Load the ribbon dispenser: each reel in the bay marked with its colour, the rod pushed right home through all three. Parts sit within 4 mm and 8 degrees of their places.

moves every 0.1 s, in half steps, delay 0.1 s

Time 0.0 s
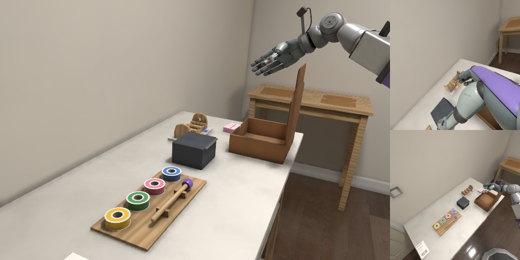C520 R553532494418553478489524596093t515490622i521603619m504605623r487605619l472601598e613511459

hold
R496502498501498497500t500504500i500497501m500496500r500496500l500498501
R487504494505496493500t500507500i500494502m500493500r500493500l500495503
R473512485510492485500t500510500i500491503m500490500r500490500l500493504
R458518475515488478500t500502500i500499500m500499500r500495500l500496502
R444528467519482469500t500513501i500494501m500496500r500495500l500496502
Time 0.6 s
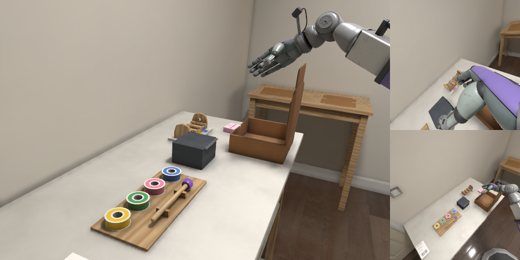C520 R549534492424561477487520597083t515499622i521596621m504597623r488596620l472595602e607510457

R431534459524478461500t500501500i500499500m500499500r500500499l500499500
R426540455526476457500t500503500i500497501m500495500r500497500l500497501
R423542450530474455500t500499499i500499500m500496500r500498500
R426542448530474455500t500507500i500493502m500498500
R427542445528474456500t501521499i499486502m500495500
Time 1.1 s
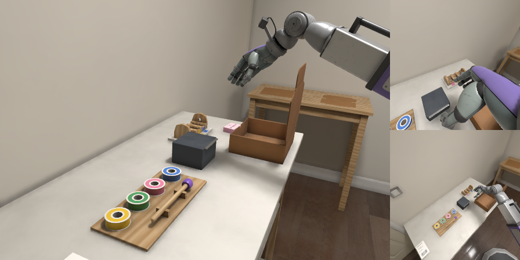C520 R534544482452585481473506596076t515502622i521594622m504594623r488594619l472592603e589510451

R429544444529474458500t500499500i500499500m500499500
R431546443529472458500t500494500
R433546439531472457500
R432548437533474456500
R434546436534474458500i500501500
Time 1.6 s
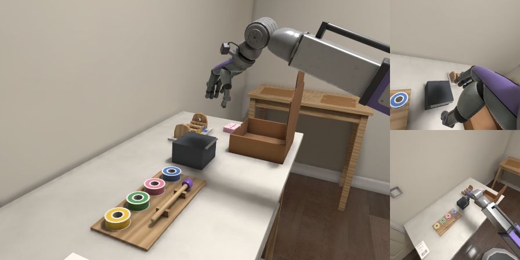C520 R518556469489599498453496588073t515504622i521591622m504592623r488593620l472592603e564514437

R437548437532474459500
R438548436532476459500
R437552434534476458500
R439552433534478460500
R441552433534478460500
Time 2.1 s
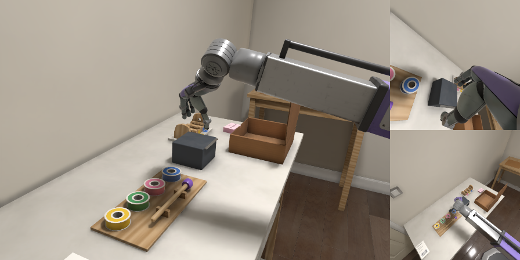C520 R503568454522594527434494574074t515503622i521592622m504592623r488593620l472592603e539525417

R442554432536478459500
R442556432537478460500
R446556434536482463500
R452552440534484467500
R462544450528488472500
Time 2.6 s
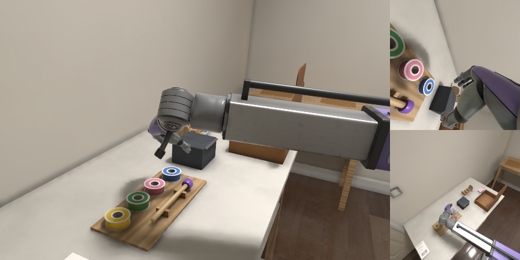C520 R490581439542569559421497561074t515503622i521592622m504592623r488593620l472592603e519543393

R470536460522490478500
R481524474515492487500
R491514484509496492500
R496506493
hold
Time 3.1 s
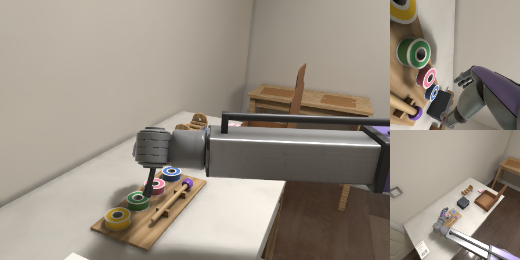C520 R484588431547552571416500555074t515503622i521592622m504592623r488593620l472592603e510557381

R501500502500500500500
hold
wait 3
R505496501
R505494501
hold
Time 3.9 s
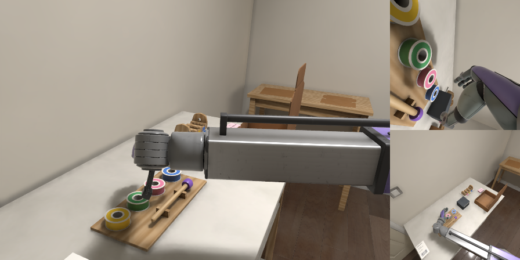C520 R484588431547552571416500555074t515503622i521592622m504592623r488593620l472592603e510558381

hold
hold
R501506502
R498514501
R488528500
R480538498
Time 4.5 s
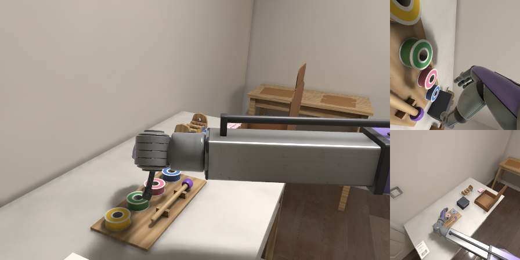C520 R484589431547552571417500555074t515503622i521592622m504592623r488593620l472592603e510559381

R477546497
R480548498
R488548500
R496544500
R503536501
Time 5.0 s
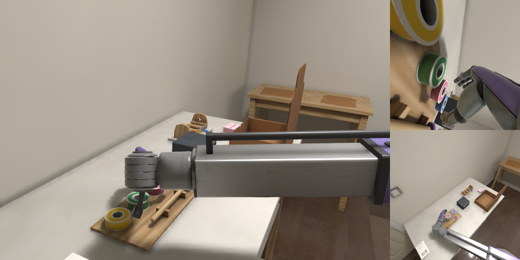C520 R479600431547552571417500555074t515503622i521592622m504592623r488593620l472592603e505568380

R503524501
R503514501
R503508501
hold
hold
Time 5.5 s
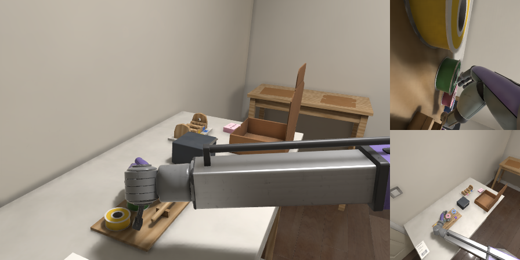C520 R479606430547552571416500555074t515503622i521592622m504592623r488593620l472592603e505574380

hold
Rt502512500i500486501m500486500r500505500l501503499
Rt503521501i500484501m500487501
Ri500485501m500488501
Rt502516499i500489500m500488500l500502499
Rt501514499m500487499
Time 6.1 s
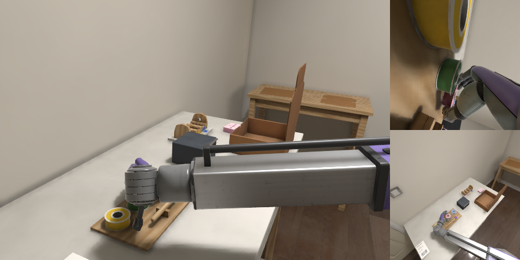C520 R479607430547552571416500555053t516514624i521582623m504581624r488598620l472595602e505574380

Ri500487500
Rt501516499
Rt501519499m500491499
Rt501521499m500492499
Rt501522498
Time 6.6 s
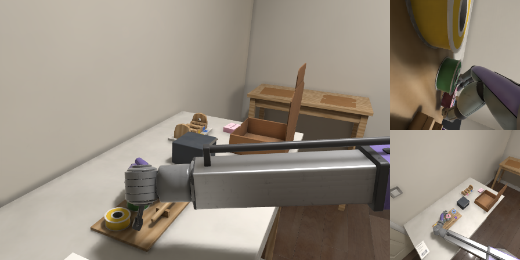C520 R479607430547552571416500555051t516511625i522578624m503576625r488598620l472596601e505574380

hold
hold
R501486502
R504470502
R512442500
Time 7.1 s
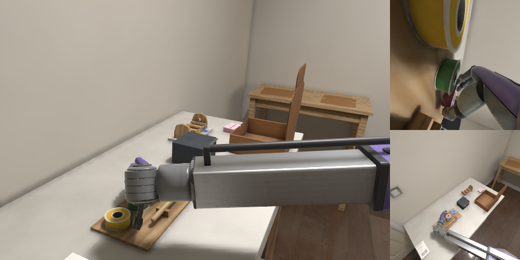C520 R479605430547552571416500555049t515513625i522580624m503574625r488598620l472596601e505573380

R525424500t501517498i499487500m500499500
R550426499500498500500
R572444498m500501500
R577464498t502516498m500499500
R564480498m500498500
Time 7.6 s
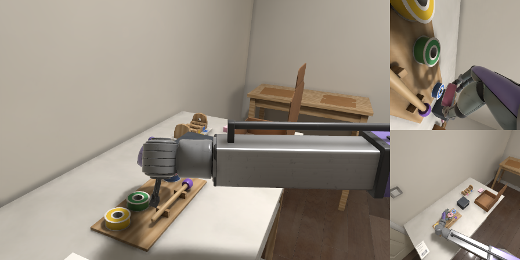C520 R489591430546552572416500554048t515514625i522580624m503573625r488598620l472596601e514561380

R538490499
R521492500
R509494500
hold
hold
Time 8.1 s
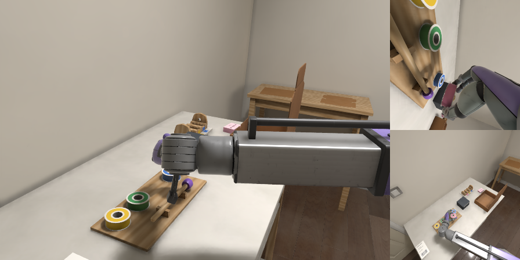C520 R496589430546552572416500554048t515513625i522580624m503572625r488598620l472596601e523558379

hold
R504492502e498494501
R504482502e498482501
R503468501e500470500
R503456501e497458499
R503446501e498448501
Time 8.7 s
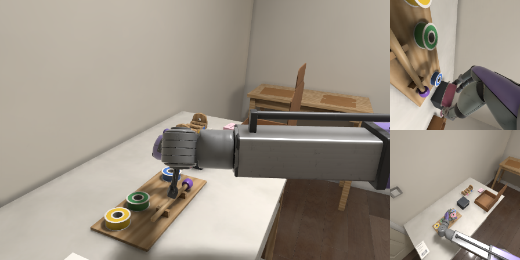C520 R496585430546552572416500554048t515513625i522580624m503572625r488598620l472596601e523555379

R501440502e498442501
R501444502e498446501
R503446501e498448501
R503448501e500450500
R503450501e500452500
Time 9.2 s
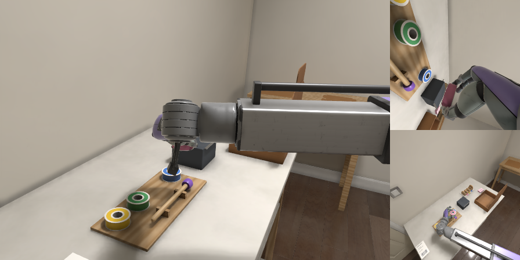C520 R496572430546552572416500554048t515513625i522580624m503572625r488598620l472596601e523542379

R503448501e498450501
R503450501e498452501
R503452501e498454501
R503454501e498456501
R503458501e498458501
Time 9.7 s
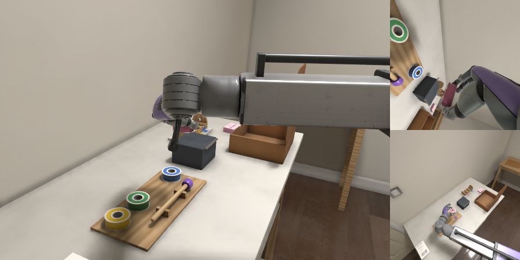C520 R496560430546552572416500554048t515513625i522580624m503572625r488598620l472596601e523531379

R501454502e498454501
R501448502e498450501
R503446501e498448501
R503450501e500452500
R503462501e498462501
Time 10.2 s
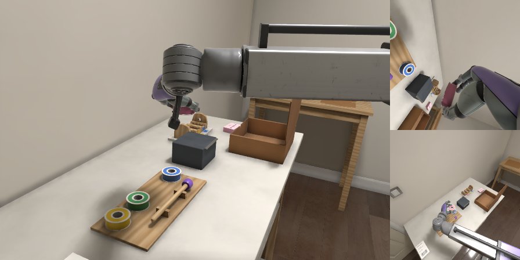C520 R496548430546552572416500554048t515513625i522580624m503572625r488598620l472596601e523519379

R504476502
hold
hold
hold
hold
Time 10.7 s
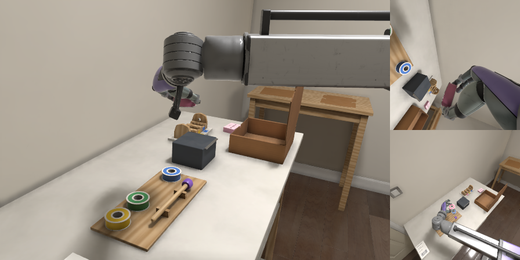C520 R496545430546552572416500554048t515513625i522580624m503572625r488598620l472596601e523514379

hold
B504501500
B513503500
B524506500
B535509500
B544511500
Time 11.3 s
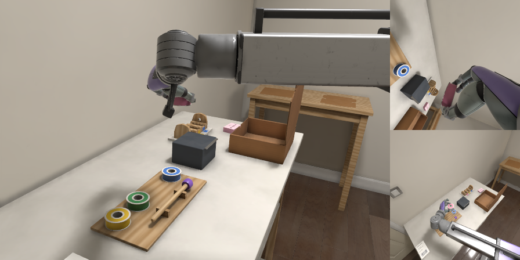C520 R492544430546552572416500554048t515513625i522580624m503572625r488598620l472596601e518514379

B550513500
R498500501 B554514500
B556514500
B556514500
B551513500
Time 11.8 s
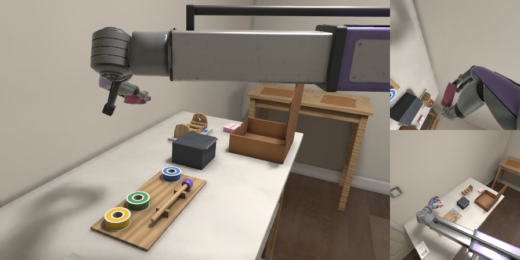C520 R463544430546552572416500554048t515513625i522580624m503572625r488598620l472596601e490514379

B545511500
B537509500
B528507500
B516504500
hold
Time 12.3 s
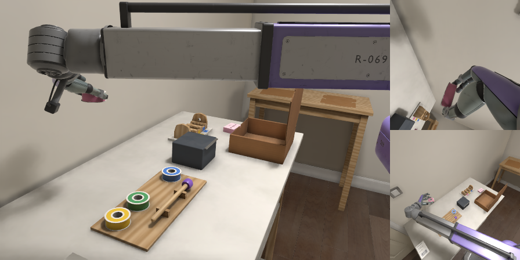C520 R440545430546552572416500554048t515513625i522580624m503572625r488598620l472596601e467514379

hold
hold
hold
R508502514
R519504529498500501500
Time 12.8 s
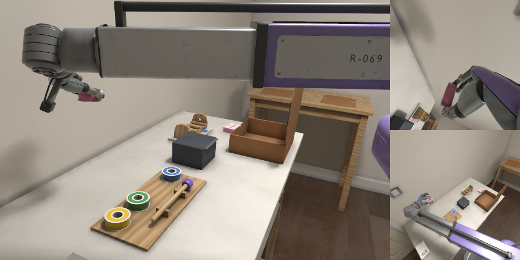C520 R439545430546552572416500554048t515513625i522580624m503572625r488598620l472596601e465514379

R532508553495500503500
R543512575491498505500
R558516598483498510500
R566520612474498515500
R568522615465496523500
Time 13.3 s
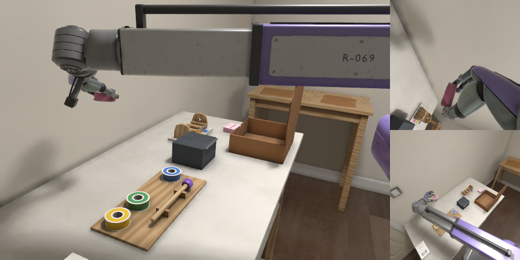C520 R448548446543560567416501554048t515513625i522580624m503572625r488598620l472596601e478513399

R567522614459496526500
R565522610456496528500
R565522610453496527500
R564524608453494527500
R565526610453496527500
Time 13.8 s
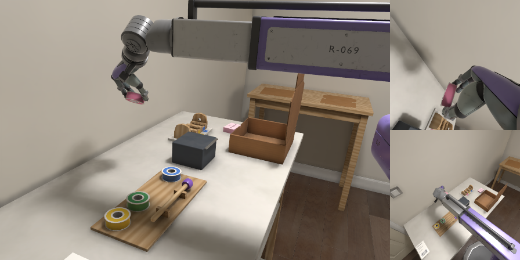C520 R461555470528585545414502551048t515513625i522580624m503572625r488598620l472596601e496510426

R565530610454496529500
R562532609454496529500
R562534609454496529500
R562538609451496528500
R563542607451496528500
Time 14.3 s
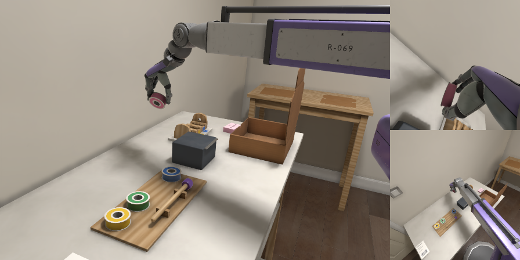C520 R476563496506599509411501546048t515513625i522580624m503572625r488598620l472596601e517512464

R561546603453496527500
R560552606458496527500
R559560604463496524500
R555566596470498517500
R547570582479498512500
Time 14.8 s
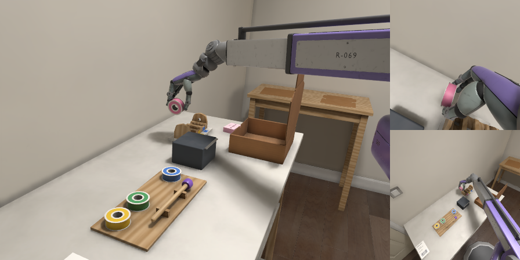C520 R489576521486595472410499543048t515513625i522580624m503572625r488598620l472596601e536527504

R533566557490500506500
R523558535
R512538516
R505522504500500500500
R501508497
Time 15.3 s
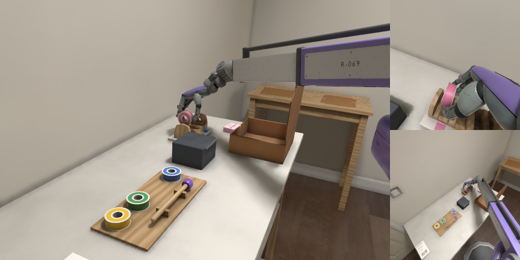C520 R497591534481591462409498542048t515513625i522580624m503572625r488598620l472596601e544542521

R501502497
hold
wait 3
R498496497
hold
hold
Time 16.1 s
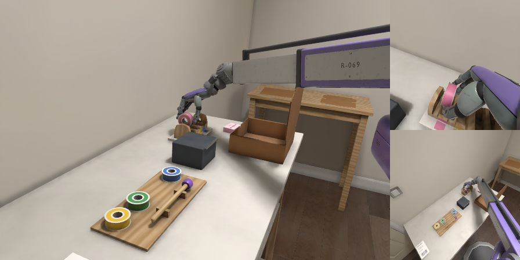C520 R497592534481591462409498542048t515513625i522580624m503572625r488598620l472596601e544543522

R501498497
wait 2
R503506498
R506514499502500499500
R506526499504502500500
R506532499504502500500
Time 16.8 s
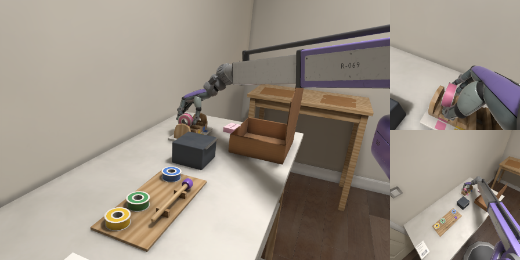C520 R497593533481591463409498542048t515513625i522580624m503572625r488598620l472596601e544544521

R505530497
R503522498502500499500
R501512497
R499506498
hold
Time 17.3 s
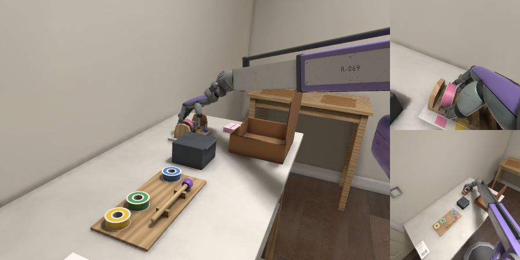C520 R498599533481592465410497543048t515513625i522580624m503572624r488598620l472596601e545549520

hold
Rm500513501
Rm500515501
Rm500517502
Rt502516498m500518501
R502500499m499518499
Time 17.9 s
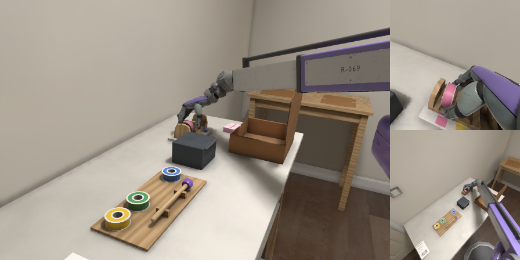C520 R498600533481592465410497543053t515513625i522579624m503583625r488598620l472596601e545550520

Rm499511498
Rm499501499
hold
hold
Rt500498498i500498500m502497499r500495500l500496502
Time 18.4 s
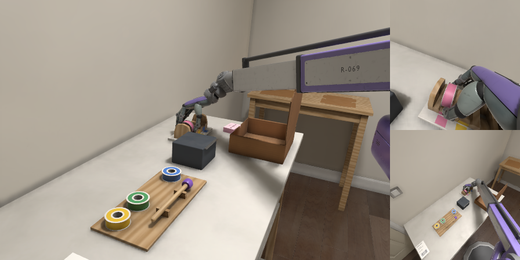C520 R498600533481592465410498543060t515513625i522579624m502595624r488598620l472596601e545550520

Rt500493496i500501500
Rt500495496i499501500
Rt500499496
Rt499498499
Rt499496501i500499500
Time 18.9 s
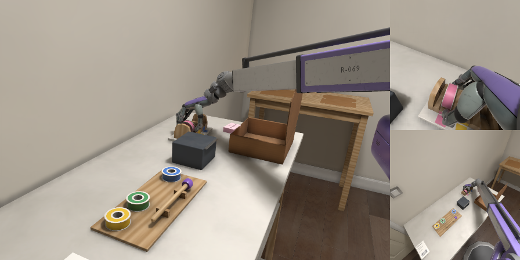C520 R498600533481592465410498543064t515508621i522581624m504592623r488593620l472592603e545550520

Rt499495502i500498500
Ri501499500
Ri501498500
Rt500499500i501495500
Ri500492500
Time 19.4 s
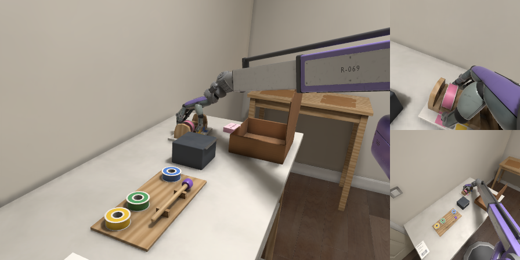C520 R498600533481592465410498543068t514504622i522580624m504592623r488593620l472592603e545550520

Ri500492500
Ri499492500
Ri499492500
Ri499500500
Ri500508500
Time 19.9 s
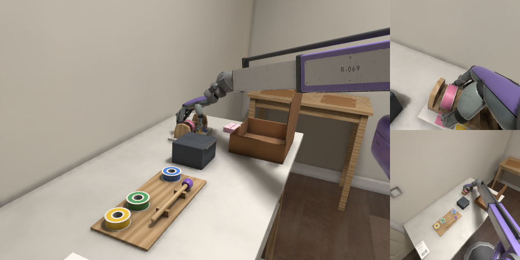C520 R498600534481592465410498543065t514503622i522575624m504592623r488593620l472592603e545550520

Ri501512500
Ri501512499
Ri501506499
Ri499504500
Ri499503500
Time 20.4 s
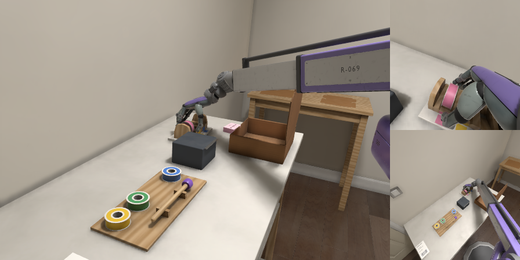C520 R498600533481592465410498543071t514503622i523587623m504592623r488593620l472592603e545550520

Ri499504499
hold
Ri499503500
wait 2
R500484500
R499468498
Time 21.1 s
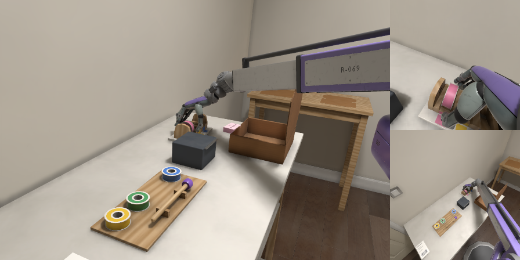C520 R498600533481592465410498543074t514503622i521592622m504592623r488593620l472592603e545550520

R494444490
R485430474
R464432440
R444448410503500501500
R432462385511498499500
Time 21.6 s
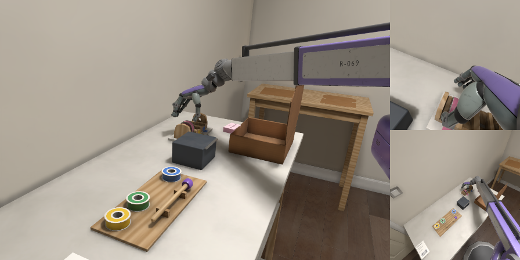C520 R493587526481592465410498543074t514503622i521592622m504592623r488593620l472592603e542540515

R432470377518494499500
R438474374527492499500
R442480374535490496500
R449484375541488495500
R453488373545486495500
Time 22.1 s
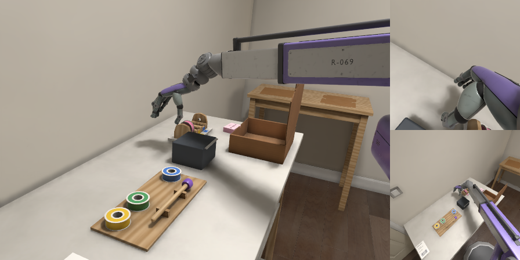C520 R478581498485598484407492537074t514503622i521592622m504592623r488593620l472592603e529532483

R457492372545486495500
R462496372544486493500
R466500372546486492500
R470502370546484492500
R473506368545484490500
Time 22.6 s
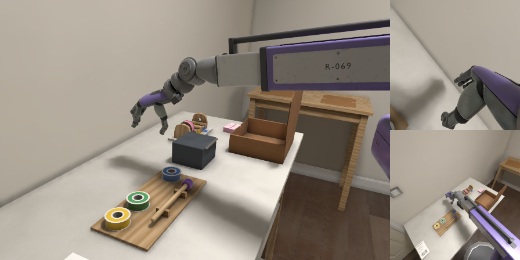C520 R468580468490597521403486521074t514503622i521592622m504592623r488593620l472592603e521530444

R477508370542484490500
R480510369544484489500
R483514369544484489500
R487518369544484489500
R491520371541484488500
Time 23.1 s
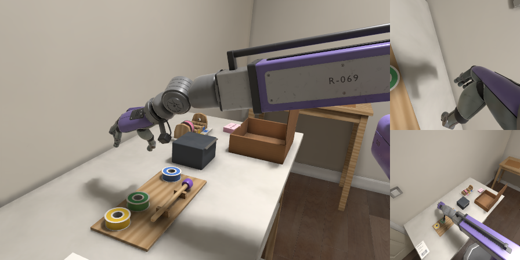C520 R463582437493584555401490503074t514503622i521592622m504592623r488593620l472592603e518534408

R495522370535486489500
R498526368531488489500
R500528375523490492500
R505530391515492494500
R506530414508496498500
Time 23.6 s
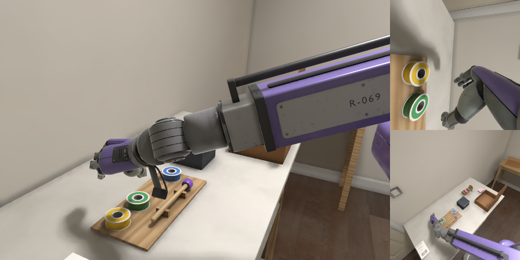C520 R462589403493566575400499491074t514503622i521592622m504592623r488593620l472592603e517544371

R505528437
R504522463
R504516484
R502508496
hold
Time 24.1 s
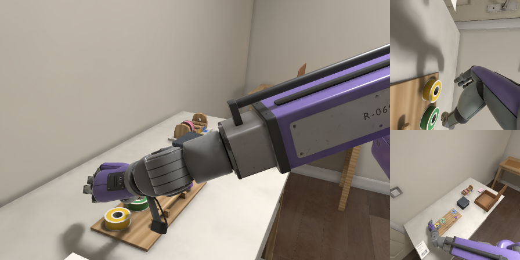C520 R463594394492565576400500490074t514503622i521592622m504592623r488593620l472592603e518549364

hold
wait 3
R502498503
R501500506
hold
hold
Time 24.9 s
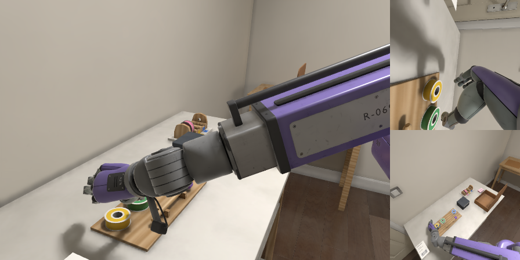C520 R463594394492565576400500490074t514503622i521592622m504592623r488593620l472592603e517549364

hold
R503504501
R503514501
R502528499
R502540499499498498500
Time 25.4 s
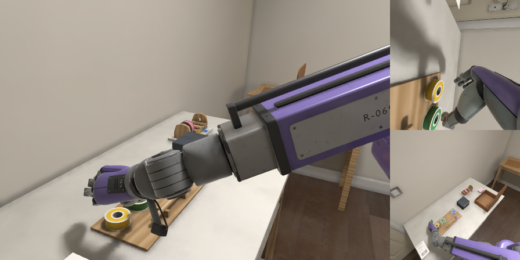C520 R463596395492565576400500490074t514503622i521592622m504592623r488593620l472592603e517550364

R500544500
R501540502
R501530502
R503520501
R503512501
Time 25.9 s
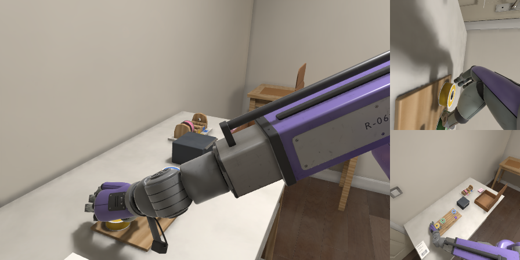C520 R463606394492565575401501489074t514503622i521592622m504592623r488593620l472592603e517558364

R501506502
hold
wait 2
Rt501512500i500492501m500485499r500505500l500504498
Rt503521501i501483502m499486501
Rt503520500i501483501m499487500
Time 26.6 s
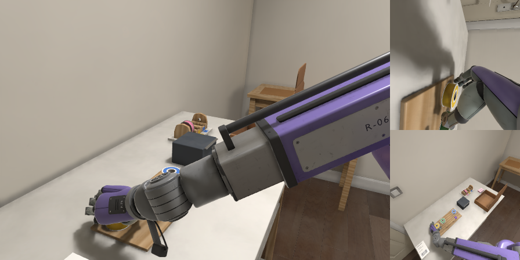C520 R463607394492565575401501489071t514505622i521591622m504590623r488594620l472593603e517559364

Rt502516499i500483500m500489500
Rt502515499i499483499m500487499
Rt502518499i499483499
Rt503521499i499483499
Rt503524498i500483498
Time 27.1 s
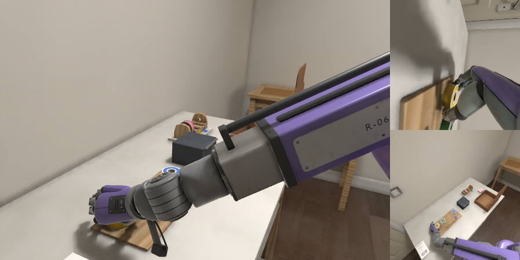C520 R463607394492565575401501489051t515512624i521579624m503577625r488598620l472596601e516559364

Rt503527498
hold
hold
R502488503
R501470502
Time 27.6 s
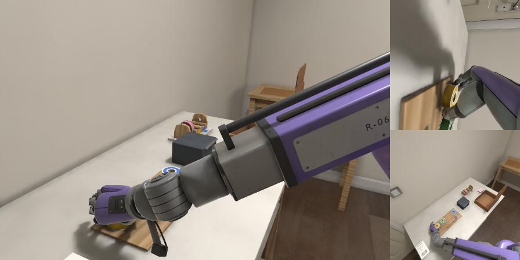C520 R463607394492565575401501489051t515511626i522578624m503577625r488598620l472596601e517559364

R499440498497502502500
R495418491489502501500
R487398485474506503500
R478388478459510505500
R471390470448512506500
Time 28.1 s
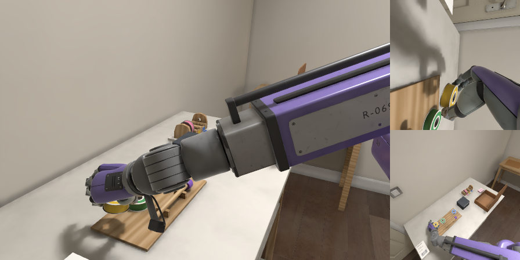C520 R462592392493571570400499491051t516511626i522578624m503577625r488598620l472596601e516545364

R467394462444512507500
R462400457444512507500
R461406456444512507500
R460414454448512506500
R463424455457510506500
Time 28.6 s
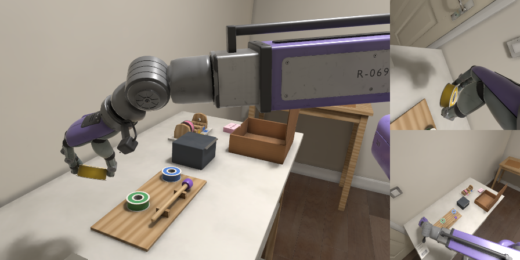C520 R453568382495594533400493504051t516511626i522578624m503577625r488598620l472596601e509519369

R466438460472506504500
R474454467485502502500
R483470478492502502500
R491482489
R498490497
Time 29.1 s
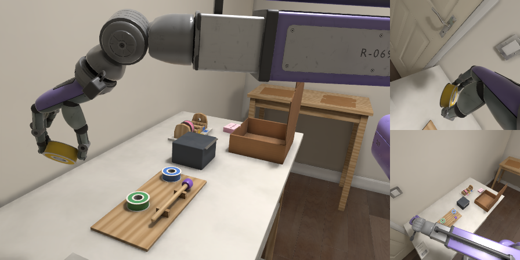C520 R445554371493599512401492510051t516511626i522578624m503577625r488598620l472596601e502506367

hold
hold
hold
B500499500
B499495500
B498490500
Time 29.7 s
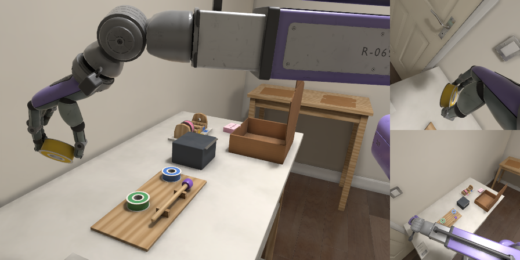C520 R445554371493599512401492511051t516511626i522578624m503577625r488598620l472596601e502506367

B497484500
B496478500
B495473500
B494468500
B494463500
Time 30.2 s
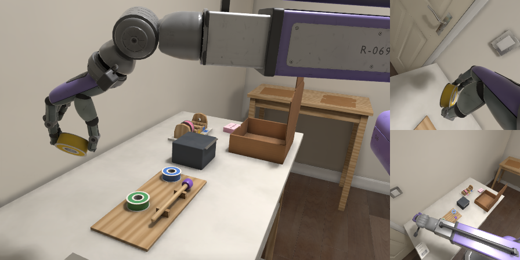C520 R449554380493599512401492511051t516511626i522578624m503577625r488598620l472596601e506506376

B493458500
B492453500
B491449500
B490446500
B489441500
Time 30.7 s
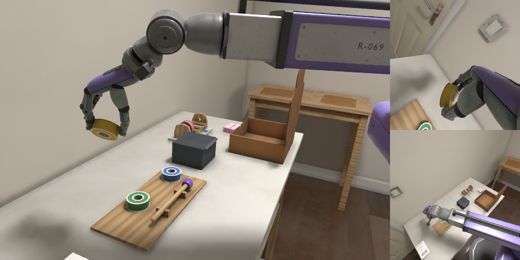C520 R460554404493599512401492511051t516511626i522578624m503577625r488598620l472596601e518506403

B489439500
R501498502 B489435500
B488433500
B487430501
B488430501
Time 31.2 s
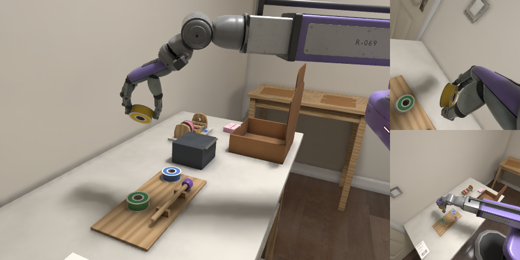C520 R473554432493599512401492511051t516511626i522578624m503577625r488598620l472596601e530506429

B488428500
B487427500
B486426500
B486425500
B487425500
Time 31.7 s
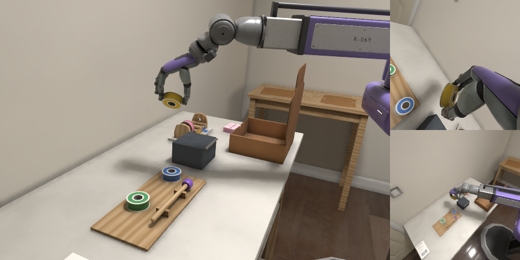C520 R489554467493599512401492510051t516511626i522578624m503577625r488598620l472596601e546506464

B487426500
B487428500
B487429500
R503498501 B488431500
B489435500
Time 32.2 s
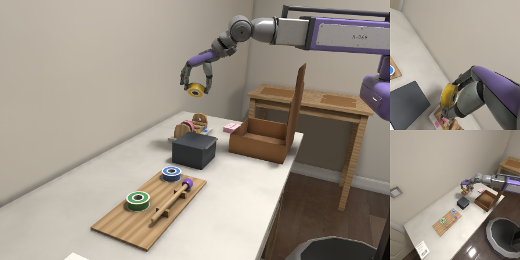C520 R506554504493599512401492510051t516511626i522578624m503577625r488598620l472596601e562506500

B489436500
B489439500
B489442500
B490446500
B491451500
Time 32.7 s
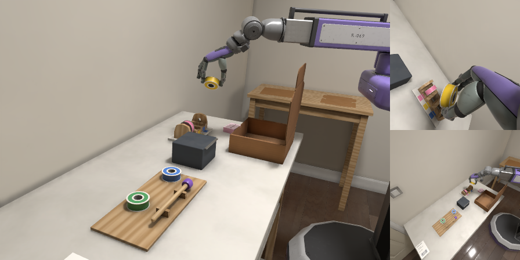C520 R520554535493599511401492510051t516511626i522578624m503577625r488598620l472596601e576506531

B492456500
B493460500
B494464501
B495470501
B496475500
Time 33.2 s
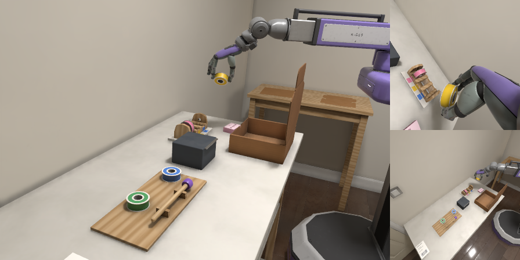C520 R530554556493599511401492510051t516511626i522578624m503577625r488598620l472596601e586506552

B496480499
B497486500
B498491500
hold
hold
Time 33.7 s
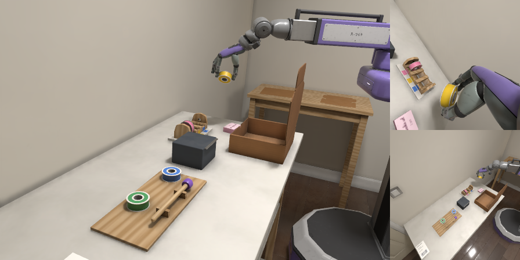C520 R534554565493599511401492510051t516511626i522578624m503577625r488598620l472596601e590506561

hold
hold
hold
R494504497
R482510489497500502500
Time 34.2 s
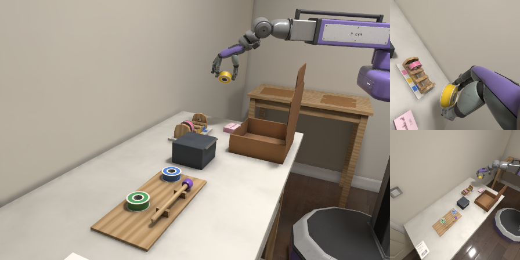C520 R534554565493599512401492510051t516511626i522578624m503577625r488598620l472596601e590506562

R467524478490502503500
R454534471481506506500
R444546467469510511500
R442554466458514515500
R442562466450516517500
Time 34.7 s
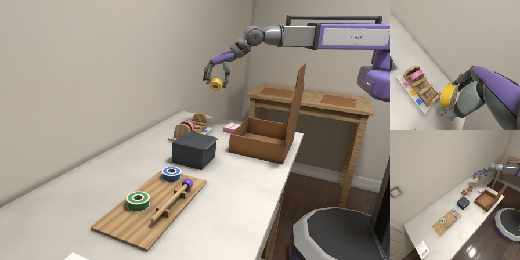C520 R523562558489599497402489516051t516511626i522578624m503577625r488598620l472596601e583513560

R442564466446516519500
R443568468446516519500
R448570470450516517500
R453572474456514516500
R459570477466510513500
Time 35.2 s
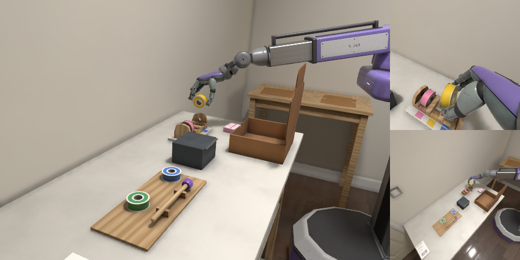C520 R508578548473587460407487534051t516511626i522578624m503577625r488598620l472596601e574533563

R472562484477506508500
R482552489489504504500
R493532495
R499518498
R503506501
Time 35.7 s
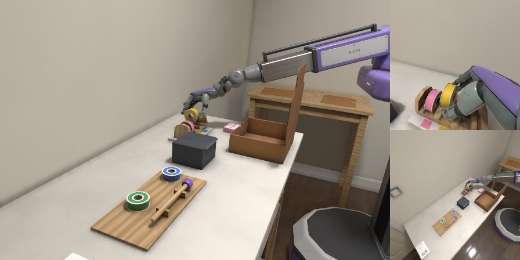C520 R502591544467580450409487540051t516511626i522578624m503577625r488598620l472596601e569549563

R503500501
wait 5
R503496501
hold
hold
hold
R502504503499498503500
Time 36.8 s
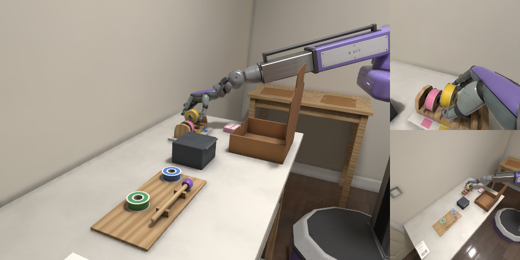C520 R502592544467580450409487540051t516511626i522578624m503577625r488598620l472596601e569550562

R502514503501498506500
R503526505502496508500
R505534504504496507500
R504530502
R503522501
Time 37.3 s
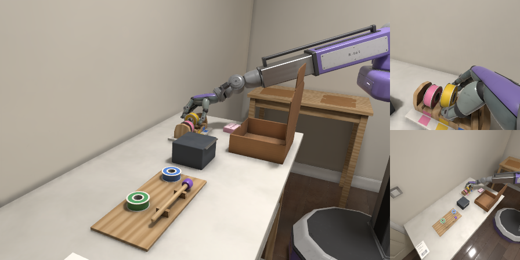C520 R502596545465579450409483537051t516511626i522578624m503577625r488598620l472596601e570555563

R503514501
R501506502
hold
hold
hold
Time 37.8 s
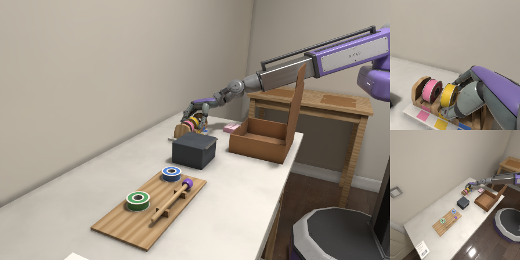C520 R502600545465579450409482537051t516511626i522578624m503577625r488598620l472596601e570558563

Rt499492496i500507500m500515500r500495500l500497502
Ri500508500m500517501
Ri499510499m500518500
Rm500512499
Ri500505499m500502498
Ri500503500m501498499
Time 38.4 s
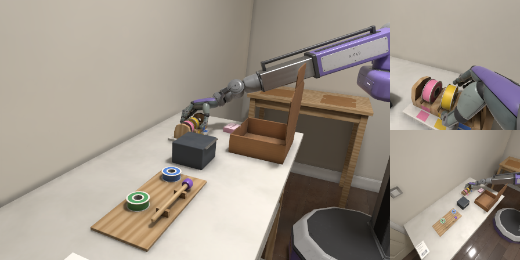C520 R502600545465579451409482537072t515504622i521587623m503595625r488593620l472593603e570558563

Ri500503500m501496499
hold
Ri500502500m500499499
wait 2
R504486502
R504470502
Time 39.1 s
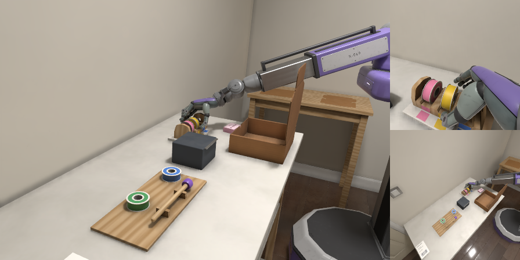C520 R502600545465579451409482537074t515503622i521592622m504592623r488593620l472593603e570558563

R504442502
R503420501503498501500
R504400500513490499500
R506388499526482497500
R507390496538476494500
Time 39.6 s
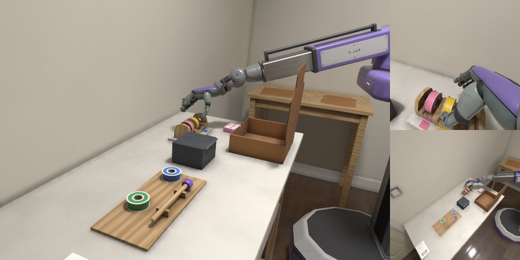C520 R503586545466581452408481534074t515503622i521592622m504592623r488593620l472593603e571546563

R508400491544472493500
R508404482549470493500
R507408473551468492500
R507422457551470492500
R505442437548470491500
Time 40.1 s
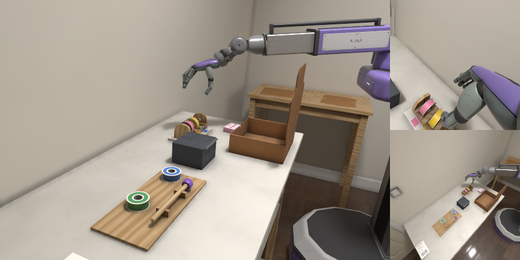C520 R505562542479596480402479504074t515503622i521592622m504593623r488593620l472593603e568519557

R503474425542474492500
R500502419533480493500
R502518430520488495500
R503520445509494500500
R503512466503498501500
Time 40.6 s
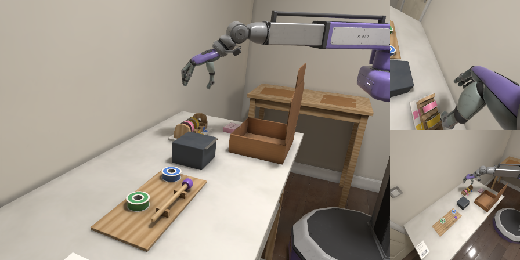C520 R505557526486599508403488480074t515503622i521592622m504593623r488593620l472593603e563510537

R504502479
hold
hold
hold
hold
B499507500
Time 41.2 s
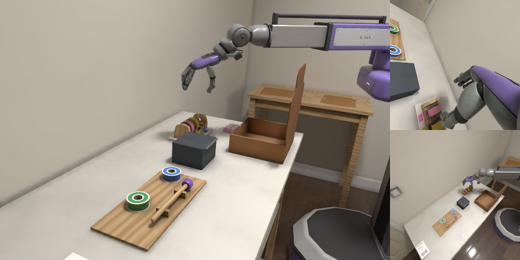C520 R506559521486599509403488479074t515503622i521592622m504593623r488593620l472593603e564512532

B498518500
B497531500
B496541500
B494550500
B493557500
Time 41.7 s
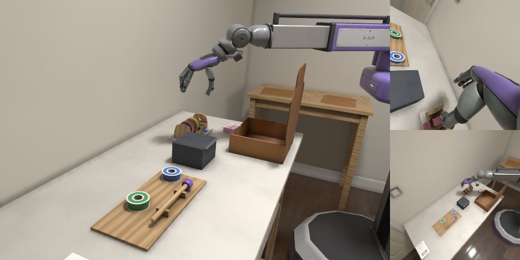C520 R504559509486599509403488479074t515503622i521592622m504593623r488593620l472593603e562512520

B493559500
B494559500
B494556500
B495551500
B495543500
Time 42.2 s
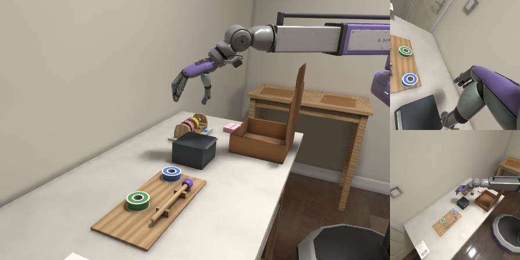C520 R500559478486599509403488479074t515503622i521592622m504593623r488593620l472593603e558512490

B496531500
B498519500
hold
hold
hold
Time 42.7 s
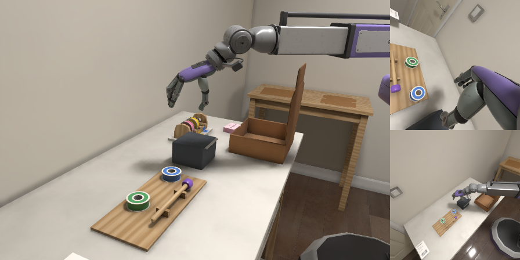C520 R498559464486599509403488479074t515503622i521592622m504593623r488593620l472593603e556511476

hold
hold
hold
hold
R498494492
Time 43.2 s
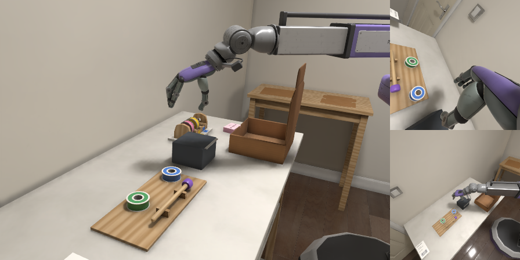C520 R498559464486599509403488479074t515503622i521592622m504593623r488593620l472593603e556512476

R491488480503500501500
R482476460512498505500
R476472447523494508500
R477504444534492511500
R479546452546490513500
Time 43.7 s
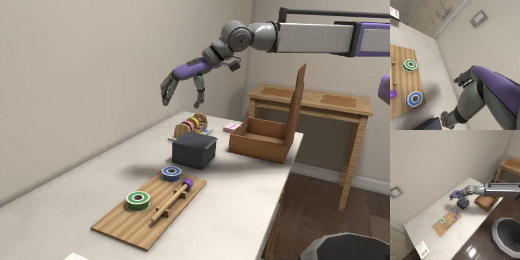C520 R494555456483597519404487476074t515503622i521592622m504593623r488593620l472593603e553509467

R486580464552488514500
R492592474555486512500
R497594483555484512500
R499592487554484510500
R501590490549486509500
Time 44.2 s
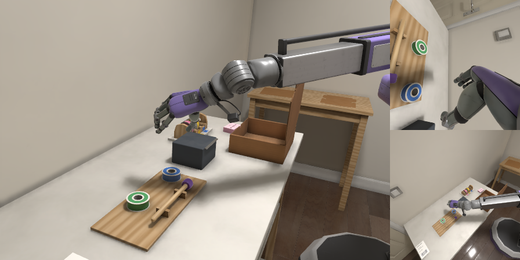C520 R490575450469578555408492461074t515503622i521592622m504593623r488593620l472593603e552529448

R500584493540488505500
R501574497527492503500
R502560499514496501500
R503538501
R501518502
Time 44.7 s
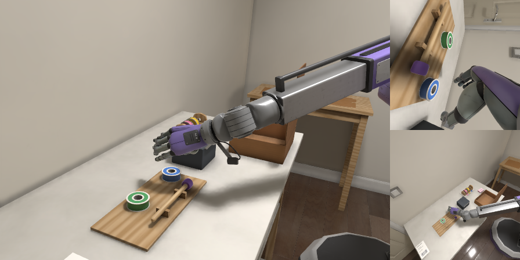C520 R490593449462560570412500453074t515503622i521592622m504593623r488593620l472593603e554552440

R501506502
hold
hold
hold
R503504501
R503512501
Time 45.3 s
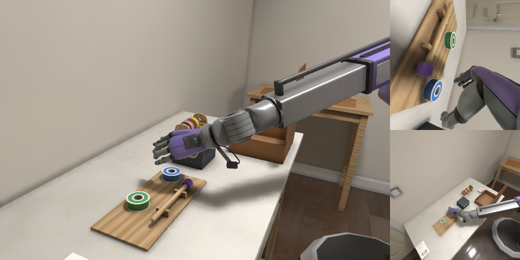C520 R489595449462560570412500453074t515503622i521592622m504593623r488593620l472593603e554554440

R503528501
R503538501
R501542502
R501538502
R501530502
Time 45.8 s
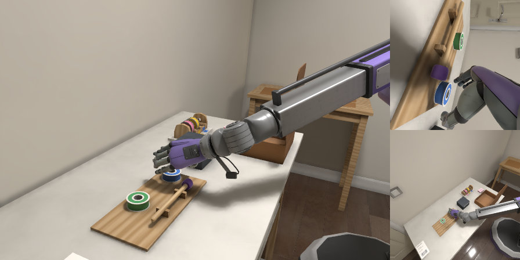C520 R490604449463560570412500453074t515503622i521592622m504593623r488593620l472593603e553562440

R503520501
R503510501
R503504501
hold
hold
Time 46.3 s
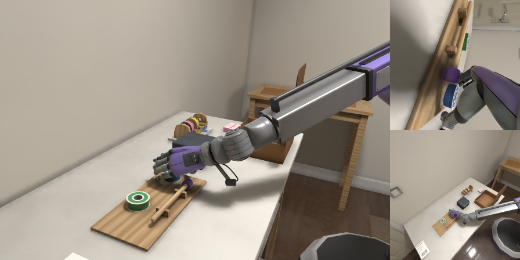C520 R490607449462560570412500453074t515503622i521592622m504593623r488593620l472593603e553565440

R501498502
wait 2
Rt501511501i500492501m500486500r500505500l500503498
Rt502521501i500483501m500488501
Ri500483501m500488501
Rt502515499i500484500m500489500
Rt502514499i500484499m500488499
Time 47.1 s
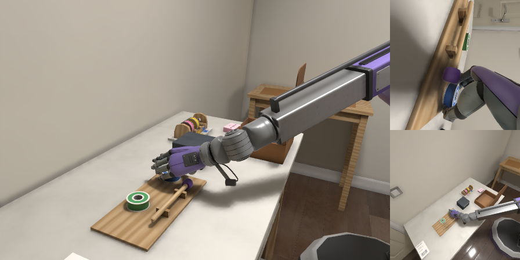C520 R490607449462560570412500453053t516514623i522582623m504582624r488598620l472596601e553565440

Ri500484499m500488499
Rt501518499
Rt501521499
Rt501524498
Rt501525498
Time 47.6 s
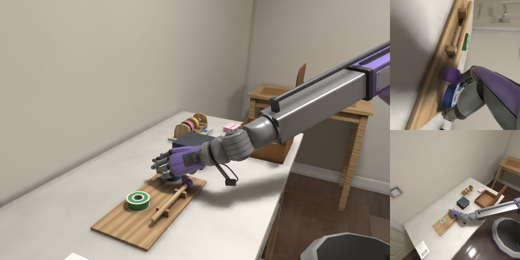C520 R490607449462560570412500453052t516511625i522579624m504578625r488598620l472596601e553565440

hold
hold
R501486502
R501472502
R502446503
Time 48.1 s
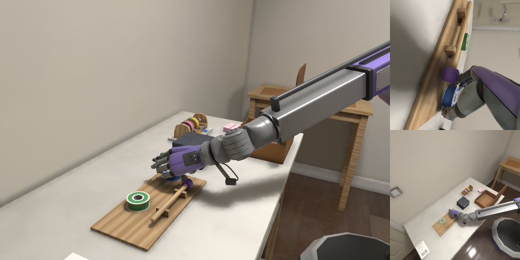C520 R490606449463560570412500453051t516512626i522579624m504578625r488598620l472596601e553565440

R502422508
R503396514497502499500
R506382522492504498500
R506376531479512496500
R505380536468520493500
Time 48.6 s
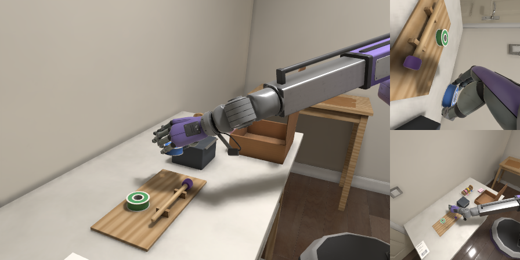C520 R490585452464564569411499455051t516512626i522579624m504578625r488598620l472596601e554547442

R506386543460524491500
R508396551456526488500
R510402561455526489500
R509414573456526488500
R514434589456526488500
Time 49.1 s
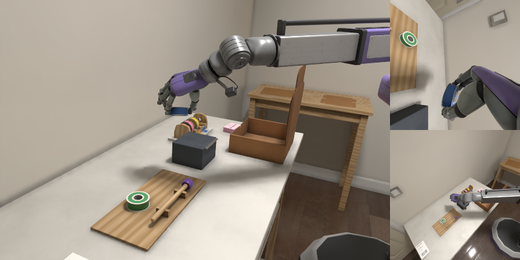C520 R492560463483586548403495475051t516512626i522579624m504578625r488598620l472596601e551517456

R517460598457526490500
R519492597463522491500
R517518590473518493500
R514526573484512496500
R510524554492506498500
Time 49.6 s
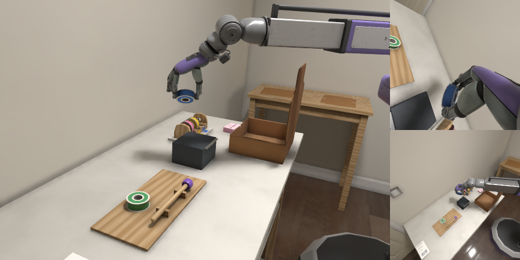C520 R496557484497598521400498494051t516512626i522579624m504578625r488598620l472596601e550507482

R506514535
R506504522
hold
hold
hold
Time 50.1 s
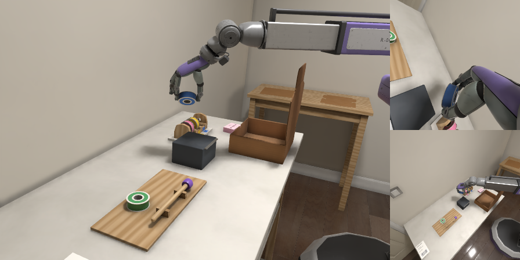C520 R497559490498598519400499495051t516512626i522579624m504578625r488598620l472596601e551509490

B500499500
B500491500
B501477500
R504496507498500501500 B502461500
B502451500
B502448500
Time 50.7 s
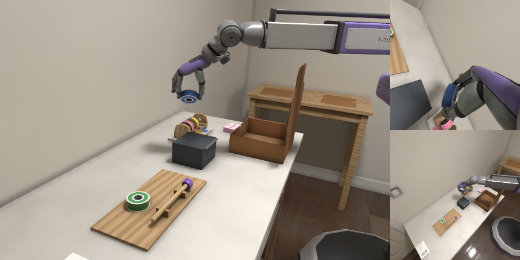C520 R500559502498598519400499495051t516512626i522579624m504578625r488598620l472596601e554509505

B502451500
B501460500
B501475500
hold
hold
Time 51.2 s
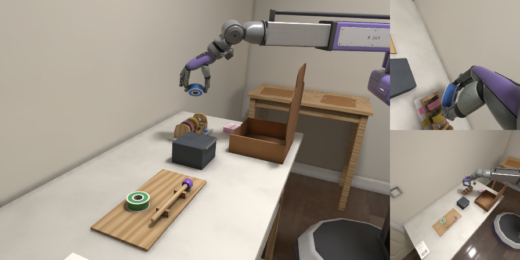C520 R504559522498598518400499495051t516512626i522579624m504578625r488598620l472596601e558509520

hold
hold
hold
R504502516
R505506529
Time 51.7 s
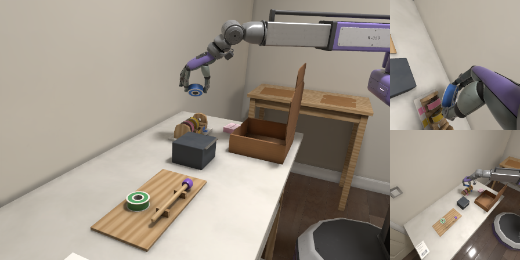C520 R504559521498598519400499495051t516512626i522579624m504578625r488598620l472596601e558509521

R509510557497502502500
R512512581490502503500
R515508607475508505500
R517500619463514507500
R517488622452520509500
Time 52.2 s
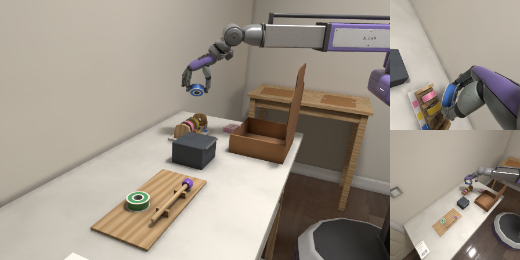C520 R505562536497599512400497497051t516512626i522579624m504578625r488598620l472596601e560512535

R515484616450522510500
R509500601449526508500
R506526579451528507500
R500564541456532507500
R500592504459532505500
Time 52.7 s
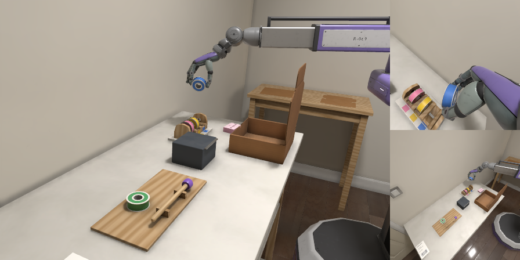C520 R507562559488595473402493519051t516512626i522579624m504578625r488598620l472596601e566516567

R500606479466528505500
R503602473474522503500
R504584475487514501500
R505564481496506500500
R505540488
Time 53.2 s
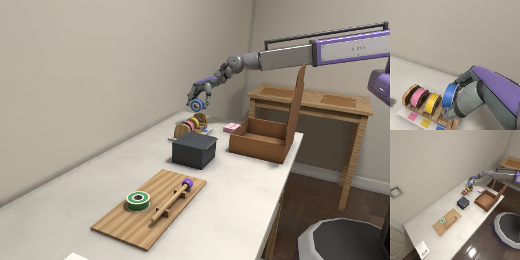C520 R507585556477585452408498540051t516512626i522579624m504578625r488598620l472596601e569539567

R504522495
R502506499500500500500
hold
hold
R503498501
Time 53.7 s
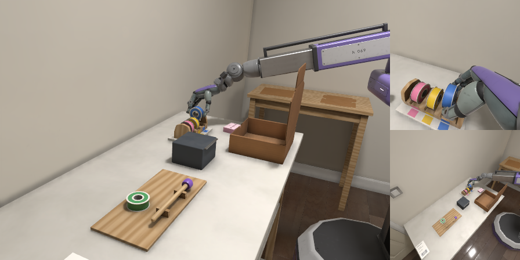C520 R507591555477585453409498541051t516512626i522579624m504578625r488598620l472596601e569545566

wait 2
R503504501502500503500
R503514501503500505500
R504526500504498507500
R503534501506498506500
R503532501505498504500
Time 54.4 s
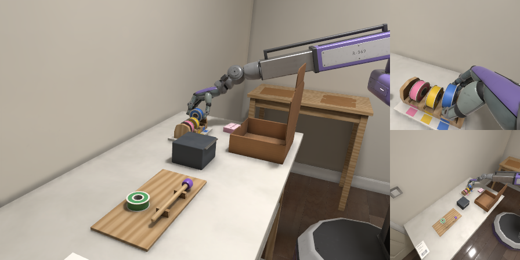C520 R507594555475585454409495540051t516512626i522579624m504578625r488598620l472596601e570548565

R503524501
R503514501
R503506501
hold
hold
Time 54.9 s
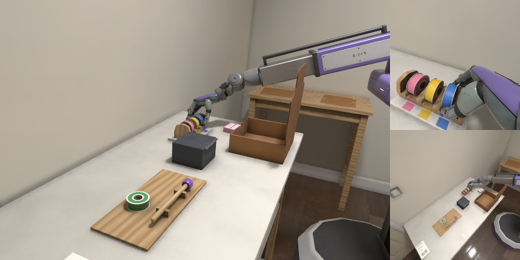C520 R507600555474586455408492539051t516512626i522579624m504578625r488598620l472596601e571553565

Rt499501499i500505500m500508500r500495500l500497502
Rt499492496i500508500m500516500
Ri500510499m500518500
Ri500508499m500515499
Rm500503499
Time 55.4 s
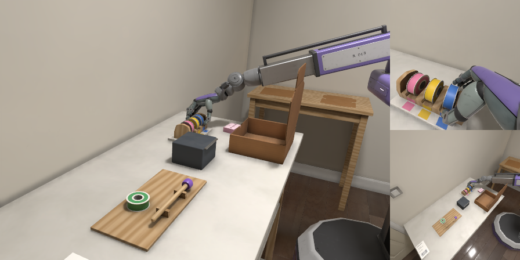C520 R507600555474586455408492539069t515506622i522587623m504594625r488593620l472593603e571553565

Ri499503500m500497499
Rm500495499
Ri499501500
Ri500501500
Ri500501500
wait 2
R501486502
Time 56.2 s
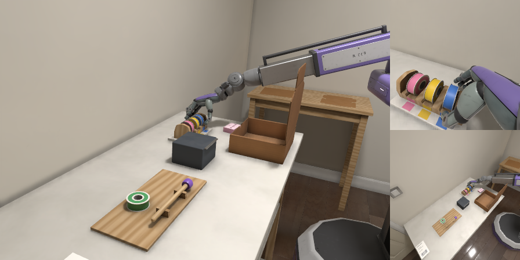C520 R507600555474586455408492539073t515504622i521592622m504592623r488593620l472593603e571553565

R501470502
R503444501
R503420501
R503392501
R503374501
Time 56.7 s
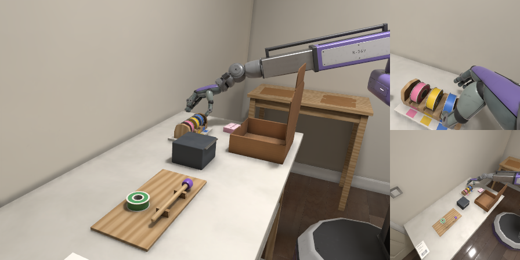C520 R507585555474586456408492539073t515504622i521592622m504592623r488593620l472593603e571540565

R503364501
R503364501
R503374501
R503390501
R503414501
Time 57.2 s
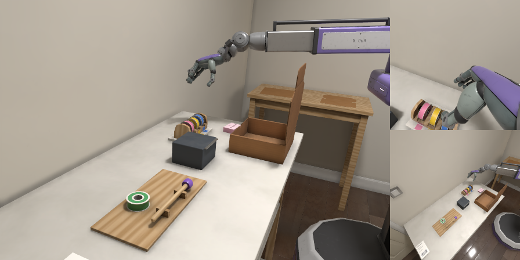C520 R507557555474586456408492540073t515504622i521592622m504592623r488593620l472593603e572519564

R501434502
R501460502
R501476502
R503490501
hold
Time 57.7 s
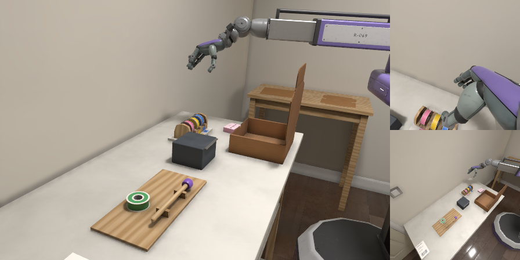C520 R507545555474586456408492539073t515504622i521592622m504592623r488593620l472593603e572507565

hold
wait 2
B500501500
B499505500
B497513500
B496523500
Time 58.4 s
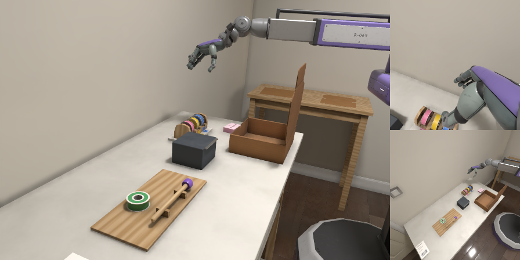C520 R507545554474586455408493539073t515504622i521592622m504592623r488593620l472593603e572506564

B494532500
B492540500
B491547500
B490553500
B488558500
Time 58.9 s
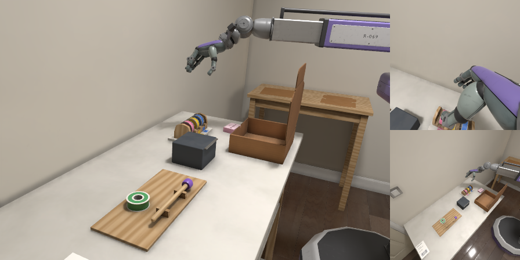C520 R506545533474586455408492539073t515504622i521592622m504592623r488593620l472593603e571506545

B487563500
B487565500
B487566500
B488565500
B488564500
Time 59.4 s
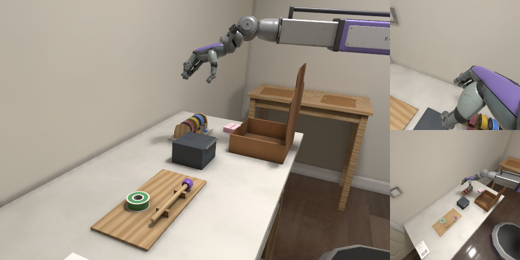C520 R504545498474586456408492539073t515504622i521592622m504592623r488593620l472593603e569506511

B488562500
B489556500
B490550500
B491543500
B493536500
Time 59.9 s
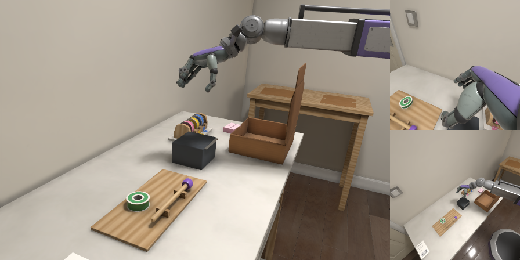C520 R502545465474586456408492539073t515504622i521592622m504592623r488593620l472593603e567506475

B495527500
B497518500
hold
hold
hold
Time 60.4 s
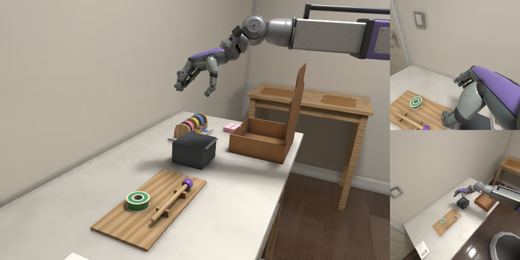C520 R502545457474586456408492539073t515504622i521592622m504592623r488593620l472593603e567506467

hold
hold
hold
hold
R503506494
R503518485
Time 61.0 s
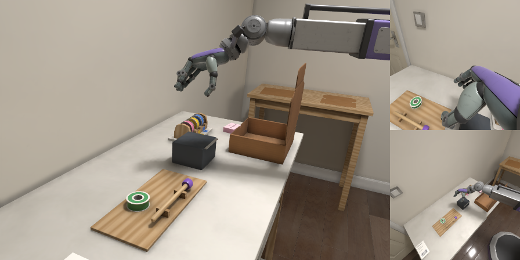C520 R502545457474586456408492539073t515504622i521592622m504592623r488593620l472593603e567506467

R502540471496500500500
R503562461491500500500
R503586452485500502500
R503604445479500503500
R503618445474502503500
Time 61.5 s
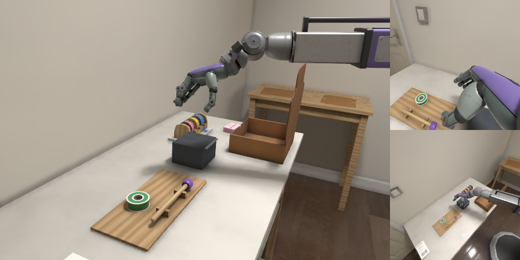C520 R502559448473582450408495540073t515504622i521592622m504592623r488593620l472593603e567522461

R503618450476502502500
R504610459479502503500
R502596467485500502500
R503576477489500501500
R502556487
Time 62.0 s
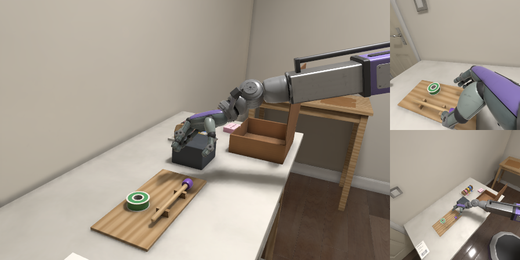C520 R502584437471572437409500541073t515504622i521592622m504592623r488593620l472593603e567544457

R504534495
R502518499
hold
R501500502
hold
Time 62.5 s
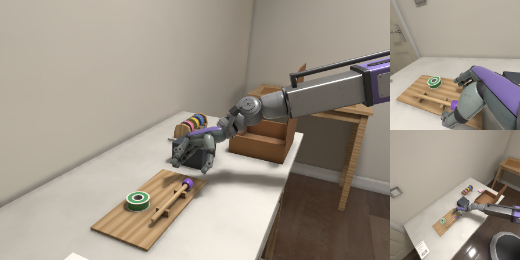C520 R502593435471571435409500541073t515504622i521592622m504592623r488593620l472593603e567552456

hold
Rt500499500i500501500
Rt500496500i498504499m500488498r500494500l500499501
Rt500492501i496508498m501466489r500472496l502484504
Rt500488501i495510497m502452475r501453482l505460498
Rt500489500i496508497m502457468r503448465l508446479
Rr504466468l507457470
Rm501491486r503485479l506477471
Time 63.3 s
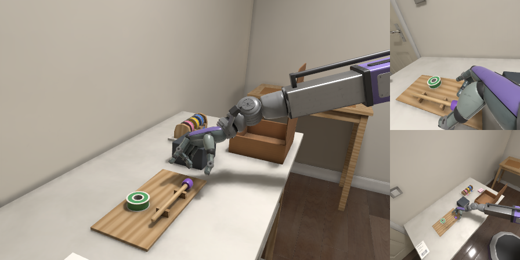C520 R502593435471571435409500541066t515493623i517602619m505546602r488548605l476556603e567552456

Rm500497493l503494486
Rr500498497l502498495
R503502501t501504500i500497501m500499498r500498494l501499495
R503510501t501507500i500494502
R501522502t500510500i499491503
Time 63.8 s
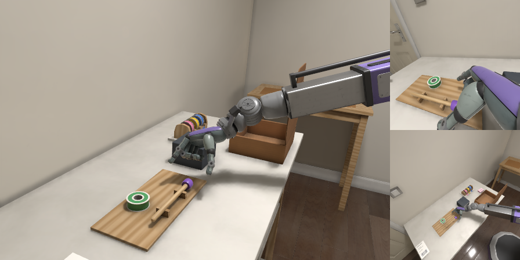C520 R502593435471571435409500541064t515490622i516603619m506536587r491532583l481533574e567552456

R499532503t500511500i500490503
R499540503t500511500i500489502r500500499
R501542502t500512500i500489502
R503538501t500510500i500489501
R503530501t500508500i500491501
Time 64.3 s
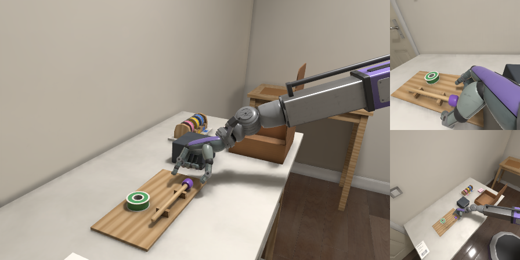C520 R502601435471571435409500541041t515506622i516588622m506536587r491531579l481533571e566559456

R503520501t500506500i500493500
R501510502t500505500i500495500
Rt500505500i500498500
Rt500506500i500497500
Rt500499500i500495500r500500499
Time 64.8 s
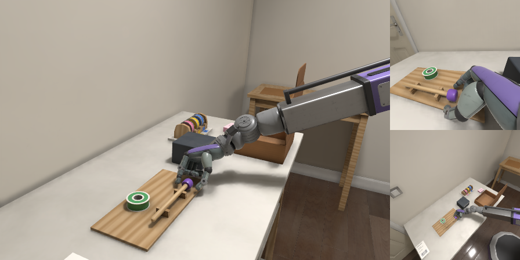C520 R502606435471571435409500541025t515517622i516577623m506536587r491532579l481533571e566564456

Rt501511497i501481497m500499497r500499496l501499498
Rt500497500i499499500m500500501r500500499l501500500
Rt500501500i499502500m500500501
Rt499500501
Rt500504500
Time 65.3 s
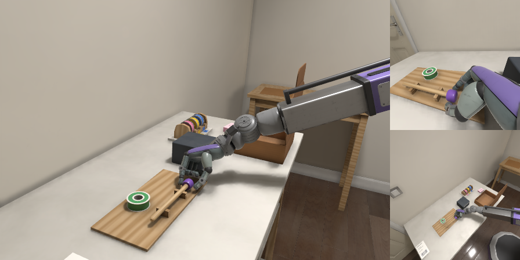C520 R502606435471571435409500541019t515520622i515572623m506536587r491531578l482532570e566563456

Rt500505500
Rt500505500
Rt500504500
Rt500504500
Rt500504500
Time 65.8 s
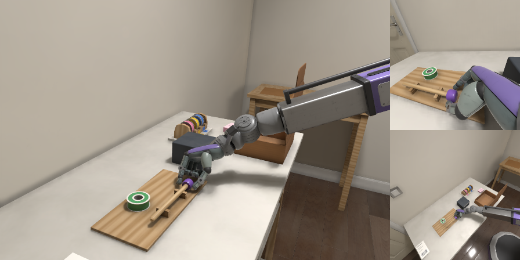C520 R502606435471571435409500541013t515526622i515573623m506536587r491532578l482532570e566563456

Rt500504500
Rt500504500
Rt500504499i500495500m500500499
Rt501516494i502482497m500499497r500499497l501499498
Rt503528487i504468491m500498496r500499496l501499496
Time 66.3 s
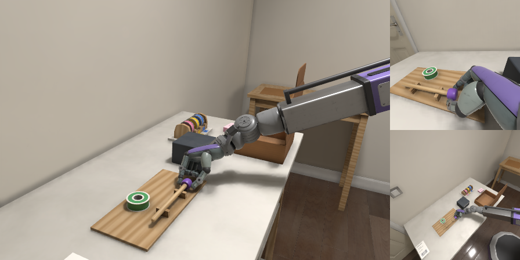C520 R502606435471571435409500541008t515531622i515571623m506536587r491532578l482532570e566563456

Rt505536480i507461484m500498496r500499496l502499496
Ri507463485m500498496r500499496l502500496
Rt505537480i507461484m501498496r500499496l502500496
Rm501498496r500499496l501499496
Rm500499496r500499496l501499496
Rm500499496r500499496l500499496
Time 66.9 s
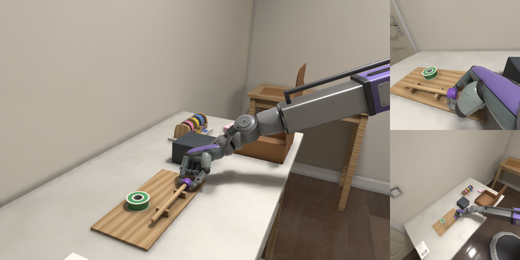C520 R502606435471571435409500541003t516533621i516568623m507533580r491530572l483531563e566563456

Rm500499496r500499496
Ri506461483m500499496r500499496l500500498
R499488498m500499496r500500496l501501498
R495474499
R486450496m500500497r500500496
R482426497
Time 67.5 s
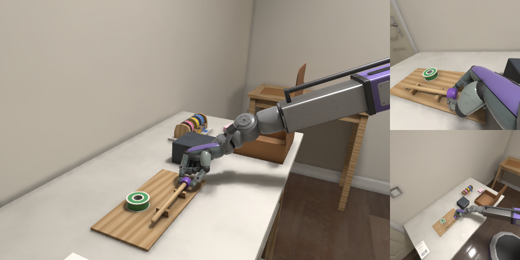C520 R501604435471571435409500541002t515533621i516568623m507532574r492529566l484531557e565562456

R478400499
R480382505498502501500t506537479m500501498
R487372517497502502500
R496366530495504503500
R510370545
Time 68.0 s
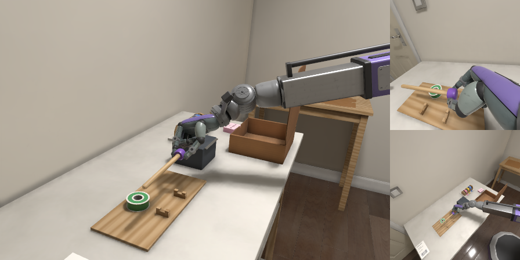C520 R496581435470570435409500542002t515533621i516568623m507532571r492528565l484531556e562542456

R517374557497502502500
R525384568
R530392577499500498500
R538410591501498497500
R542430602502498496500
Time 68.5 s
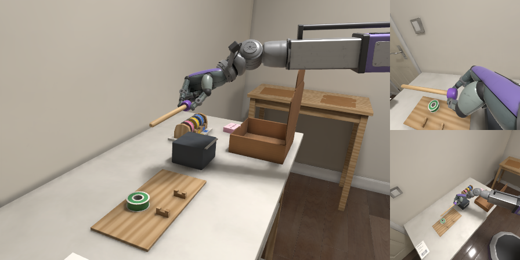C520 R500552449469569435410501543002t515533621i516568623m507533570r492528565l484531556e567518468

R543450604503498498500
R539464597503498498500
R529470575
R520472555
R513476534
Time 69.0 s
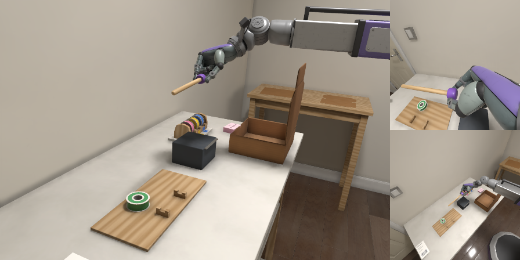C520 R509540472472571436409502542002t515533621i516568623m507533570r492528565l484531556e573506487

R508484518
R504492507
hold
hold
hold
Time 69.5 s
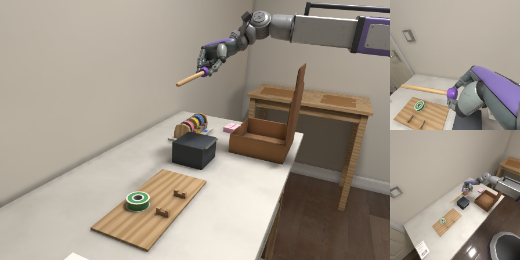C520 R510537477472571436409502542002t515533621i516568623m507533570r492528565l484531556e575504491

hold
R503500501
R502500499
Rt507537479
hold
R503498501
hold
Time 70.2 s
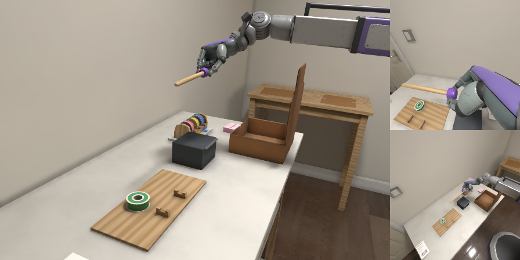C520 R510537477472571436409502542002t516533621i516568623m507533570r492528565l484531556e575504491

hold
B501495500
B503487500
B505476500
B507466500
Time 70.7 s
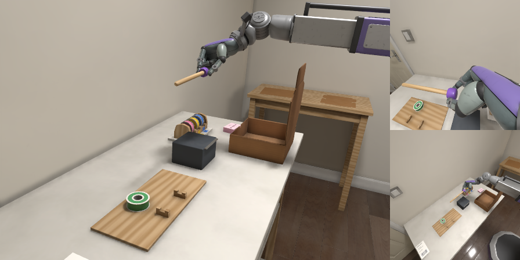C520 R511537480472571436409502542002t516533621i516568623m507533570r492528565l484531556e575504493

B509457500
B511450500
B512443500
B513439500
B514435500
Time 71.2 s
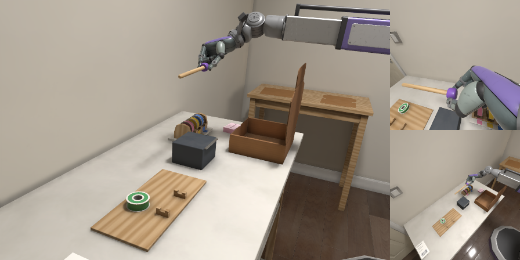C520 R512537507472571436409502542002t516533621i516568623m507533570r492528565l484531556e576504517

B515433499
B514434499
B514435500
B513437500
B513441500
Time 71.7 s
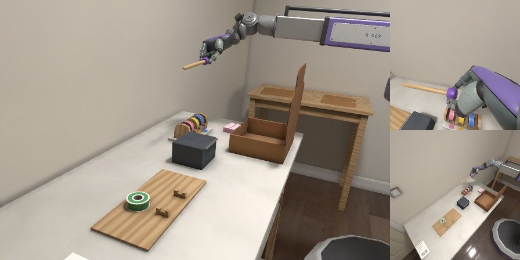C520 R513537543472571436409502542002t516533621i516568623m507533570r492528565l484531556e577504553

B511449500
B509457500
B507465500
B506474500
B504485500
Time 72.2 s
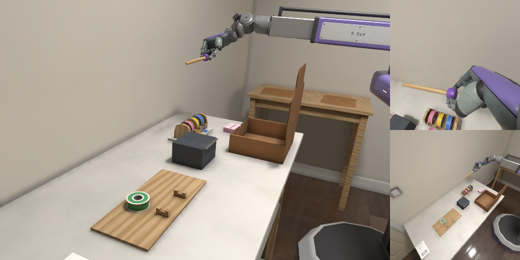C520 R514537568472571436409502542002t516533621i516568623m507533570r492528565l484531556e578504580

hold
hold
hold
hold
hold
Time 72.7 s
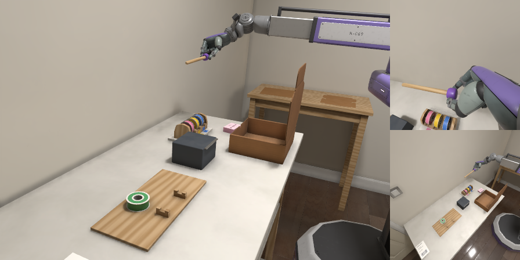C520 R514537570472571436409502542002t516533621i516568623m507533570r492528565l484531556e578504584

hold
hold
R507506508
R511516519
R517532534
R524548546
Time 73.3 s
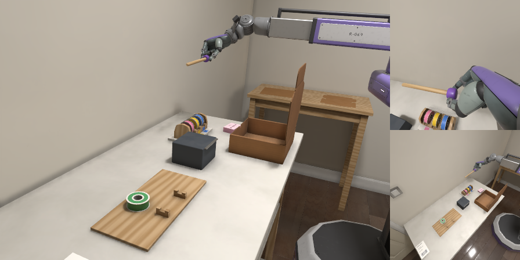C520 R515539572472571436409502542002t516533621i516568623m507533570r492528565l484531556e579505585

R533572562
R535588570
R538598575501500502500
R538600575
R537604573
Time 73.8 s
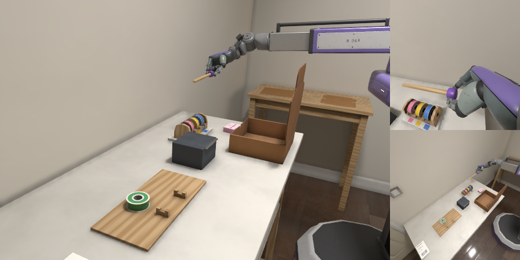C520 R522559588471571436409501542002t516533621i516568623m507533570r492528565l484531556e585521597

R536606571500500500500
R533606566
R533606562501500502500
R528600553
R523588540500500500500
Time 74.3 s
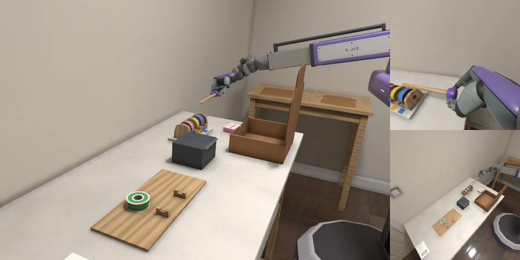C520 R530585604470570436409500542002t516533621i516568623m507533570r492528565l484531556e591543612

R514572524
R506554510
R503532501
R500516496
hold
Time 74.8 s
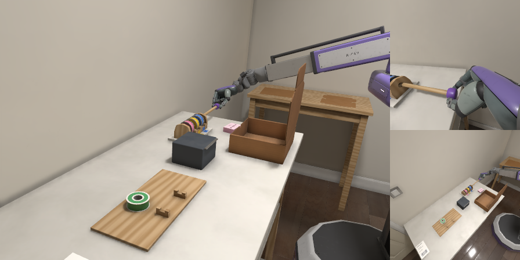C520 R532600608470570435409500542002t516533621i516568623m507533570r492528565l484531556e593558617

hold
R502498499
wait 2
R500500496
R497502490500502500500
R496504484498502501500
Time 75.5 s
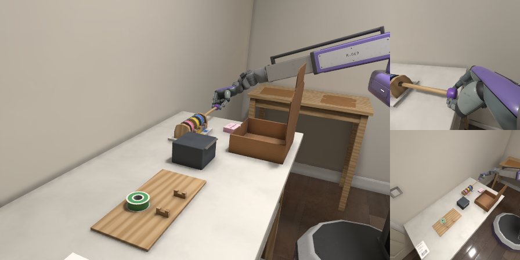C520 R532600607471571436409500542002t516533621i516568623m507533570r492528565l484531556e592559616

R494504481
R493502479
R493500479
R495498482
R495498487
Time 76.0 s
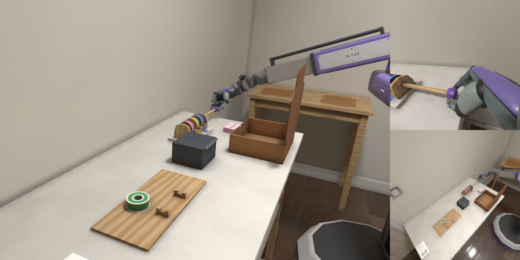C520 R530601603470570435409500542002t516533621i516568623m507533570r492528565l484531556e591560612

R497498490
hold
hold
hold
R497498490
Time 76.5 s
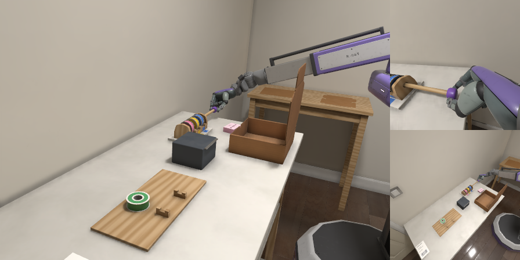C520 R529601601470570435410500543002t516533621i516568623m507533570r492528565l484531556e590560611

R493498479
R484496461
R478496446
R469496430
R465498419
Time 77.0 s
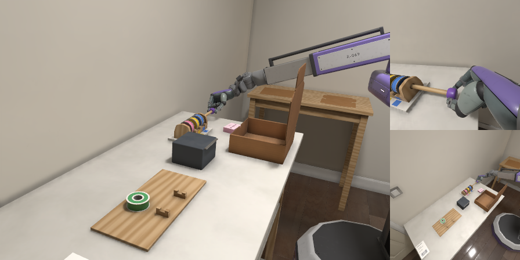C520 R526601593470570435409500542002t516533621i516568623m507533570r492528565l484531556e588559605

R462498413
R464498417
R469498426
R474498439
R480498454
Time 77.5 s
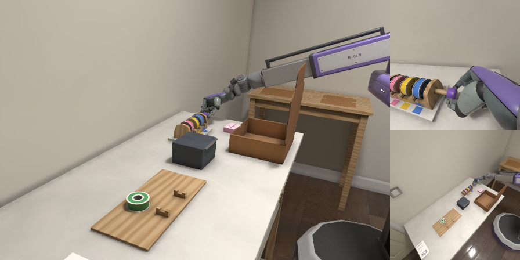C520 R517601573470570435410500543002t516533621i516568623m507533570r492528565l484531556e581559588

R486498464
R491496475
R495496482
R497498490
R499498494
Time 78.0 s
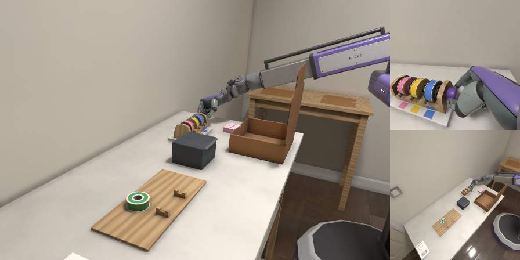C520 R514601566470570435410500543002t516533621i516568623m507533570r492528565l484531556e577559581

hold
R501498497
hold
R501498497
hold
Rt503520492i502479495r500500499
Rt501500500i501500500r500500501l499500500
Rt500499500i500501500r499500500l499500500
Rr500500499l501500500
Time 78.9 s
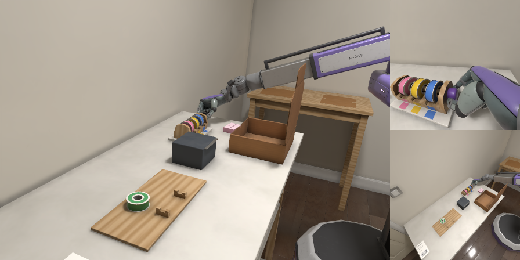C520 R514601566470570435410500543004t516532622i516570623m507533570r492528566l483531556e577559581

Rt500499500i500499500r500500499l501500500
Ri501500500
Rt501495500i501504500m500500501r500500501l500500501
Rt501488500i500510500m500502505r500500504l500500506
Rt501481500i499514500m500501511r500502509l500499507
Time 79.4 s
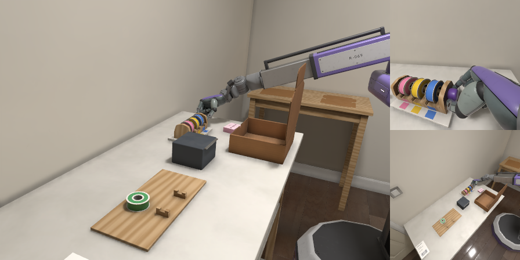C520 R513601565470570435410500543009t515529622i517572623m507533571r492528566l483531556e577559580

Rt500478499i499513499m500502511l499501507
Rt500479499i499512499m499502511r499502506l499500505
Rt499489499i499510498r499501505l499502507
Rt500494501i500511498m499502504l500501506
Rt499495501i500511497m500501502r500501502l500501505
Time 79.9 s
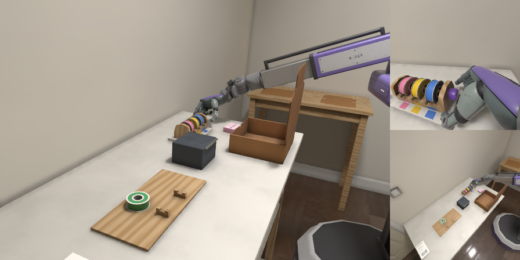C520 R513601565470570435410500543047t515502621i515593621m506536585r491531577l482532568e577559580

Rt500492501i501510497
Rt499490500
Rt500491500
hold
hold
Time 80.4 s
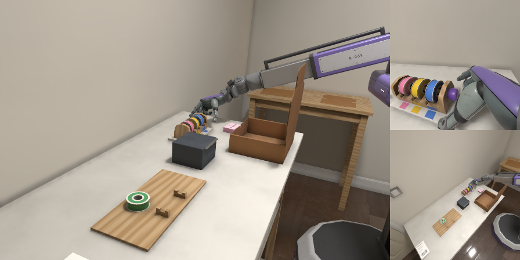C520 R513601565470570435410500543065t515490622i516603619m506536586r491531578l482532570e577559580

hold
R501496502
R501492502
R503484505
R507472508
R512452514
R521430520
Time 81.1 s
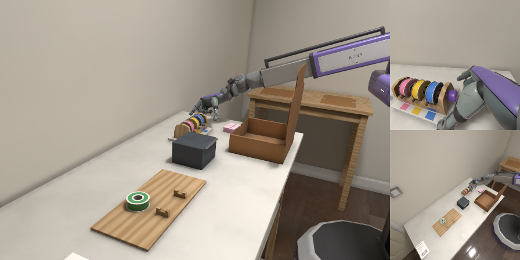C520 R514599566470570435410500543065t515490622i516603619m506536586r491531578l482532570e577557581

R530414529
R537408532
R537418529
R532434523
R521456516
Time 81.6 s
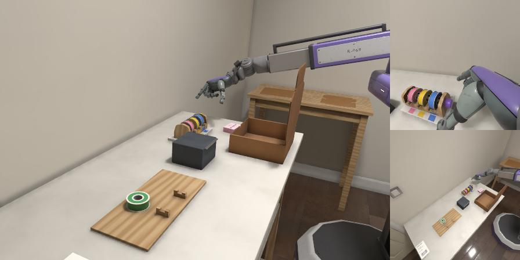C520 R520580572470570435410500543065t515490622i516603619m506536586r491531578l482532570e584541586

R512474509
R506486506
hold
hold
hold
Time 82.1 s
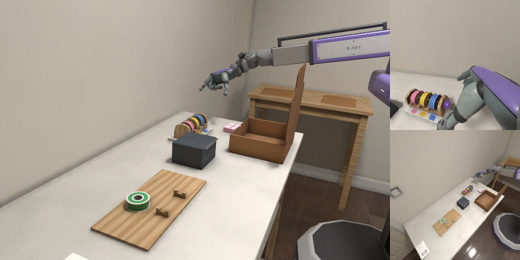C520 R523574575470570435410500543065t515490622i516603619m506536586r491531578l482532570e587535587

hold
hold
hold
hold
hold
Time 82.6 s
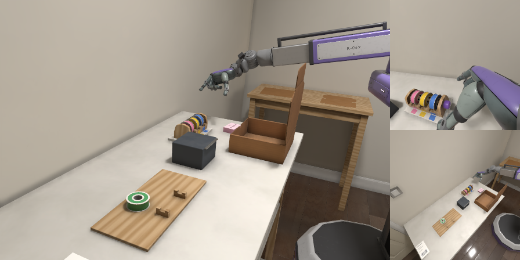C520 R523574575470570435410500543065t515490622i516603619m506536586r491531578l482532570e587536587

hold
hold
hold
hold
hold
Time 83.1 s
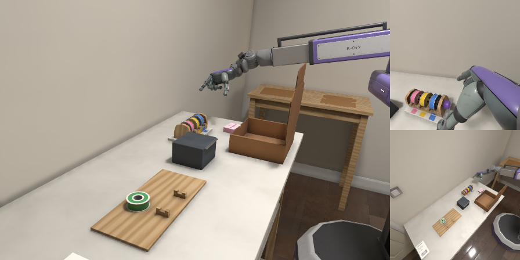C520 R523574575470570435410500543065t515490622i516603619m506536586r491531578l482532570e587536587

done
